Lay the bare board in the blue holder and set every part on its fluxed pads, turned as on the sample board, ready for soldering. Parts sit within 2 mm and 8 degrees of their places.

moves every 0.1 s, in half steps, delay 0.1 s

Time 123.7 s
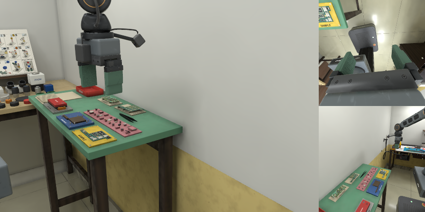C517 R468542409500600500568500427094e390461395

hold
B505500498
B519500493
B534500488
B544499484
B542499484
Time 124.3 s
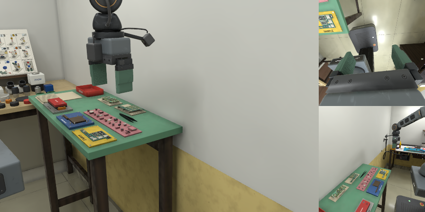C517 R476542413500600500567500425094e396461399

B532500488
B515500496
hold
hold
hold
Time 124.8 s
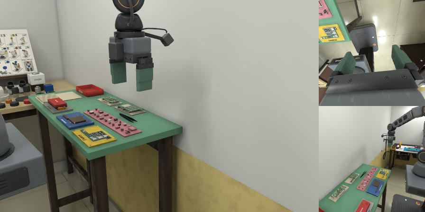C517 R485541417500600500564500423094e406461407

hold
hold
hold
hold
R493504519501500498485
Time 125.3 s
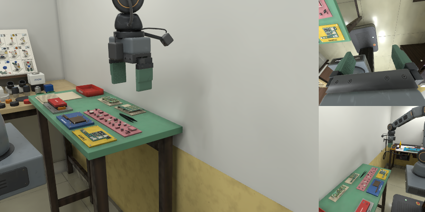C517 R485542417500600500564500423094e406461407

R487508541
R479516569502500497500
R476522586505500496500
R472528595505500496500
R473530598505502496500
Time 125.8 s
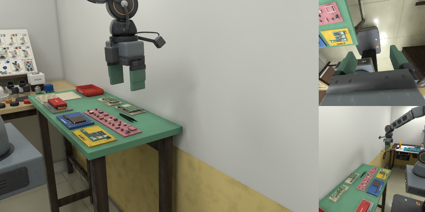C517 R480545433502600502564500423081e405461409

R477532599505502496500
R482534599505500496500
R485536597505500496500
R489538599505500496500
R492538598505500496500
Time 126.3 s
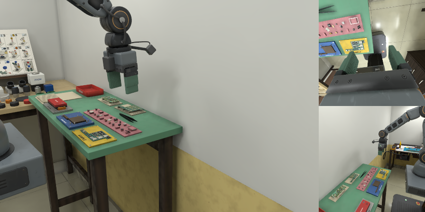C517 R475553456506600504564500423079e409462415

R493540599505502496500
R496540598506502494500
R499540598506500494500
R499540598505500496500
R501540599505500496500
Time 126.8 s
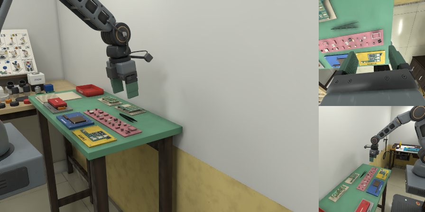C517 R473565484511599508563500422079e417467428

R501540599505500496500
R502540597505500496500
R503540598506502494500
R503540598
R503540598505500496500
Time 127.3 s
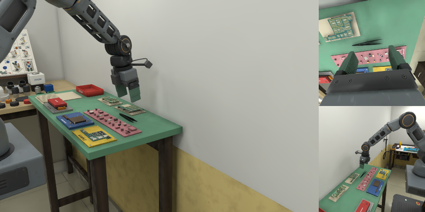C517 R473575509514598511562500422079e423478445

R503540598504500493500
R505536592504500493500
R503532584505500496500
R505524561504500498500
R503516537
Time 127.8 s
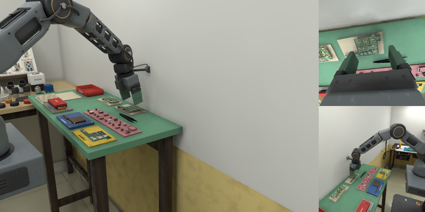C517 R474584531518597514562500422079e426493460

R502506515
hold
hold
hold
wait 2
R502510501
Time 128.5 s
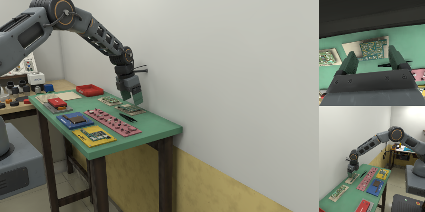C517 R474586536519597515562500422079e427498463

R502520501
R502526501
R500524500501498498500
R500522500
R500518500
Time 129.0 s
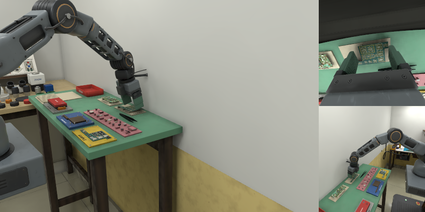C517 R474590536519597515563500422079e427500464

R500510500
hold
hold
R500500500500500500481
hold
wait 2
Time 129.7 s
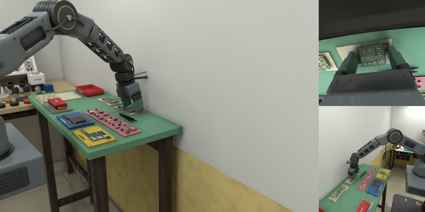C517 R474593536519597515563500422078e428501465

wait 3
R500500500500500500494
hold
hold
R500490500
R497482498
R484474488
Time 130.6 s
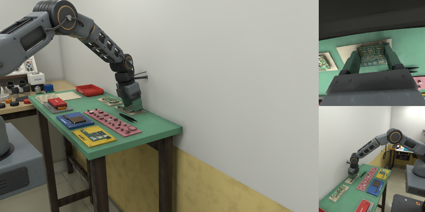C517 R474592536519597515563500422065e427501465

R467470477499502502500
R446470462
R428478449500502500500
R419488441500504500500
R419496441
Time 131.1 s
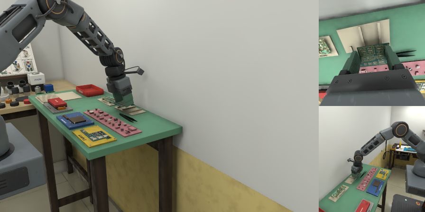C517 R466586530519597515562500422065e421489459

R421502442
R420502444499502502500
R418500443499504502500
R418500443500504500500
R421502442
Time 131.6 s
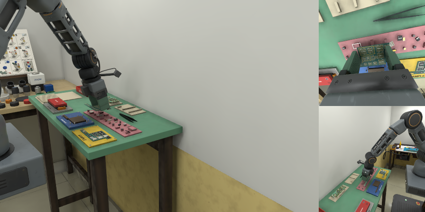C517 R442585513519597515560500420065e410476450

R426504448499502502500
R445510459499502502500
R464518475
R482522487
R493520496
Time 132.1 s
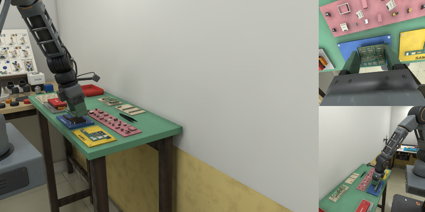C517 R426586502520597515559500419065e403471444

hold
hold
hold
R502500501
hold
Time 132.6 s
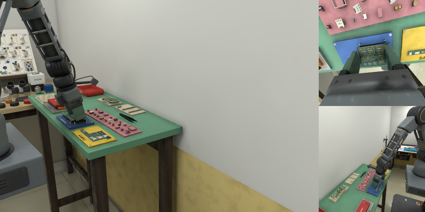C517 R425589501519597514558500419065e403472446

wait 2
R502502501
R504504500
R504506500
R502506501
R500508500
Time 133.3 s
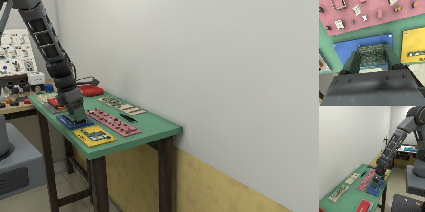C517 R426590501519597514559500419065e403472447

R500508500
hold
hold
hold
hold
hold
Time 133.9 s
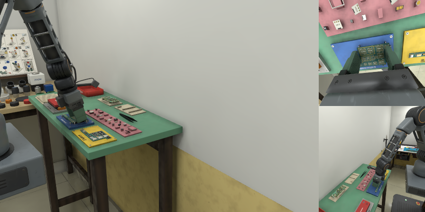C517 R425592501519597514559500419065e404473448

R502502501500502500510
R502502501500502500506
hold
R502502501500500500500
hold
hold
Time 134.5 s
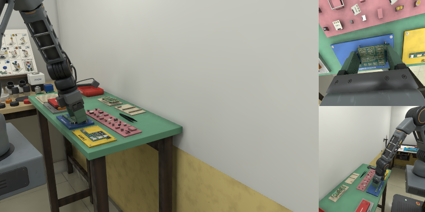C517 R426592501520597514558500419071e404473448

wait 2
R500490500
R501482498
R514474497
R530472497500498500460
R550472495500498500460
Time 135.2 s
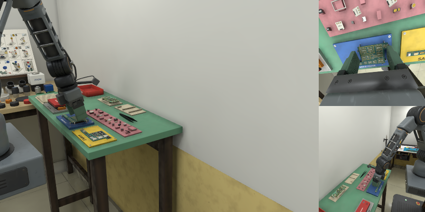C517 R427589501520597514558500419071e403472445

R565476493500498500460
R573480491500496500460
R573484491500496500462
R571486492
R566488491500498500500
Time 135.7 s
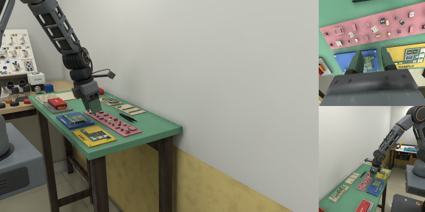C517 R443583499519597515560500420041e409470441

R553490495
R534494495498498499500
R515498498
hold
hold
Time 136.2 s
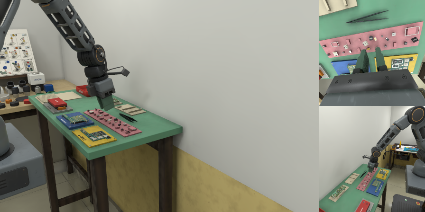C517 R454581498519597514562500421021e414471440

hold
hold
R515502495
R534508490
R555516482
R567522478
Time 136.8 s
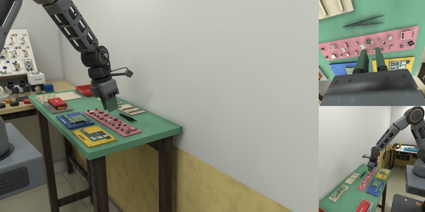C517 R459582497519597514562500421021e416472440

R568532476
R559536480
R539530486501500498500
R520522494
R508516498
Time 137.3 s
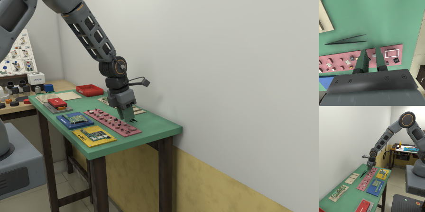C517 R473590492519597515562500421021e425477442

R503514499
R500510500
R500506500
hold
hold
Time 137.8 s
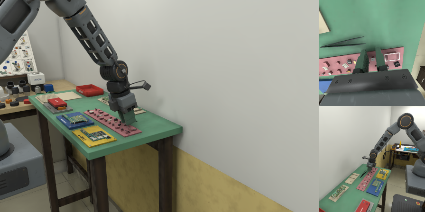C517 R474592492519597515562500421021e427479443

hold
hold
hold
R500500500500500500487
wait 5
R500496500
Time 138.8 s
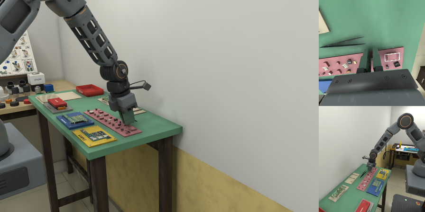C517 R474592492519597515562500421009e427479443

R500488500
R488478500
R470472503
R445472506500502500500
R420476512
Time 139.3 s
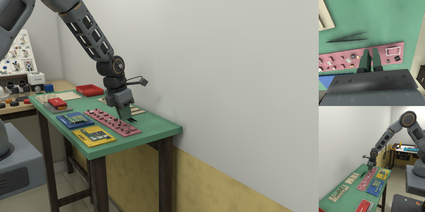C517 R470588492519597515561500421009e424476442

R405484514500502500500
R399492516499502502500
R400498514499504502500
R400500514
R400504514502502501500
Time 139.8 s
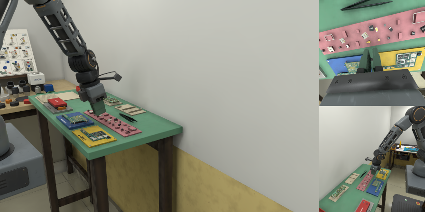C517 R445585496520597514559499419009e412471441

R403510513502502501500
R418518511
R443522509499502502500
R466522505
R486516503
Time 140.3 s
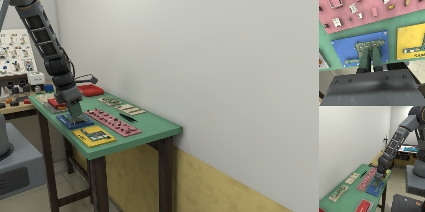C517 R425588499520597514558500418009e403470443

R497512501
R501510498
R501506498
hold
hold
hold
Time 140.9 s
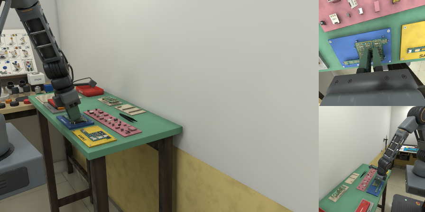C517 R424591499519597514558500418009e402472446

R500500500
hold
hold
hold
R500500500500500500505
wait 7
R500494500
R503488499
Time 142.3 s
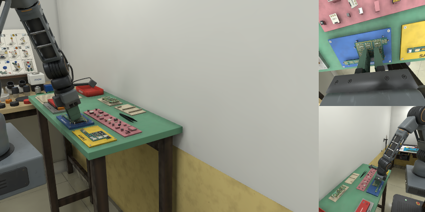C517 R423591499519597514558500418014e402472446

R511482493495498504500
R522480487490496508507
R536482480483492516500
R544484473478490521500
R549492469475488522500
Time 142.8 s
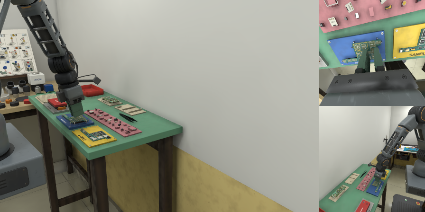C517 R428586496513599508560498420014e405470442

R552496469475488522500
R550498468475488522500
R552496469474488524500
R551496466474488524500
R553496467475490522500
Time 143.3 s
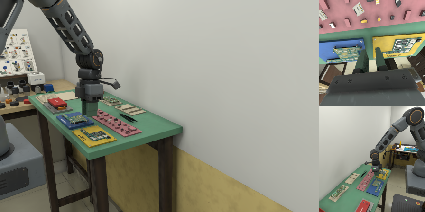C517 R441585488493599486569495428021e415474444

R553496467475490522500
R553494467475488522500
R553496467475488522500
R553496467475488522500
R555500468473488521500
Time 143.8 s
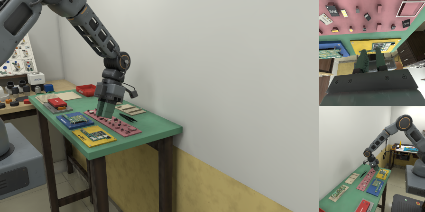C517 R455583479475589463577495437021e427482448

R557506469475488522500
R555512471475490522500
R553514471477490519500
R540516477482492515500
R526516485489494510500
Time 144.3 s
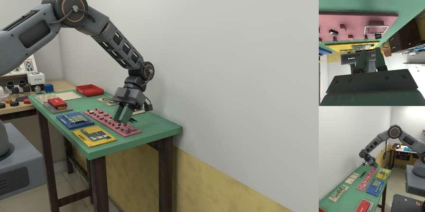C517 R469585471464572441584498445021e440497453

R511510493494498506500
R504504498
hold
hold
hold
R500504500499502502500
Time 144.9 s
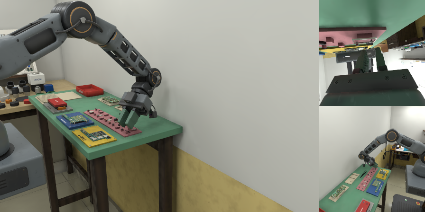C517 R473587469461567437585499447021e443503454

R501508498
R501512498501502503500
R500510500
R500508500
R500506500
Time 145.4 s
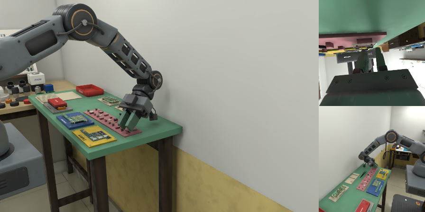C517 R473589469459566437584501446021e444505454

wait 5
R500500500500500500490
hold
hold
hold
hold
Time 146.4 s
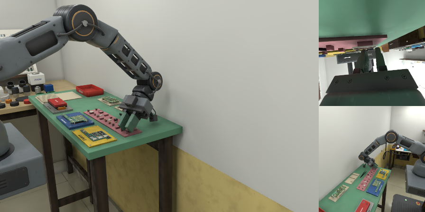C517 R473590469459566437584501446016e444505454

hold
R500494500
R500486500
R492478505501502498500
R478474513506504494500
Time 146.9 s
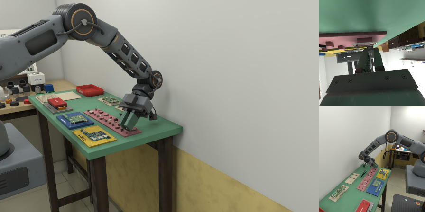C517 R473589469459566437584501446014e444504454

R459472524512508488500
R441474539518512483500
R430484546521514480500
R426494548522516479500
R427502547522516479500
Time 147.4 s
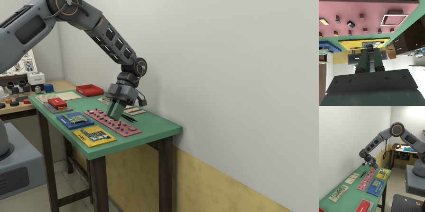C517 R459583478464579451579497439014e435492452

R427504547522516479500
R426504548524516480500
R426504548524514480500
R426504548522514479500
R428504549522516479500
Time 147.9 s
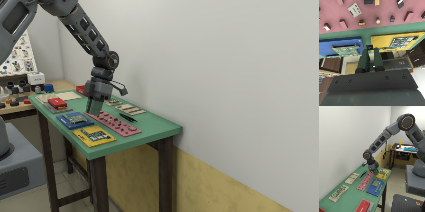C517 R440584490476593473569496428014e421481450

R428508549523516481500
R430516549523514481500
R442522542519512484500
R459524529513508487500
R476518516507506493500
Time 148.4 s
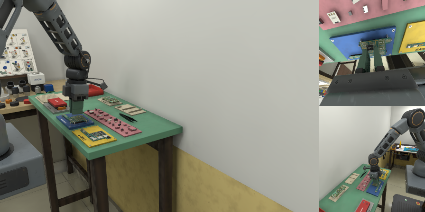C517 R422588502491599493559499419014e409476450

R491508506504502498500
hold
R501500498
hold
hold
hold
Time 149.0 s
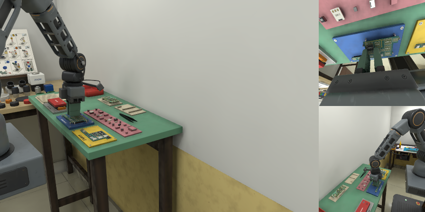C517 R420589504493600495558500418014e407476452

R500502500
R499506497
R499508497
R500508500
R500506500
R500506500
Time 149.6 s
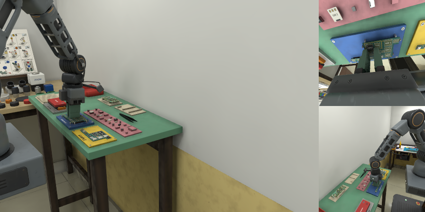C517 R420591503493600495558500418014e407477452

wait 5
R500502500500500500505
hold
hold
hold
hold
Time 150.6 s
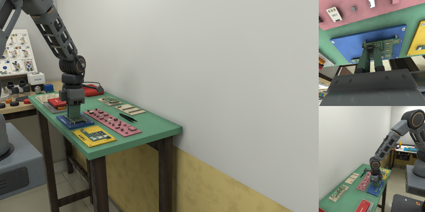C517 R420591503493600495558500418014e407477453

hold
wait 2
R500494500
R503486499
R518478502501500498500
R537474501504500493509
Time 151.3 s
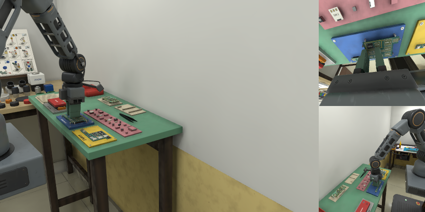C517 R421589503493600495558500418019e407477452

R558480500508498491500
R576490502510498487500
R585496503511498486500
R587498504512498484503
R585498503510496483494
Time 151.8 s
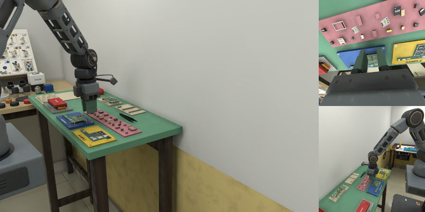C517 R438586504503600503559501419028e411475448

R585502503510496483500
R583510502512498484500
R579518501511498486500
R562520503507498488500
R538518502505498491500
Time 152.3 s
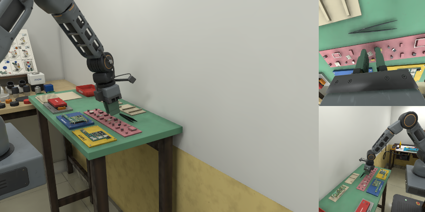C517 R460588505516598513561500421020e419478448

R518516502
R507514500
R500510500
R500506500
hold
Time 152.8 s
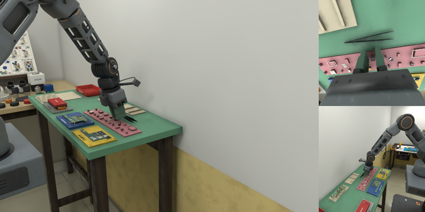C517 R463592505519597515562500421020e422481450

R500502500
hold
hold
hold
R500500500500500500489
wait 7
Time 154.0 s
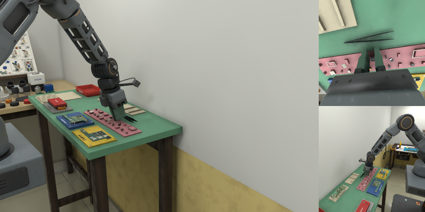C517 R463592505519597515562500421012e422481450

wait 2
R500496500
R500488500
R491480499
R477474500500502500500
R455474501
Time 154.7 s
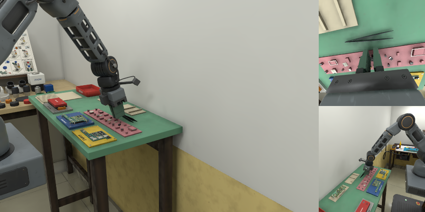C517 R463590505519597515562500421011e421480449

R433478501500504500500
R421486503
R418496504500504500500
R419500502
R420502500500504500500
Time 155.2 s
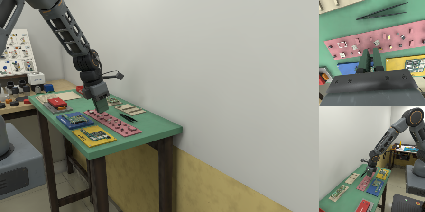C517 R448585505520597514560500420011e412474446

R432506500
R452514501
R473516502
R490516501
R498512499
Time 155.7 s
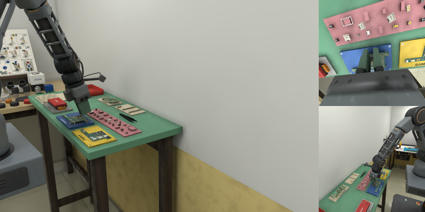C517 R431588506520597514558500419011e405473447

R501510498
R500506500
hold
hold
hold
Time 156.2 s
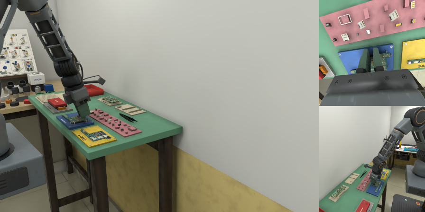C517 R431590506520597514558500419011e406474449

R500498500500500500504
hold
R500500500
hold
hold
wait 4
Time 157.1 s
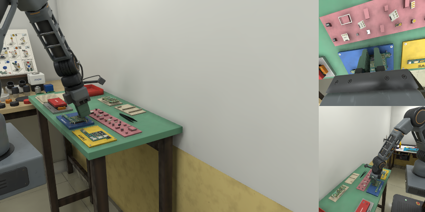C517 R431590506520597514558500419014e406474449

hold
hold
R500492500
R503486499
R515482498
R534482495500498500507
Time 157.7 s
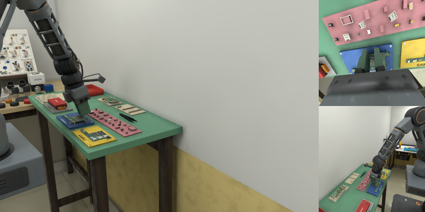C517 R431588506520597514558500419015e405474448

R556488492
R573496491500496500500
R581508491500496500500
R575516492500496500500
R558520493500496500500
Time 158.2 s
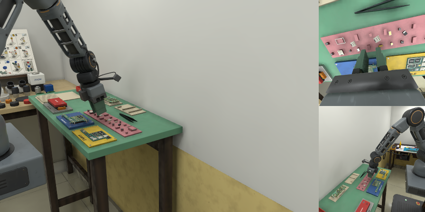C517 R448587504519597515560500420022e412474446

R538520495
R517512499
hold
R500498500
R500500500
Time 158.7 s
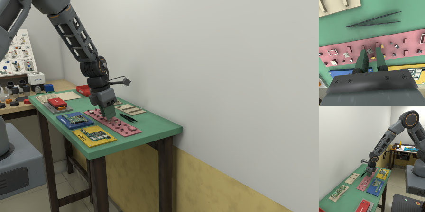C517 R454591503519597515561500421022e417477448

R500504500
R500510500
R500510500
R500508500
hold
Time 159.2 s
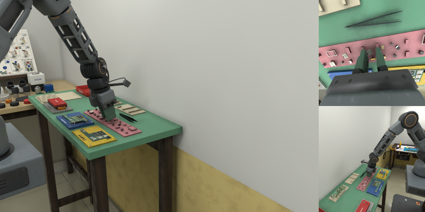C517 R454592503519597515562500421022e418478449

hold
hold
hold
hold
R500500500500500500488
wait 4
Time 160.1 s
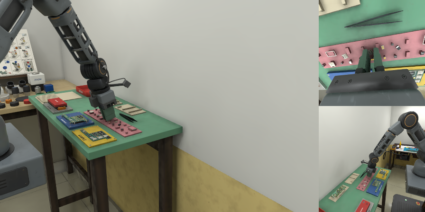C517 R454592503519597515561500421013e418478449

hold
R500496500
R500488500
R490478501
R473472502
R447472505500502500500
R424478510
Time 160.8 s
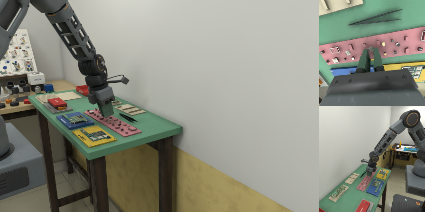C517 R452588503519597515562500421013e415476447

R408486512500504500500
R405494514
R405502514500504500500
R407508514
R422514509499502502500
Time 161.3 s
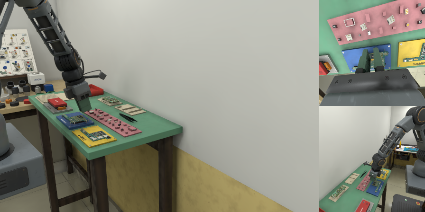C517 R429585506520597514559500419013e404472446

R445518506499502502500
R469518505
R486516503
R497512501
R502510501
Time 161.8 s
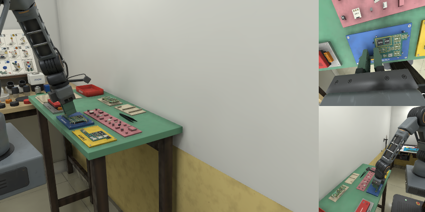C517 R416589508520597514558499418013e399474450

hold
hold
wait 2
R501500498500500500505
hold
R500500500
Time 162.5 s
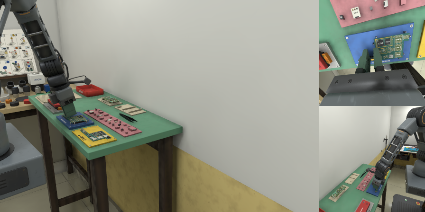C517 R417591508520597514558500418013e399474450

hold
hold
hold
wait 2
R500494500
R502486501
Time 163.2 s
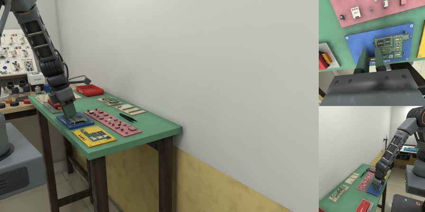C517 R417591508520597514558500419018e399474450

R511478513
R522474530
R537482551500498500500
R549492565500496500500
R554498573500496500500
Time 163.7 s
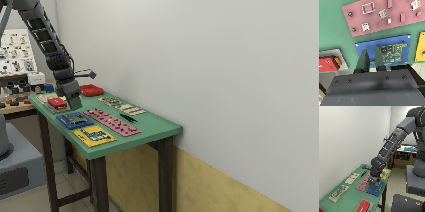C517 R421586514520597514558500419018e401475451

R554502573
R552510572500496500500
R550520568
R539522552
R524520533503498499500
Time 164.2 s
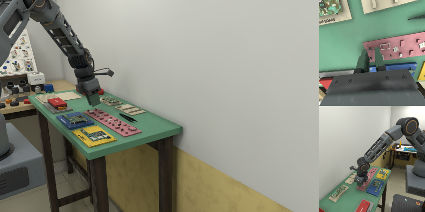C517 R435588533519597514561499421018e408486462

R511516516
R504514505
R500510500
R500508500
R500504500
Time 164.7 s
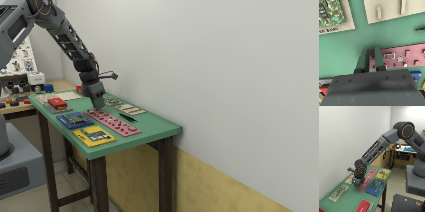C517 R438592537519597515562500421018e410491465

hold
hold
hold
hold
R500500500500500500490
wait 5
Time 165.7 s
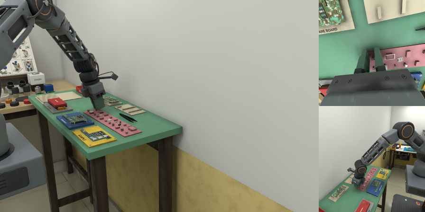C517 R438593537519597515562500421016e410491466

hold
hold
R500494500
R500486500
R495478490
R488474474500502500500
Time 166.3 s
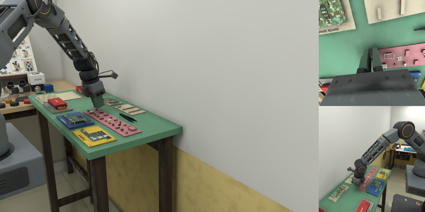C517 R438591537519597515562500421008e410491465

R476472450
R467478428500502500500
R462486413500504500500
R460494408
R459500409497504501500
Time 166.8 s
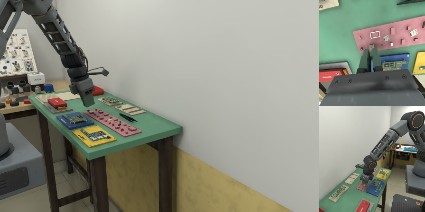C517 R430585521519597515560501420008e406479455

R458502411
R466508425500502500500
R477516446500502500500
R487520471
R495518490
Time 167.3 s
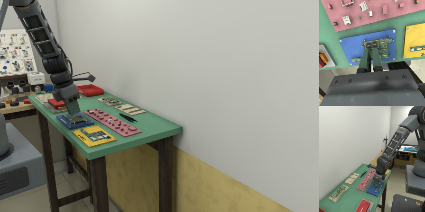C517 R422587502520597514558500419008e401471445

R498512496
R500508500
R500506500
hold
R500500500
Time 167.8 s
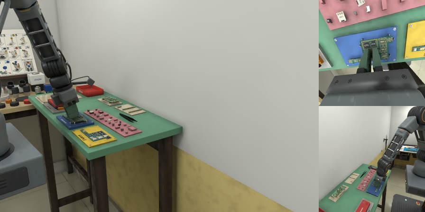C517 R421590501520597514558500419008e401472446

hold
hold
hold
R500500500500500500504
hold
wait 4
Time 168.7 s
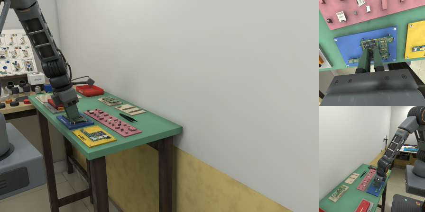C517 R421590501520597514558500419012e401472446

hold
R500494500
R503486499
R516478496
R534474490500500500510
R558482486
R574494482500498500500
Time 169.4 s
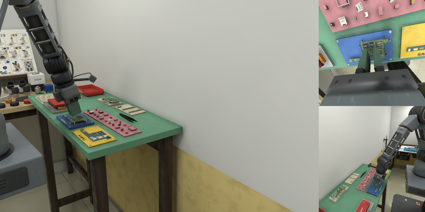C517 R425586501520597514558500419012e402470443

R584500481500496500500
R584500481500496500493
R584500481
R582504480501498498500
R581514479
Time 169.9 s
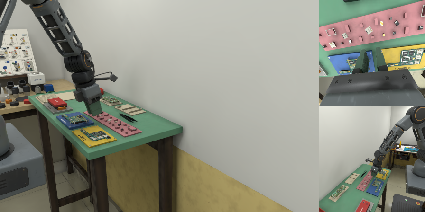C517 R445585496519597515560500420022e411471441

R577520481498498499500
R559522487498498499500
R538520491
R518516494
R505514499
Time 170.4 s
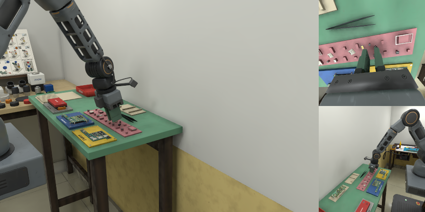C517 R462589492519597515562500421016e421475442

R500510500
R499506502
R500504500
hold
hold
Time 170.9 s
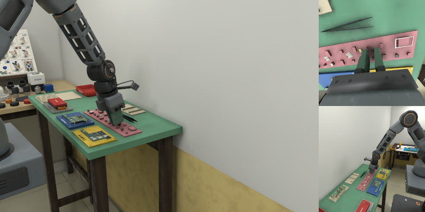C517 R463592492519597515561500421016e422476443

hold
hold
R500500500500500500491
hold
hold
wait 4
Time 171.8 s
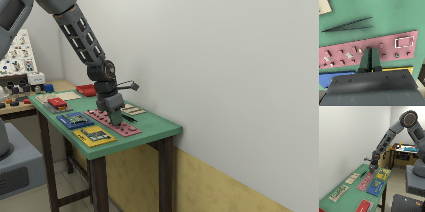C517 R463592491519597515561500421006e422476443

hold
R500496500
R500488500
R492478502
R474472508
R451472515
R431476521500502500500
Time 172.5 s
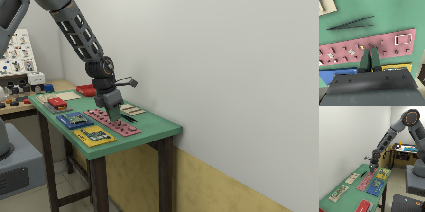C517 R461589492519597515561500421006e419474442

R418484523
R413492524500504500500
R412498526
R412500526501502503500
R414502525501502503500
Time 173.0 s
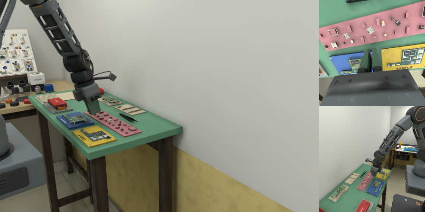C517 R443585497520597514560499420006e408471442

R417504524
R429510520500502500500
R448516515
R471518508
R489516503
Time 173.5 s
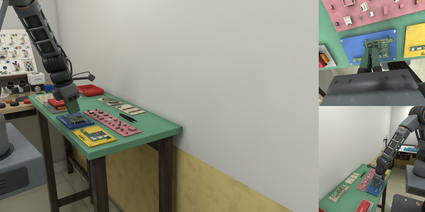C517 R422586503520597514558499419006e401471445

R497512501
R500510500
hold
hold
hold
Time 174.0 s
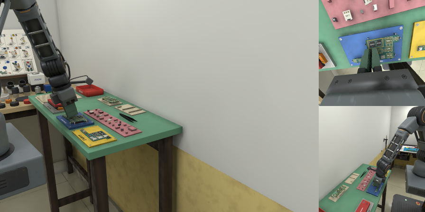C517 R419590504520597514558500419006e400473448

hold
R500500500500502500510
R500500500500502500504
R500500500500500500500
hold
hold
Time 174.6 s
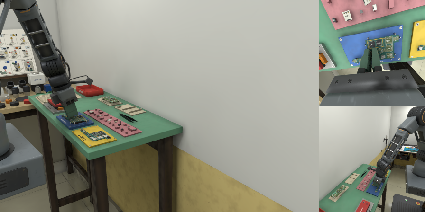C517 R419590504520597514558500418010e400473448

hold
hold
hold
hold
hold
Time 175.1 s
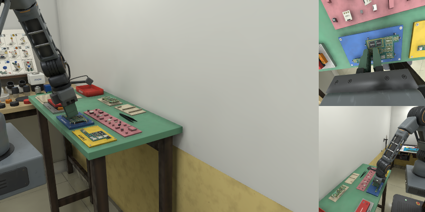C517 R419590504520597514558500418010e400473448

hold
R500494500
R504486498
R517478492
R537474482500498500507
R560480471
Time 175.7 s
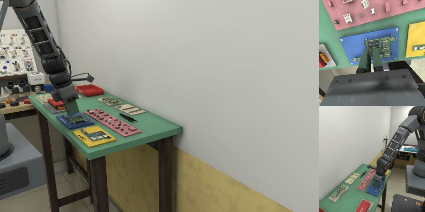C517 R422586503520597514558500418010e401471446

R579490464500498500500
R588496460
R589498458500498500500
R589500458
R589500458498498499500
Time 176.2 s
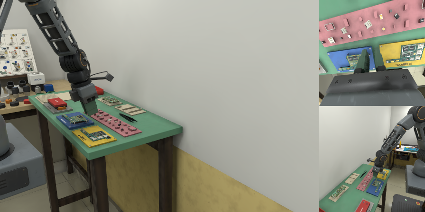C517 R442584493519597515560500420017e408469439

R588504460
R588508460500498500500
R585516461501498498500
R580522462501498498500
R561524469498498499500
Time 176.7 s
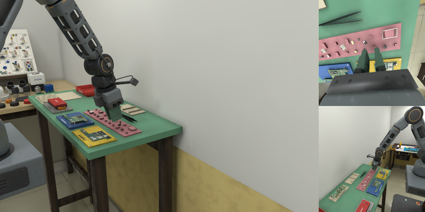C517 R465587483519597515561500421017e419471436

R542522481
R519518493
R507514497
R500510500
R500508500
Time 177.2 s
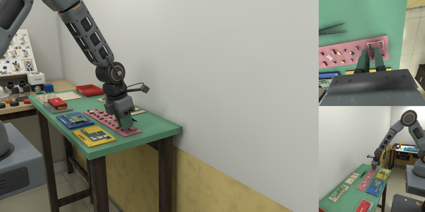C517 R473591479519597515561500421017e426475437

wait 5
R500500500500500500491
hold
hold
hold
hold
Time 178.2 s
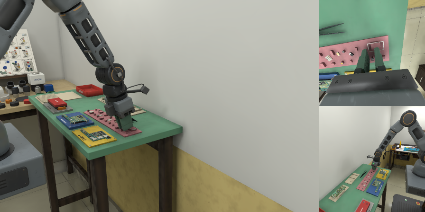C517 R473592479519597515561500421017e427475437

hold
R500494500500500500497
R500486500
R491478504
R476474513
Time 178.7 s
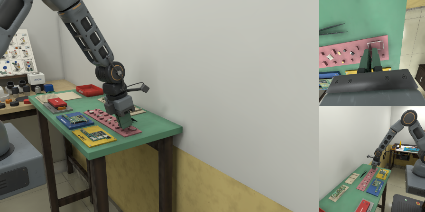C517 R473591479519597514561500421007e426475437

R456472527
R436474536500502500500
R423480542
R418490546500502500500
R418498546
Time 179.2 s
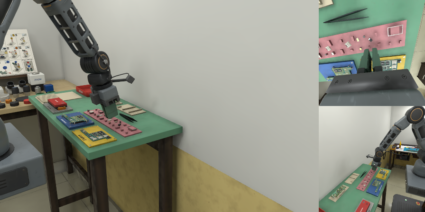C517 R458584487520597514561499420007e417470437

R418500546502502501500
R417500543502502501500
R419500544
R419504544499502502500
R422512544
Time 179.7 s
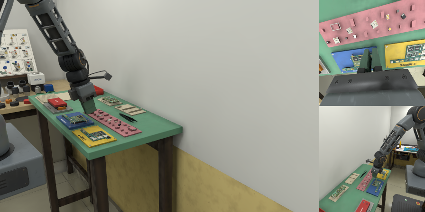C517 R436584499520597514559500419007e408470441

R433520536502502501500
R453522527502502501500
R474518515
R490516505
R497512501
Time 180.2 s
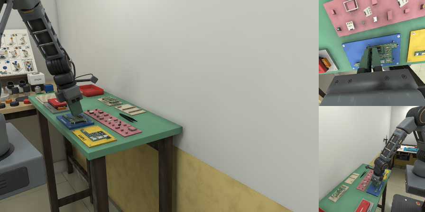C517 R423589507520597514558500418007e402473448

R500510500
hold
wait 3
R500500500500500500505
hold
hold
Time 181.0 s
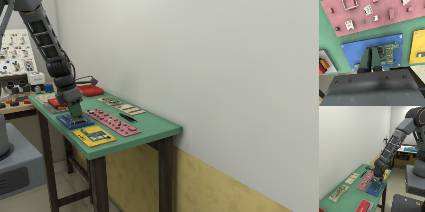C517 R423591507520597514558500419007e402474450

hold
hold
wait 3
R500494500
R503486499
R518478497
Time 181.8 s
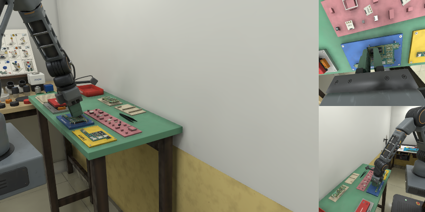C517 R423590507520597514558500419012e402474449

R537474492500500500509
R563478489500498500500
R582488485
R590496483500498500500
R590500483500498500493
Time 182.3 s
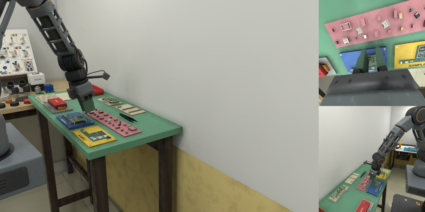C517 R438585504519597514559500419021e407472445

R590500483501496498500
R592504484
R589512484498498499500
R582520485498498499500
R564522488
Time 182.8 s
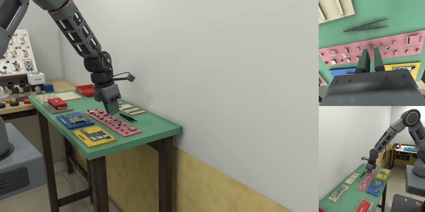C517 R461587500519597514561500421014e418475444

R543520491
R520518498
R505516499
R500510500
R500506500
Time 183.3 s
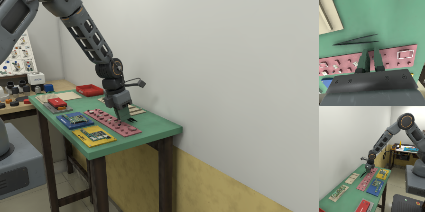C517 R469592498519597515561500421014e424479446

hold
hold
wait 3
R498500499500498500492
hold
R500500500
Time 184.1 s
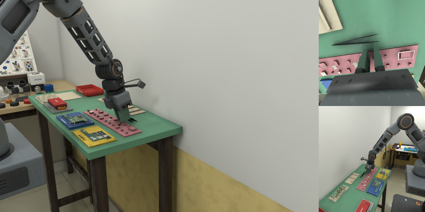C517 R469592498519597515562500421014e425480447

hold
hold
hold
R500496500
R500488500
R488480500
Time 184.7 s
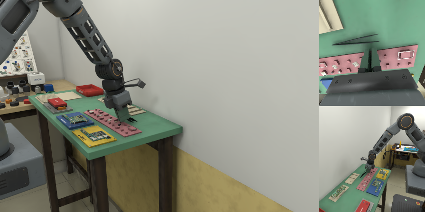C517 R469592498519597515562500421005e424480446

R468472502500502500500
R441472504
R414476506500504500500
R397486507
R392494509499504502500
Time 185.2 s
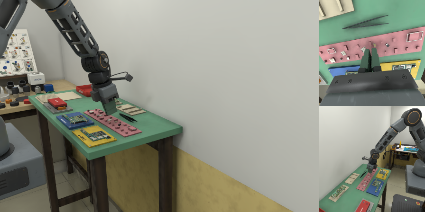C517 R457586499520597515561500420005e417474444

R393502510
R396508509500504500500
R411514507
R437520504
R464522501
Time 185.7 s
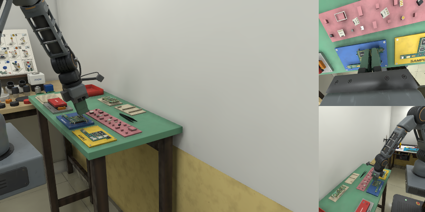C517 R429587501521597514558499419005e405471444

R485518502501500503500
R497512501
R502508501
R502506501
R500502500
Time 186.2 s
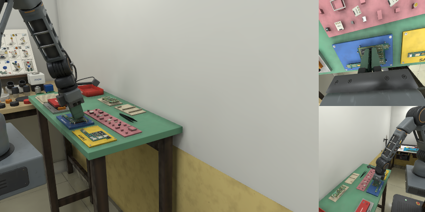C517 R426590502520597514558500419005e403473447

hold
hold
R500502500500500500505
hold
hold
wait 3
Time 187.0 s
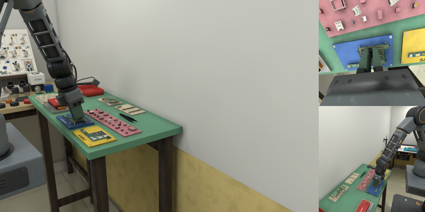C517 R426591502519597514558500419009e404473447

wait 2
R501494498
R502486501
R511478513
R521476527500500500505
R536484545500498500500
R543496559500496500500
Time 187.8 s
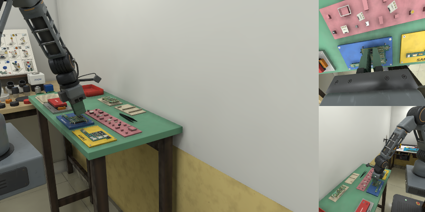C517 R428587504519597514558500419009e404472446

R547508564500494500500
R545514560
R535518547501496498500
R523518531
R512512515
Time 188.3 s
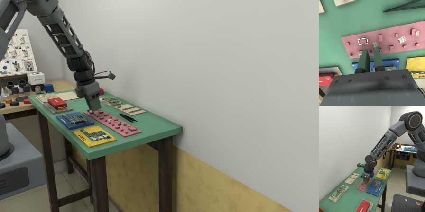C517 R439589519519597515561500421014e410480455

R504504505500500500500
R500506500
R498510499
R498510499
R500506500
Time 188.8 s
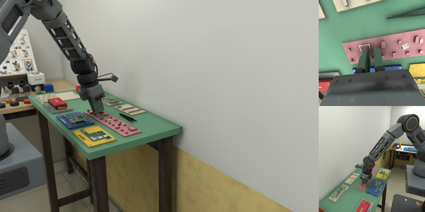C517 R440591521519597515562500421014e411482457

hold
hold
R500500500
hold
hold
R500500500500500500492
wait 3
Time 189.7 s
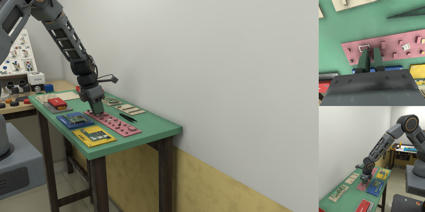C517 R440592521519597515562500421014e411483458

hold
hold
R500496500
R500488500
R495480492
R487476483
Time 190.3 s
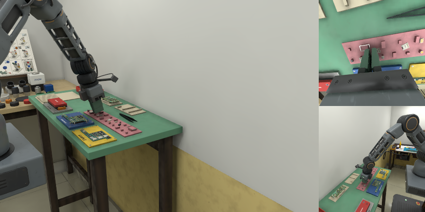C517 R440591521519597515562500421005e411482457

R476478467500502500500
R465482450500504500500
R459490440500506500500
R458498439
R463508449500504500500
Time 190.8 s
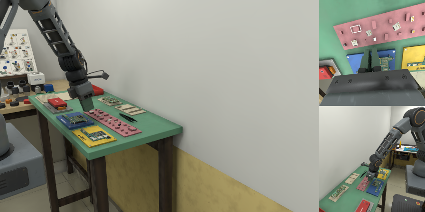C517 R432586509520597515559500419005e406475449

R475514464
R486518480
R494516491
R499512497
R500508500
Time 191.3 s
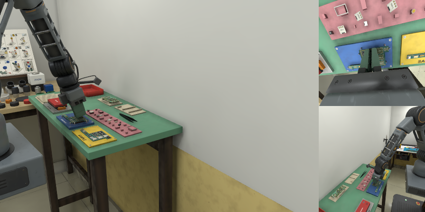C517 R427590503520597514558500419005e404473447

R502506501
hold
hold
hold
R500502500500500500505
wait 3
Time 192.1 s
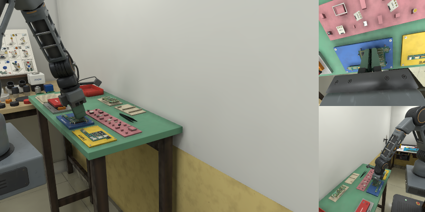C517 R428591503520597514558500419005e404473448

hold
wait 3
R501494498
R501486503
R502478520
R504474543500498500507
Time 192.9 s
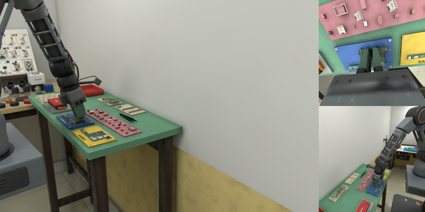C517 R428589503520597514558500419009e404473447

R508482571
R510494591500496500500
R509508600500494500500
R510516595
R507522572500498500500
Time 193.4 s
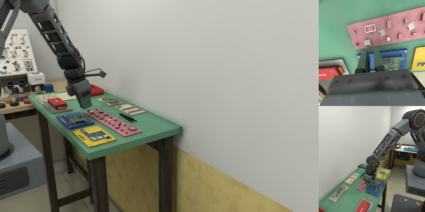C517 R429586519519597514560500420014e405479455

R506522548500498500500
R502512524
R500504507
hold
hold
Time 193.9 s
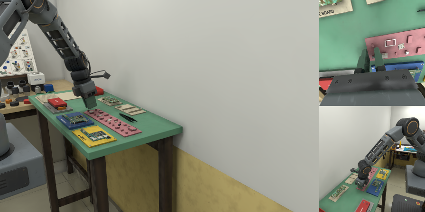C517 R431590533519597514561500421016e406487463

R500504500
R500510500
R500510500
R500508500
hold
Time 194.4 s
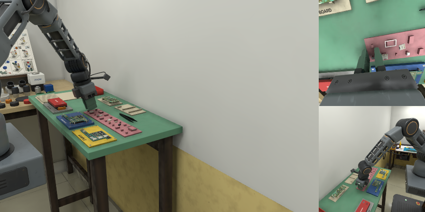C517 R431592533519597514561500421016e406487463

hold
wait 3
R503500499500500500491
hold
R500500500
hold
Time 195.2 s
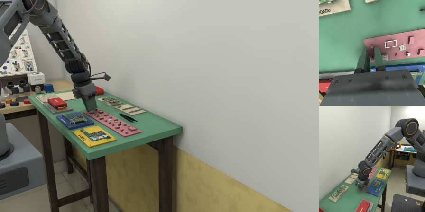C517 R431592533519597515561500421016e406487464

hold
hold
R500496500
R500488500
R499478490
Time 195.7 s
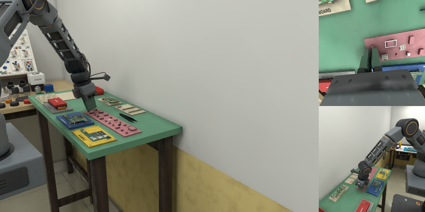C517 R431592533519597514561500421007e406487463

R494472471
R488472446500502500500
R484480422500504500500
R481490409500504500500
R481498404500504500500
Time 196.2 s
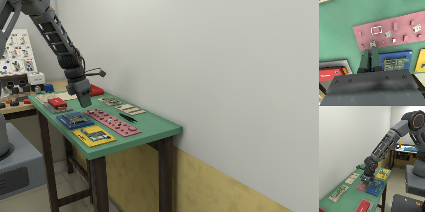C517 R428586520519597515560500420007e404479455

R484504420500504500500
R488512443
R492516467499502502500
R497516486
R499512497
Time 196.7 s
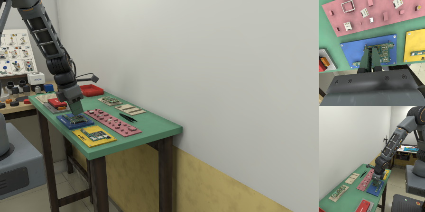C517 R425588504519597514558501419007e403472446

R502508501
R502504501
R500502500
hold
hold
hold
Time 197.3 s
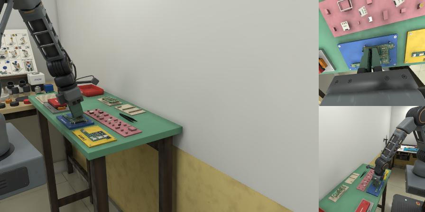C517 R425590504519597514558500419007e403473448

R500500500500500500504
hold
hold
hold
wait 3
R500492500
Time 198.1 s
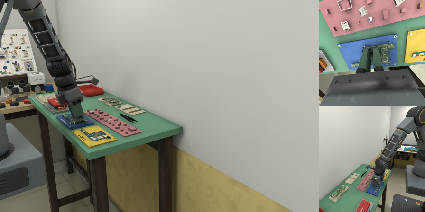C517 R425590504519597514558500419011e403473448

R503486499
R519476493
R538474484500500500535
R563480473
R582490466498498499500
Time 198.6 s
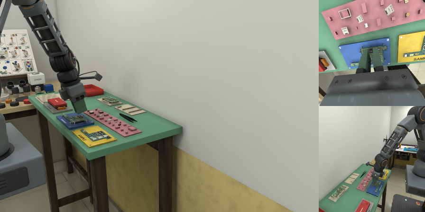C517 R430585502519597514558501419011e404471444

R593498463
R593500463500498500500
R593500463501498498500
R593500463501498498500
R593502463498498499500
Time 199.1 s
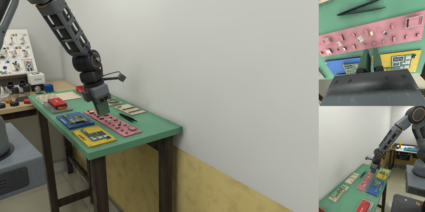C517 R454584492519597515560500420014e413471439

R591508462498496499500
R591514462
R585522465
R566524472
R541522483500498500500
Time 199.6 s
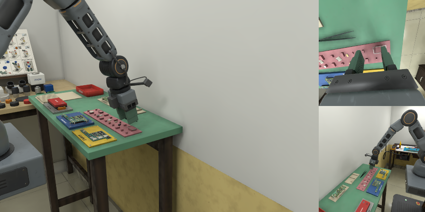C517 R477588483519597515561500421046e425475437

R519512493
R507506497
R500506500
R500510500
R500510500
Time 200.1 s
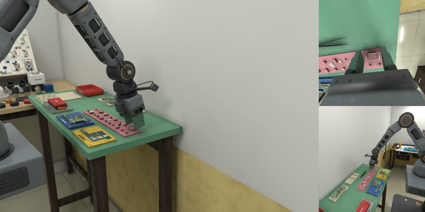C517 R480591481519597515562500421046e430477438

R500506500
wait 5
R500500500500500500489
hold
hold
hold
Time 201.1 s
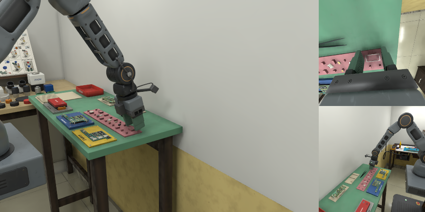C517 R480592481519597515562500421046e430478438

hold
hold
R500496500
R500490500
R491480504
R476472513
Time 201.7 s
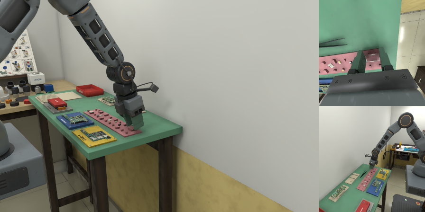C517 R480592481519597515562500421037e430477438

R453470523500502500500
R432474534
R419480540500502500500
R413490543500502500500
R413498543500502500500
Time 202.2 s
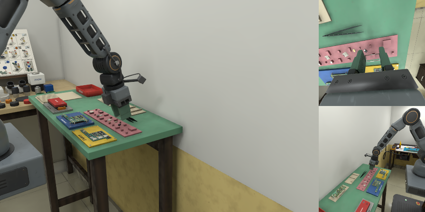C517 R467585488519597514561500421037e421473438

R414500541500502500500
R414500541502502501500
R413500543502502501500
R416504542
R417510540499502502500
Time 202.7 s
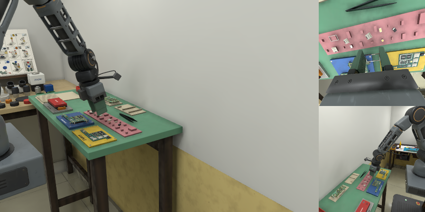C517 R447584498520597514559500420037e410471442

R431514533
R449518525500502500500
R473520514
R490518505
R497512501
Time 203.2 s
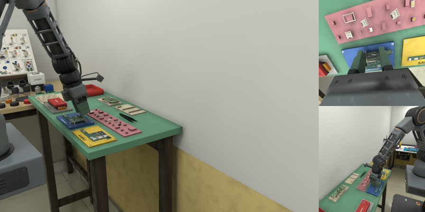C517 R429588507520597513558499418037e404474448

R500508500
hold
hold
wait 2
R500502500500500500504
hold
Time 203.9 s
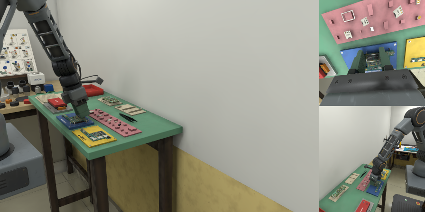C517 R428590507520597514558500419037e405474449

R500500500
hold
hold
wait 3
R500494500
R502486501
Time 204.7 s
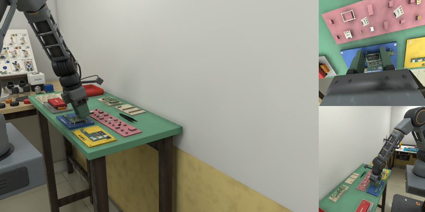C517 R428590507520597514558500419041e405475450

R511480513
R523478531502498501493
R539486552
R548496567500496500500
R554508573498496499500
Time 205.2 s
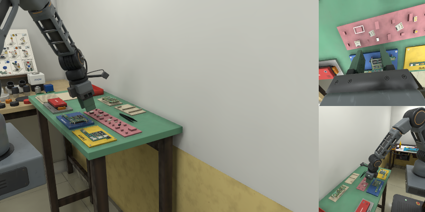C517 R434586515519597514559500419041e406475450

R552516569500494500500
R539520552
R526520535
R511512516
R504504505
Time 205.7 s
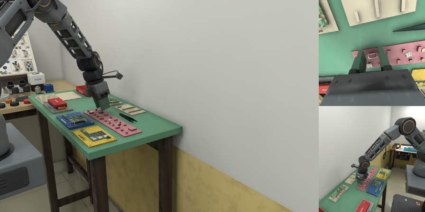C517 R444590528519597514561500421034e413486460

hold
hold
R500506500
R500510500
R500510500
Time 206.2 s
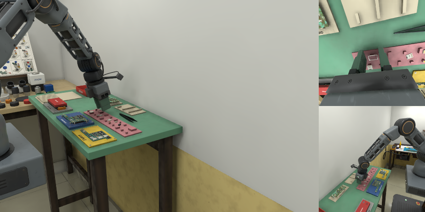C517 R445591529519597515561500421034e413487461

R500506500
R500504500
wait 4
R500500500500500500488
hold
hold
hold
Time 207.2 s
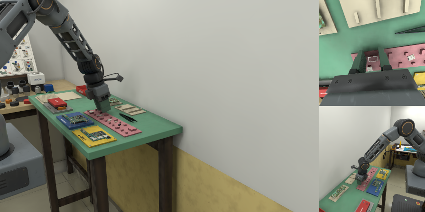C517 R445592529519597515561500421034e413488462

hold
hold
hold
hold
R500494500
R500486500
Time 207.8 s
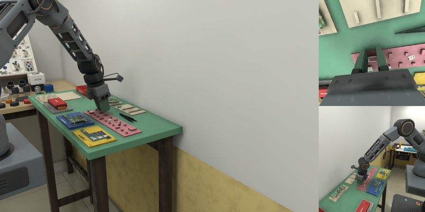C517 R445592529519597515561500421025e413488462

R492478490
R480472476
R462474455500502500500
R444482435500504500500
R434490424500504500500
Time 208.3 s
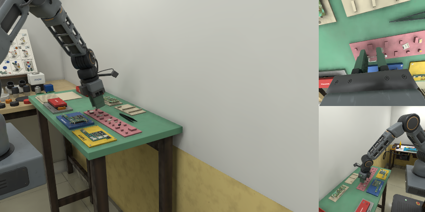C517 R440587524519597515561500421025e410482457

R432496423500504500500
R442504434500504500500
R458514453
R476518474497502501500
R490516489
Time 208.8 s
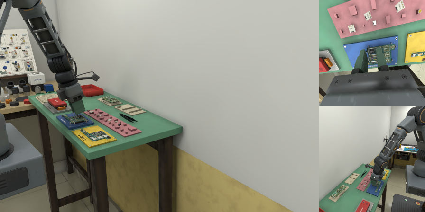C517 R424587506520597515558500419025e403473447

R499512497
R503508499
R502506501
hold
hold
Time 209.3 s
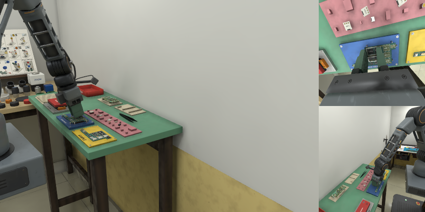C517 R424590505520597514558500418025e403473448

hold
R500500500500500500504
hold
hold
hold
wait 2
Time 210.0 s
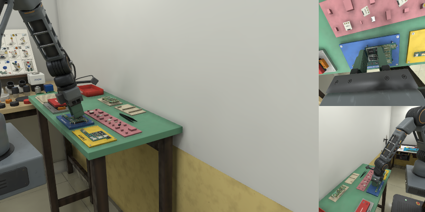C517 R424590506520597514558500418029e403474449

hold
R500492500
R502486501
R507482511
R516482528500498500495
R527488552502496501500
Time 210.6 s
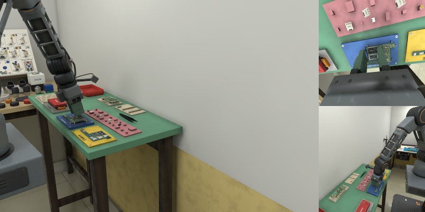C517 R425588506520597514558500418029e402473448

R536498564500496500500
R539508571500496500500
R536516567500496500500
R527520552501496498500
R519518535
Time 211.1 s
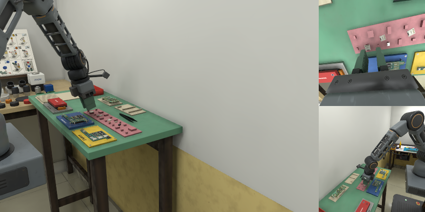C517 R433588522519597514561500420024e407480456

R508510517
R504504505
R500506500
R498510499
R498510499
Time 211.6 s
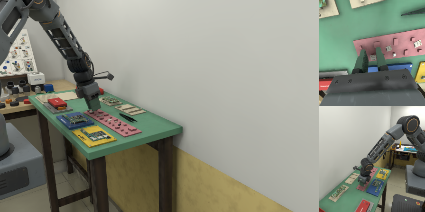C517 R436590527519597515561500421024e408484460

R500506500
hold
hold
R501500498
hold
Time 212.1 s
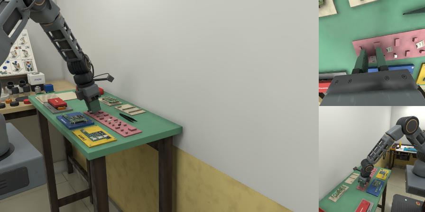C517 R435592527520597515561500421024e409485460

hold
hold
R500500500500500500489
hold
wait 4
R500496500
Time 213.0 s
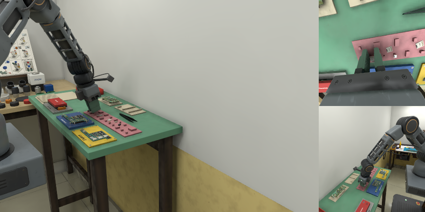C517 R436592527520597515561500421015e409485460

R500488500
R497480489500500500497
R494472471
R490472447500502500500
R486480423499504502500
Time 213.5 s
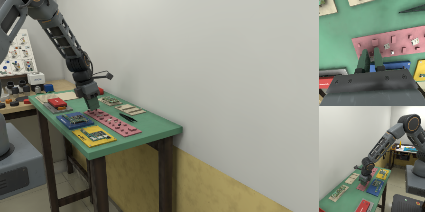C517 R435589524520597515562500421015e408481457

R484490408499506502500
R483498405
R486504419500504500500
R491512443
R494516468
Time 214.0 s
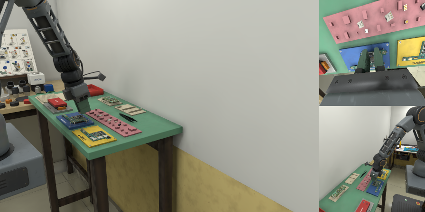C517 R431586502520597515559500419015e405471444

R497516486
R499512497
R502508501
R502504501
R500502500
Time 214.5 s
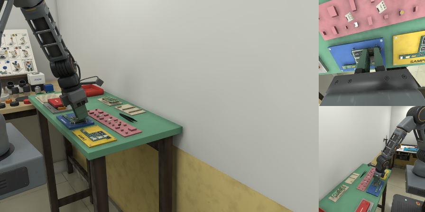C517 R430589498520597514558500419015e405471444

hold
hold
hold
R500500500500502500504
hold
R500500500500500500500
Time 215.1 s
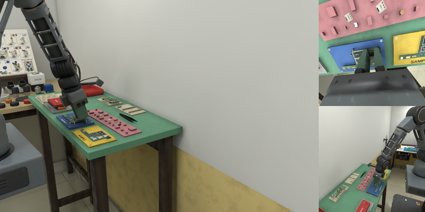C517 R430590498520597514558500418015e405472445

hold
hold
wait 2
R500492500
R504486500
R519482500
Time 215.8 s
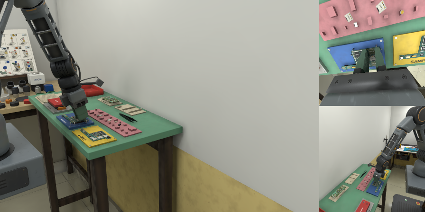C517 R430590498520597514558500418019e405471444

R540482499500498500497
R568488497500496500500
R588496495500496500500
R596508496500496500500
R592516495498496499500
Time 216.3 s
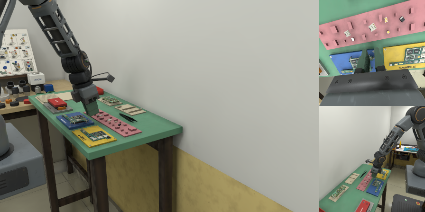C517 R443586498519597515560501420016e410471442

R570520496
R546522498501498498500
R522518499
R507514500
R502510501
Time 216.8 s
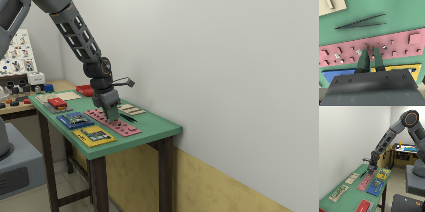C517 R459591497519597515561500421016e419476445

R500508500
hold
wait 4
R500500500500500500491
hold
hold
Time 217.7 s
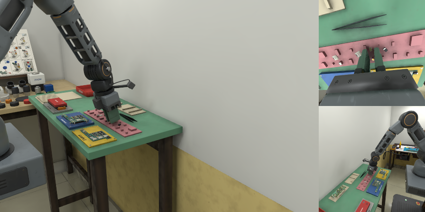C517 R459592497519597515561500421016e420477446

hold
hold
hold
R500496500
R500488500
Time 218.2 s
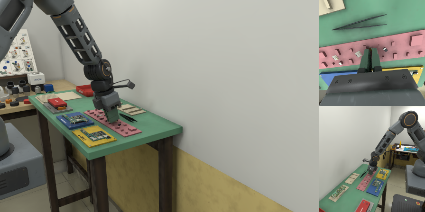C517 R459592497519597515561500421006e420477446

R491480499
R477474503
R457474504500502500500
R439480507
R425488508500504500500
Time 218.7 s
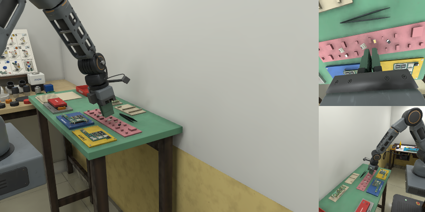C517 R453587498519597515561500421006e416474443

R421494510
R422498509499504502500
R425500508
R436506508500502500500
R454514507500502500500
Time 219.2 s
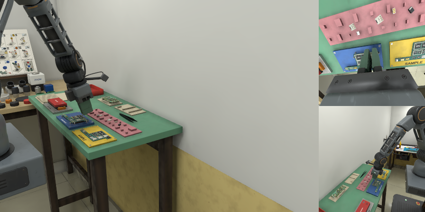C517 R433586500520597514559500419006e406471443

R475516503
R490516501
R498512499
R500508500
R500504500
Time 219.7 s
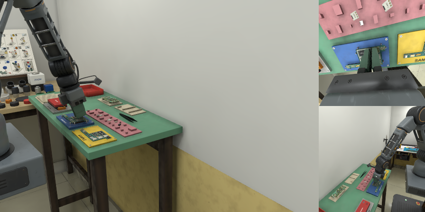C517 R428589501520597514558500418006e404472446

R500502500
hold
hold
R500500500500500500510
R500500500500500500504
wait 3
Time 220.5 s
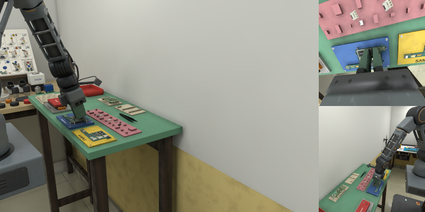C517 R428590501520597514558500418014e404472446

hold
hold
R500494500
R503486499
R508482498500508500500
R515482498501516498509
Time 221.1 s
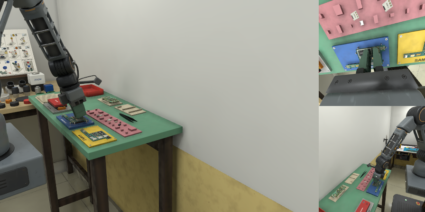C517 R428588501520597514558500418010e404472445

R526486500499526497500
R534492498500534496500
R538496495499538495500
R536498494499540495500
R537498497500540496500
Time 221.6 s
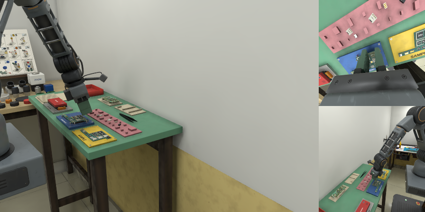C517 R435585500525596508536498407019e405471445

R538500495500540496500
R535500496499538495500
R534498495499538495500
R534498495500538496500
R535498496500540496500
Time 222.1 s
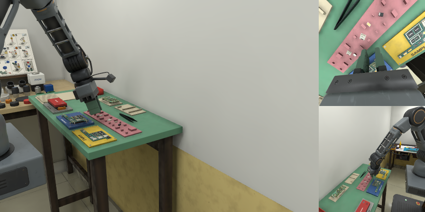C517 R444585499531595497501497400019e409474447

R535500496499540495500
R534500495499538495500
R534502495500538496500
R533504497500538496500
R533506497499538495500
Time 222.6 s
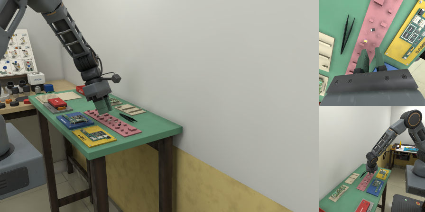C517 R453585497532594486466498406019e413477450

R531508495499538495500
R531512495500538496500
R530514497500536496500
R522512499500526496500
R514510499499518497500
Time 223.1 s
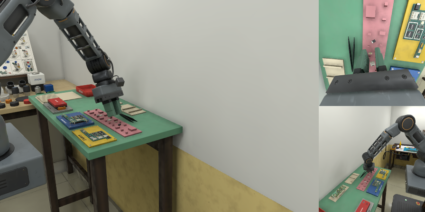C517 R462588496529592475436499423019e419483454

R505508499
R503506499
R500504500
hold
hold
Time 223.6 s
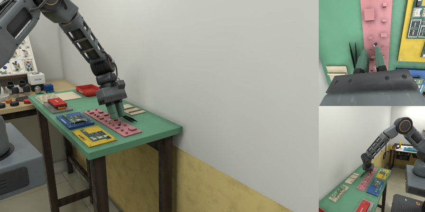C517 R464590496528592472430500429019e420485456

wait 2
R500502500
R500504500
R502508501
R502510501
R500510500
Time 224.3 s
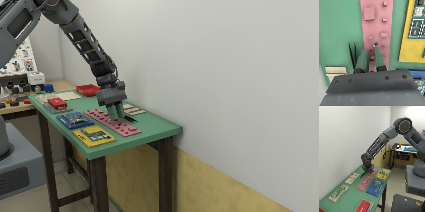C517 R464591496528592472430500428019e420486456

R500508500
R500508500
R500506500
hold
hold
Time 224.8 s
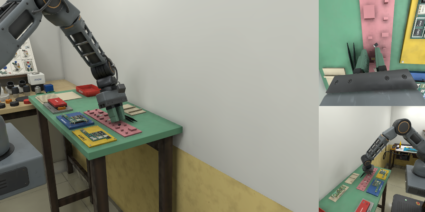C517 R464593496528592472430500428019e421487457

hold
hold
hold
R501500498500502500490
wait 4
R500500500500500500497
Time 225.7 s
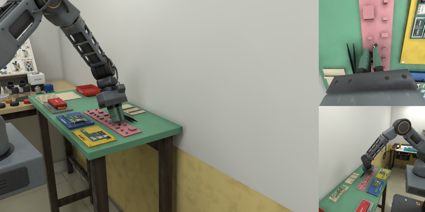C517 R464593496528592472430500429010e421487457

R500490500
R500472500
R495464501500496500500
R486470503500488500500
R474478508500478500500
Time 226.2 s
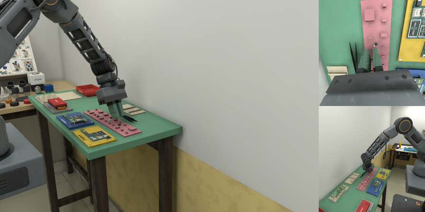C517 R464588496528592473430500428009e420484456

R463478510500468500500
R457484513500464500507
R454492514500462500500
R454498514500460500500
R454500514500460500500
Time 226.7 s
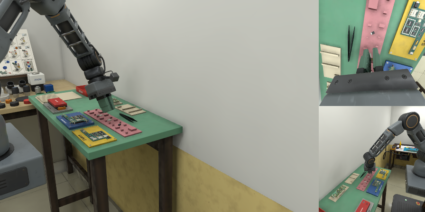C517 R455584499534592480449500414009e413479452

R454500514500462500500
R451500515500462500500
R451500515500462500500
R451500515500460500500
R451500515499460502500
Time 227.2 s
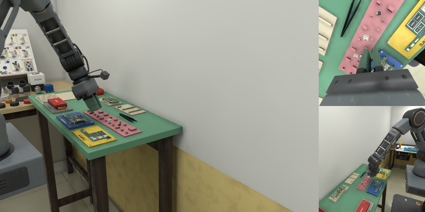C517 R442584503539592495486500401010e406475451

R452500513499462502500
R451500515502462501500
R451500515502462501500
R449500514500462500500
R448500515500460500500
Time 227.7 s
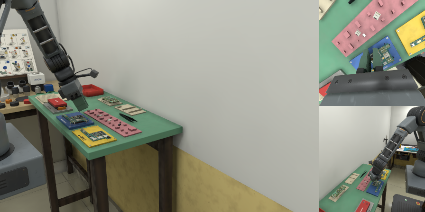C517 R429584507538592509522500402010e400473448

R449504514500460500500
R452510513500462500500
R458514512500468500500
R470516507500478500500
R484512504499488502500
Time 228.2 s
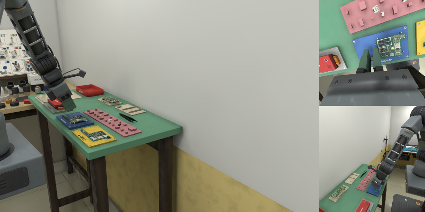C517 R416586510534592521553500415010e396472448

R492506502
R497500501
hold
hold
hold
R502502501
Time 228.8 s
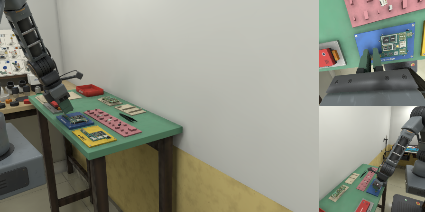C517 R414587511532592522558500418010e395473449

R502504501
R502506501
R500506500
R500506500
R500506500
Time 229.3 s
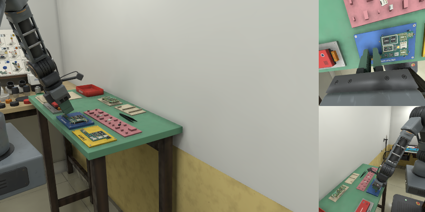C517 R414588511532592522558500418010e395474450

hold
hold
hold
R501500498501500498510
R501500498501500498504
R500500500
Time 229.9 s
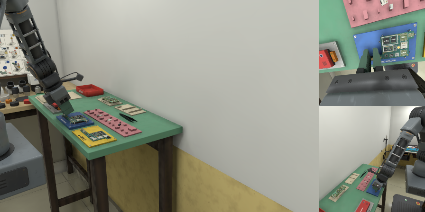C517 R414589511532592522558500418010e395474450

hold
hold
hold
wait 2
R500492500
R503486499
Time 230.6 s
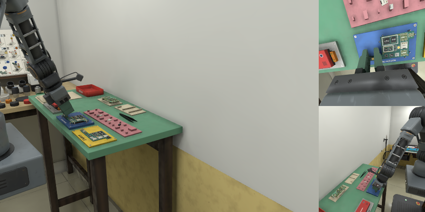C517 R414589511532592523558500418014e395474450

R513482501498498503500
R530482504497498505503
R553488509496498507500
R569496510495496509500
R578502510493496507500
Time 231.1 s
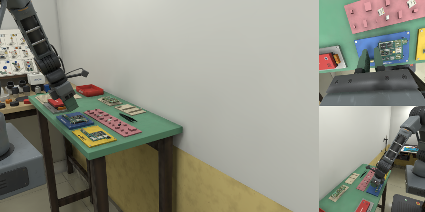C517 R420585512529593521559500419017e398473448

R578502510493496507500
R574510510492496509500
R571518511495496509500
R554522507496498507500
R535520505
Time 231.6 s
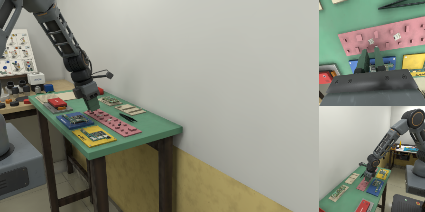C517 R440587515521596516561500421017e409477452

R517516503497498501500
R506512501
R500510500500500500500
R498506499
hold
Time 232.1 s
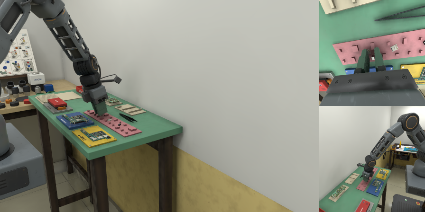C517 R444592515519597515562500421017e413481455

R500502500
hold
R500500500
hold
hold
hold
R500500500500500500491
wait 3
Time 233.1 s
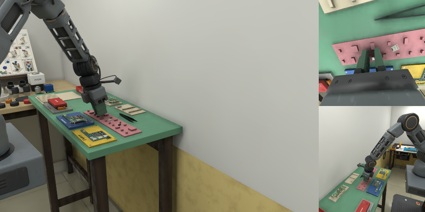C517 R444592515519597515562500421017e413481455

hold
hold
R500496500
R500490500
R491482499
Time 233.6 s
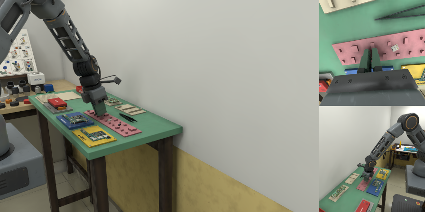C517 R444592515519597515562500421007e413481455

R478474498
R456474499500502500500
R433480499500504500500
R419488498
R417494498500502500500
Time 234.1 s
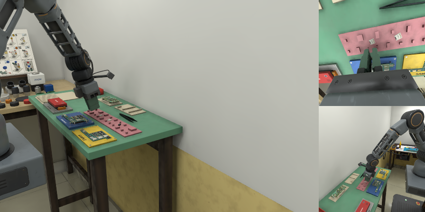C517 R435586515519597515561500420007e408477452

R418498497500504500500
R419500498500504500500
R433504499
R452512499499502502500
R473516498
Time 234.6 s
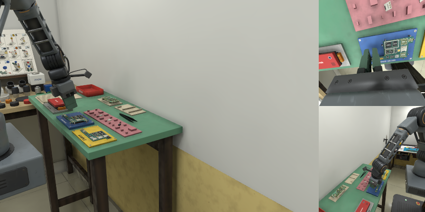C517 R415586515520597514558500419007e398474451

R489514498
R497512501
R499510502
hold
hold
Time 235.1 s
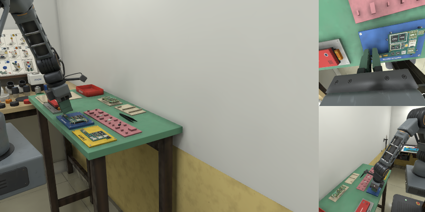C517 R411589515520597514558500418007e397476453

R503500499
hold
hold
hold
R500500500500500500504
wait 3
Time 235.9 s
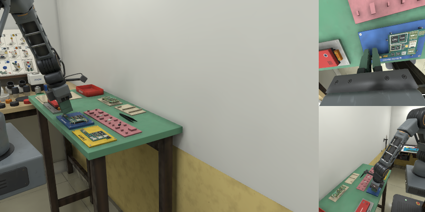C517 R411589515520597514558500418007e397476453

hold
hold
R500492500
R500486500
R505484499502506504500
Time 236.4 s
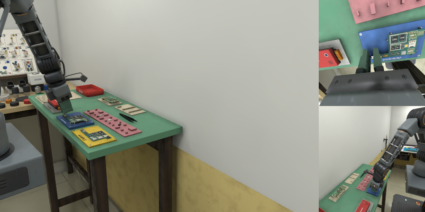C517 R411589515520597514558500418011e397476453

R510486499501512510510
R517490499500522516500
R524496498499528521500
R527500498501530522500
R526502500502530524500
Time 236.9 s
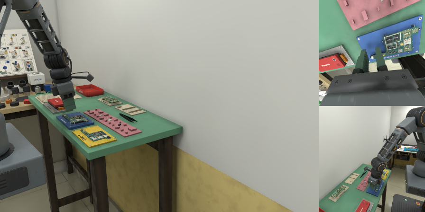C517 R415586514510599512543507410021e400475451

R523502500502532524500
R523504500502532524500
R522500502501532522500
R524496503501530522500
R523496505502530524500
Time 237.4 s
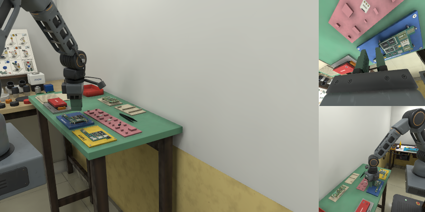C517 R421586514494599513516513402021e407476451

R523498505502530524500
R524496507500532523500
R522496506500532523500
R524498507502530524500
R524500507503530523500
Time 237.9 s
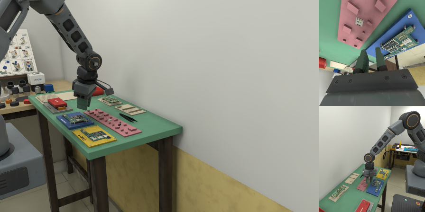C517 R428585516475595518482514403021e413478452

R524502510501532522500
R524504510500532523500
R526506511502530524500
R527506509503530523500
R528508512501530522500
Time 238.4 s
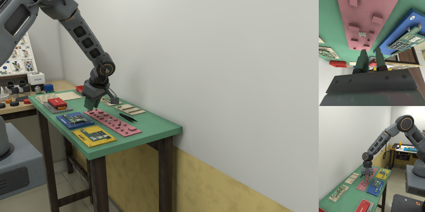C517 R433586518463589527456509411021e421482453

R526510511501528522500
R520510510501522517500
R513510506501516510500
R508506502
hold
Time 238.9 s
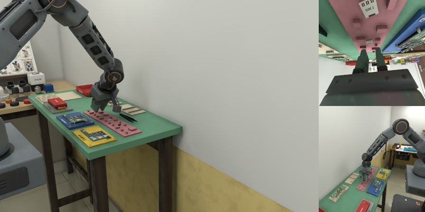C517 R439589521456582537436500424021e427487454

R500500500500500500500
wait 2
R500502500
R503506499
R503510499
R502512501
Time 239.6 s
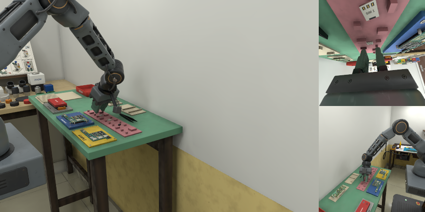C517 R439590521456582537435500424021e427488454

R500512500
R500510500
R500508500
R500506500
hold
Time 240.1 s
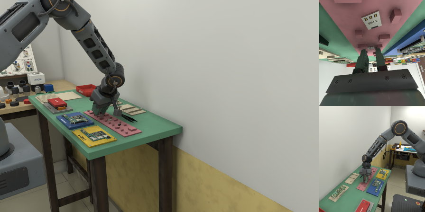C517 R440592521456582537435500424021e428489455

hold
hold
hold
hold
R500502500500500500490
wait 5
R500492500
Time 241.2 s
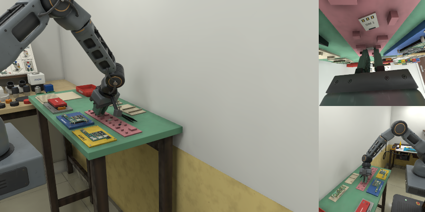C517 R440592521456582537435500424014e428489455

R498472499
R498462496500496500500
R494468491500490500500
R489480484500480500500
R481484477500470500500
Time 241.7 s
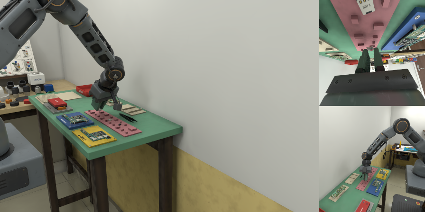C517 R439586520455582535439500421014e426486453

R477488472500464500500
R478496470500462500500
R478500470500462500500
R478500470499464502500
R478500470499464502500
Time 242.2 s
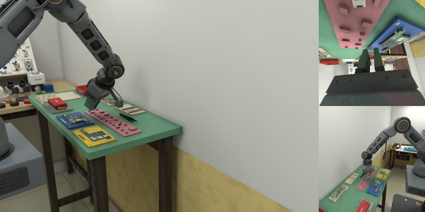C517 R433584512446582519468501405014e425485452

R481500470500462500500
R481500470500462500500
R480500471500462500500
R480500471498464499500
R481500470498464499500
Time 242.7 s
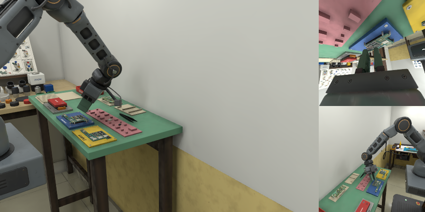C517 R429584505443582502498501400014e424484453

R481500470500462500500
R483500471500462500500
R483500471500464500500
R483500471500464500500
R483502471500464500500
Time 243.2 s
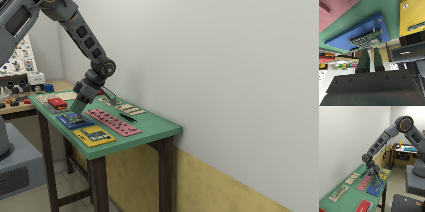C517 R423584497446582481534500406014e421483454

R483508473498464499500
R486510477498468499500
R490512482499478502500
R495508490499488502500
R498504496
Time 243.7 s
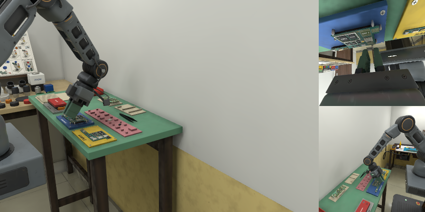C517 R420586491453582467557500418014e417483455

hold
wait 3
R501502498
R501504498
R501506498
R500506500
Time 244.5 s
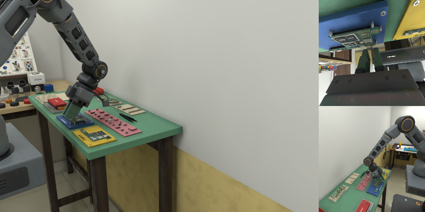C517 R420587491453582466558500419014e417483456

R500506500
hold
R500502500
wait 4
R500500500501500498504
hold
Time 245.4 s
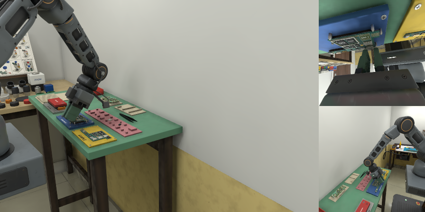C517 R420588490453582466558500419014e418484456

hold
hold
hold
hold
hold
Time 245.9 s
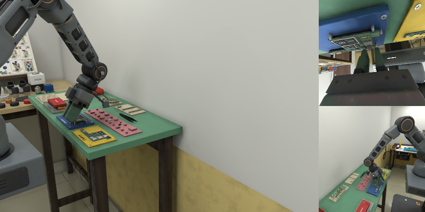C517 R420588491454582467558500419018e418484456

hold
R500492500
R503486499
R512482503504496498500
R524484507509490494506
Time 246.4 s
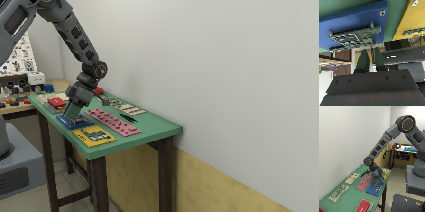C517 R420587491454582467558500419018e417483455

R541490513516484486500
R555498517520478482500
R563502520521476480500
R564506518521476480500
R564508518521476480500
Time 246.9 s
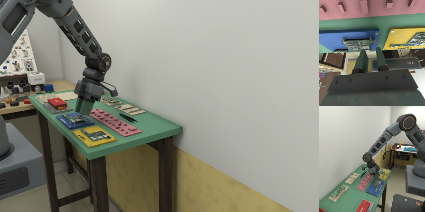C517 R433585495471592474572503430024e418481453

R563510520521476480500
R562516521521476480500
R558522519520478479500
R546524514515484483500
R530520509511490490500
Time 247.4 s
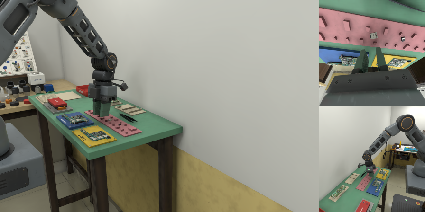C517 R449589500492599488585501447024e420482452

R514510504
hold
hold
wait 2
R498504499
R498508499
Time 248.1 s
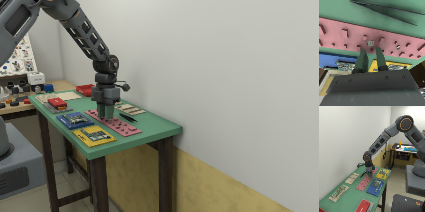C517 R451591500495599491586500450024e422483452

R498512499
R500512500
R500512500
R502510501
R500508500
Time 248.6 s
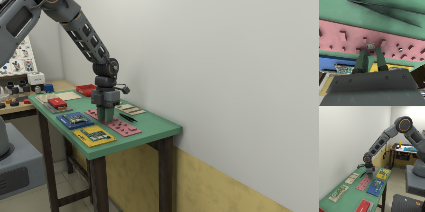C517 R451594500495599491586500450024e422484454

hold
R500504500
hold
hold
hold
hold
R500504500500500500490
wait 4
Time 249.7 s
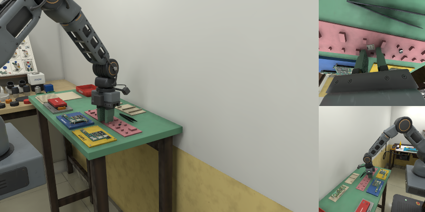C517 R451595500495599491586500450020e422484454

hold
R498492499
R498472499500500500497
R498462499500498500500
R495470497500490500500
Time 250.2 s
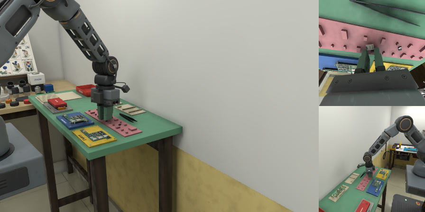C517 R451592500495599491586500450016e422483453

R491484495499480502500
R486488492500472500500
R482490491500466500500
R482494491500464500500
R481498493498464499500
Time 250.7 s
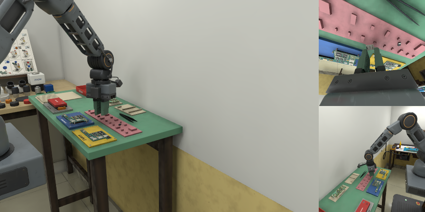C517 R447587499497599490595500470016e419479450

R482500491500464500500
R482500491500464500500
R484500492500464500500
R482500496500464500500
R482500496500464500500
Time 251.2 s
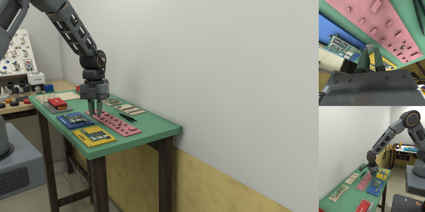C517 R443587497500599490600500503016e415477449

R483500494500464500500
R483500494500464500500
R483500494500464500500
R482500496500464500500
R482502496500466500500
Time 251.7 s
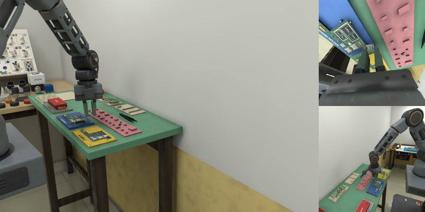C517 R438587495504599490594500535016e412475447

R482504496500466500500
R485508498500470500500
R489508498500478500500
R494508499500488500500
hold
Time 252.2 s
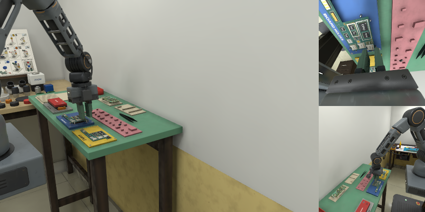C517 R434588494506599492582500558016e410474447

hold
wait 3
R501502498500496500500
R501506498500492500500
R501506498
R500506500
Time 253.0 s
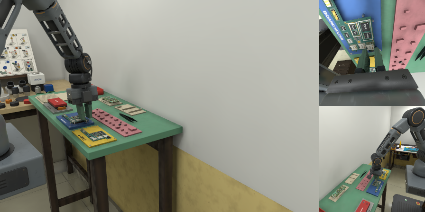C517 R434589494506599492579500561016e410474448

R500506500
hold
R500502500
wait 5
R500498500500500500504
hold
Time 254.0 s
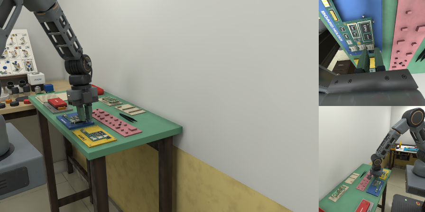C517 R434590494506599492579500561016e410475448

hold
hold
hold
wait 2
R500492500
R503486499500498500500
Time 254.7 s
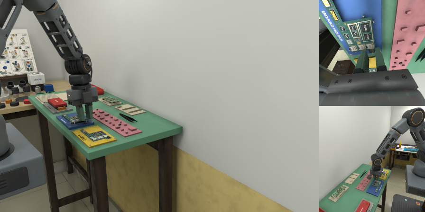C517 R434590494506599492579500561020e410475448

R514480497498492496500
R529480494496486495504
R550486495494476491500
R565494493493468489500
R572498490491464488500
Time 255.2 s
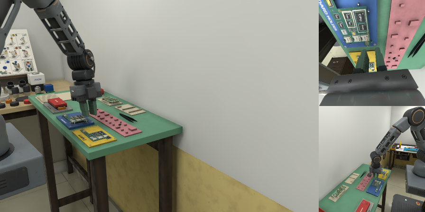C517 R440586493511599490572499569020e411474446

R573496491491464488494
R573500491492464486500
R571504492492466486500
R568510492492466486500
R565516493491468488500
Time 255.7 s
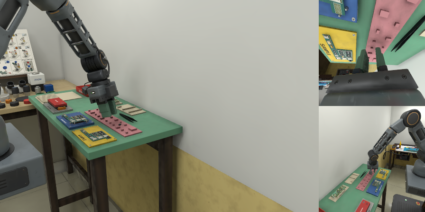C517 R459586491525596489546498589017e417476446

R551518494492474490500
R533516497497484493500
R514510499500492496500
R504504500
hold
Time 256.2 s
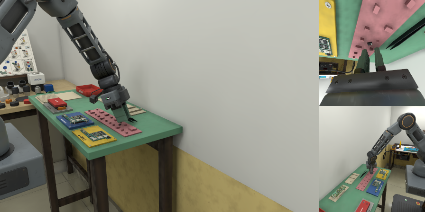C517 R470590490534594490528500596017e422479448

hold
hold
R499502497499500502500
R499506495500500504500
R499508497
R501508498
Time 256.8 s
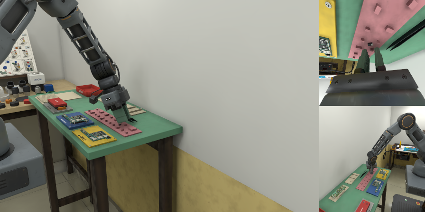C517 R470591489533594490528500596017e422479448

R500508500
R500508500
R500506500
R500504500
hold
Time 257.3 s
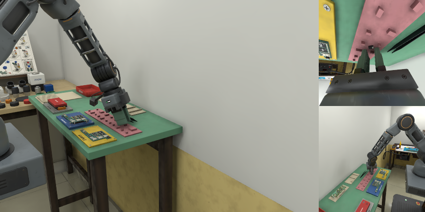C517 R470592489533594490528500596017e423480449

R500502500
hold
hold
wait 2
R499500502500500500492
hold
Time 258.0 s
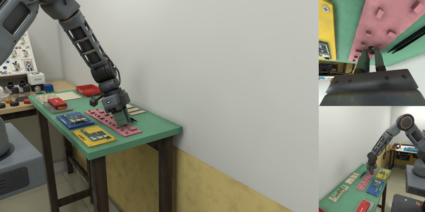C517 R470593489533594490528500596017e423481449

hold
hold
hold
hold
R500496500
R500482500
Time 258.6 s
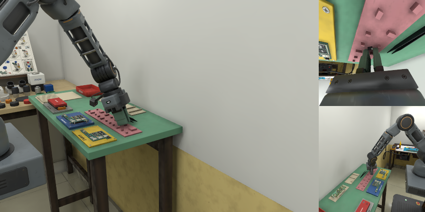C517 R470593489533594490528500596011e423481449

R500466500500502500500
R496468500500508500500
R491480499500516500500
R485488498500526500500
R480490497500534500500
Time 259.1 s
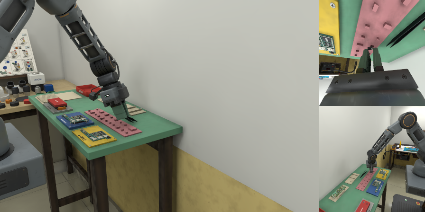C517 R469587489532594489533500594010e421478447

R478490498500538500500
R478494498500540500500
R478498498500540500500
R478500498499538502500
R477500500499538502500
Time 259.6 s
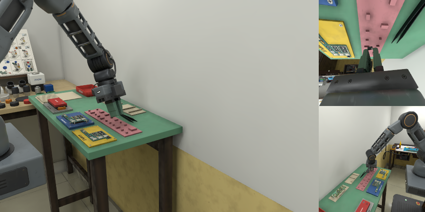C517 R464585489527594479563500578010e419478448

R475500499500538500500
R475500499500538500500
R477500500500538500500
R477500500500540500500
R477500500500540500500
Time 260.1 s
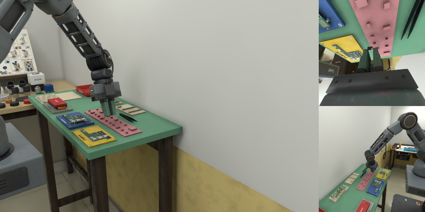C517 R457585489518594471585500552010e418479450

R475500499500538500500
R474500500499538502500
R476500502501538503500
R475500503502538501500
R476500502500538500500
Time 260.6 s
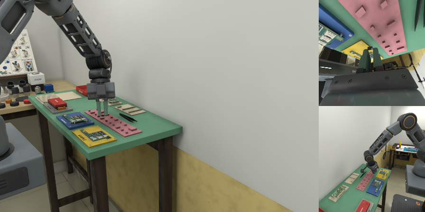C517 R451585489506594466598500519010e418480451

R475500503500538500500
R475500503500540500500
R475500503500540500500
R475500503500538500500
R475500506500538500500
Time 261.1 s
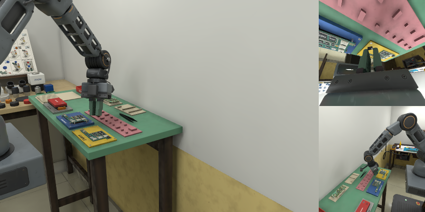C517 R444585490495594466599500483010e417480452

R475500506499538502500
R476500504501538503500
R476500504502538501500
R475500506500540500500
R475502506500538500500
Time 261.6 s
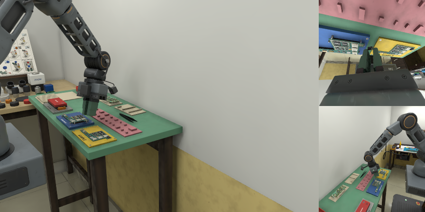C517 R438585491483594470587500450010e417480451

R477504507500538500500
R477504507500538500500
R480508506500536500500
R484510504502526501500
R489508503500518500500
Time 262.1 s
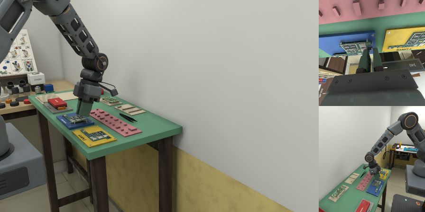C517 R431586493474594478565500424010e416479451

hold
hold
R500500500502500501500
hold
hold
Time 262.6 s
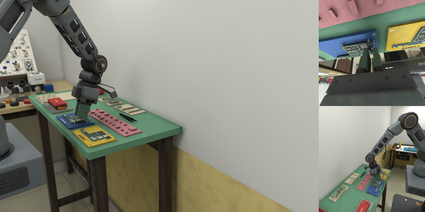C517 R430587493472594480558500419010e416479451

R500502500
R498504499
R498506499
R501506498
R501506498
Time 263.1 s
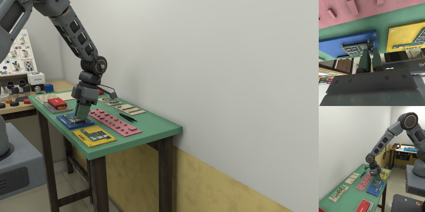C517 R430588493472594480558500419010e417479451

R500504500
hold
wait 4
R500500500500500500504
hold
hold
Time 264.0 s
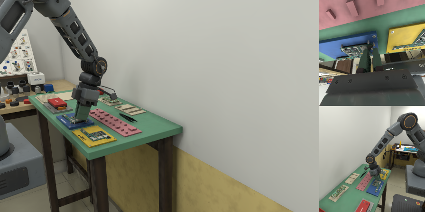C517 R430589493472594480558500419010e417480452

hold
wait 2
R500492500
R501484498
R507482493
R514486485
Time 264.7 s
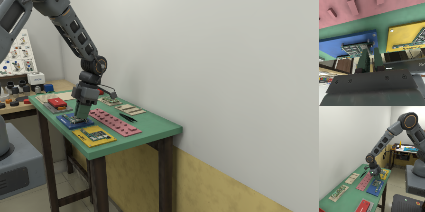C517 R430588493472594480559500419014e416479451

R517490480
R515494479
R514496485
R511498490
hold
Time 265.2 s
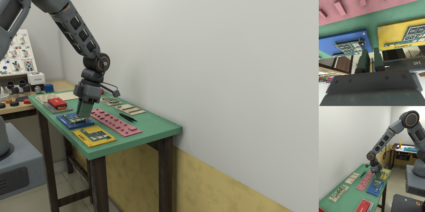C517 R433585489472594480558500419014e417477448

hold
hold
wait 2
R500494500
R500488500
R500494504505500496500
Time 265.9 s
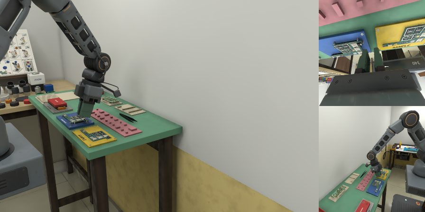C517 R434585488472594480558500419014e417477447

R500506512511502490500
R500508519517502484500
R500504526522502479500
R501502529526502476500
R501502529528502477500
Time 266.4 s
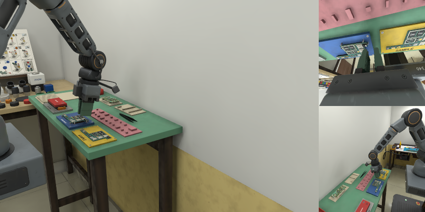C517 R434585492482598491558503418014e415474445

R501502529528502477500
R501502529526504476500
R499504528525504478500
R499506525524502480500
R500508519519500484500
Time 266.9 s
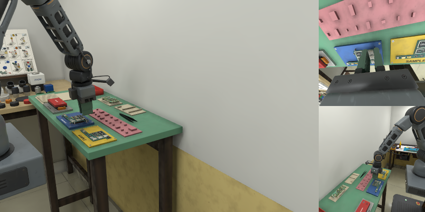C517 R434586499503599515557511419014e410471442

R500508512512500488500
hold
R499502502503500499500
hold
hold
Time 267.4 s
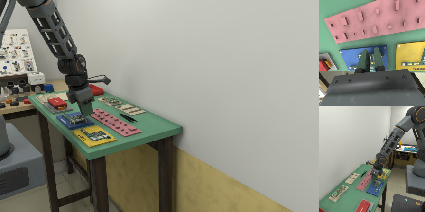C517 R434587502512596525558514420014e408471443

hold
R500504500
R502508501
R502510501
R502508501
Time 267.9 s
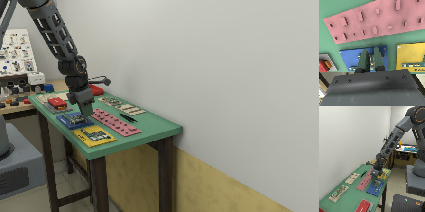C517 R434588503511596525558514420014e409472443

hold
R500502500
hold
R500502500
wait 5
R503502499
hold
hold
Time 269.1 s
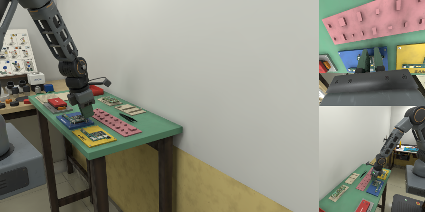C517 R435589502511596525558514420014e409472444

hold
R500496500
R502490501
R505486503
R509484505
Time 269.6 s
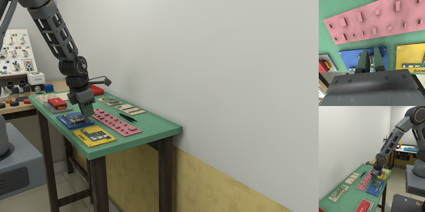C517 R435588503511596525558514420014e409472444

R509490505
hold
hold
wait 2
R500492500
R495488497
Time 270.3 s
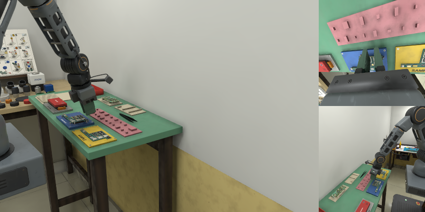C517 R436586503511596525558514420014e409471443

R473490491
R450502481
R444512480
R452522482
R471516489
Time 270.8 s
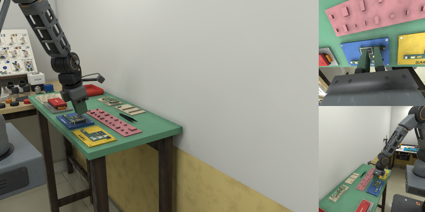C517 R428586500512596525558514420014e405469440

hold
R498500499
hold
hold
R498504499
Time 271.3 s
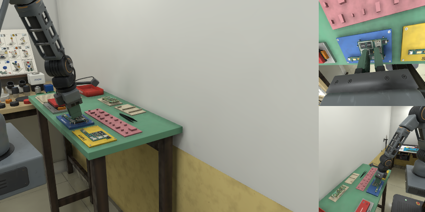C517 R424588499512596525558514420014e404469441

R499508497
R498508499
R500508500
hold
hold
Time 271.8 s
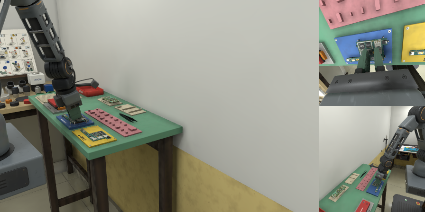C517 R424589499511596525558514420014e404470442

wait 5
R500502500
R500504500
hold
hold
hold
R502502501
hold
hold
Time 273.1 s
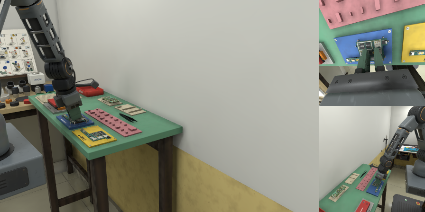C517 R424590499512596525558514420014e404470443

R501502503
hold
hold
R502496501
R502492501
R505486503
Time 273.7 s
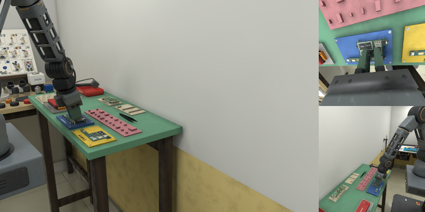C517 R424589499511596525558514420014e404470442

R509486505
R507490507
hold
R500500500
hold
hold
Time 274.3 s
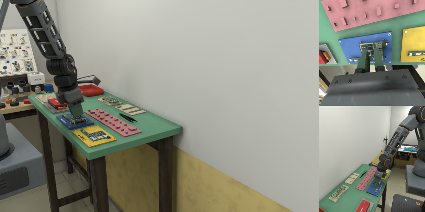C517 R425587500511596525558514420014e404469441

hold
R500492500
R497482501498500499500
R487470502491502495500
R479464504487502490540
R475470503486500489540
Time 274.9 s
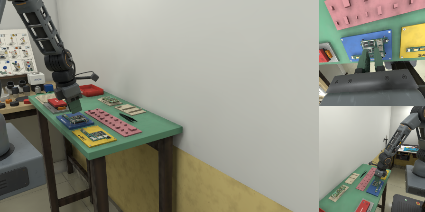C517 R424583500514597522558510419014e403468439

R477480503486500489540
R487490502490500494540
R495498501497500498540
R500500500500500500540
R500500500500500500540
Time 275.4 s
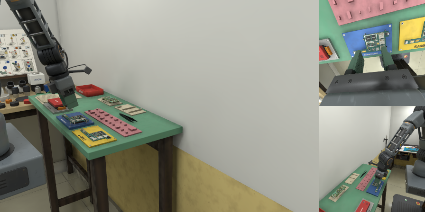C517 R420579501520597514558500419051e399467438

R500500500500500500539
hold
hold
hold
hold
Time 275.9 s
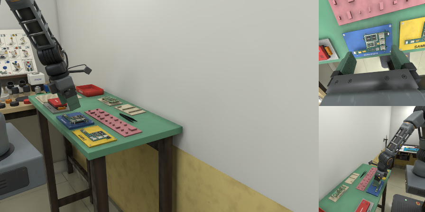C517 R420579501520597514558500419090e399467438

hold
R496478495
R491452492
R486422489
R482412487
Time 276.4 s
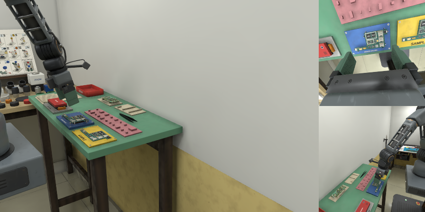C517 R419574500520597514558500419094e398465434

R486428489
R490456494
R497480498
hold
hold
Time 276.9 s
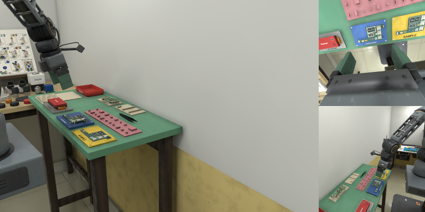C517 R416559498520597514558500419094e395462422

hold
hold
hold
hold
hold
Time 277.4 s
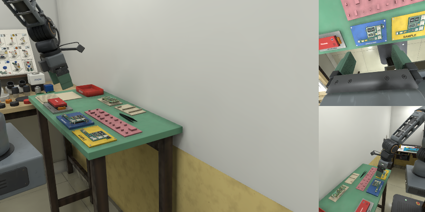C517 R416559498520597514558500419094e395462422

hold
hold
hold
hold
hold
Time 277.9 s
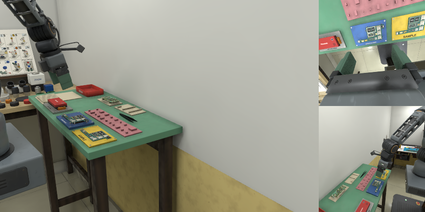C517 R416559498520597514558500419094e395462422

done
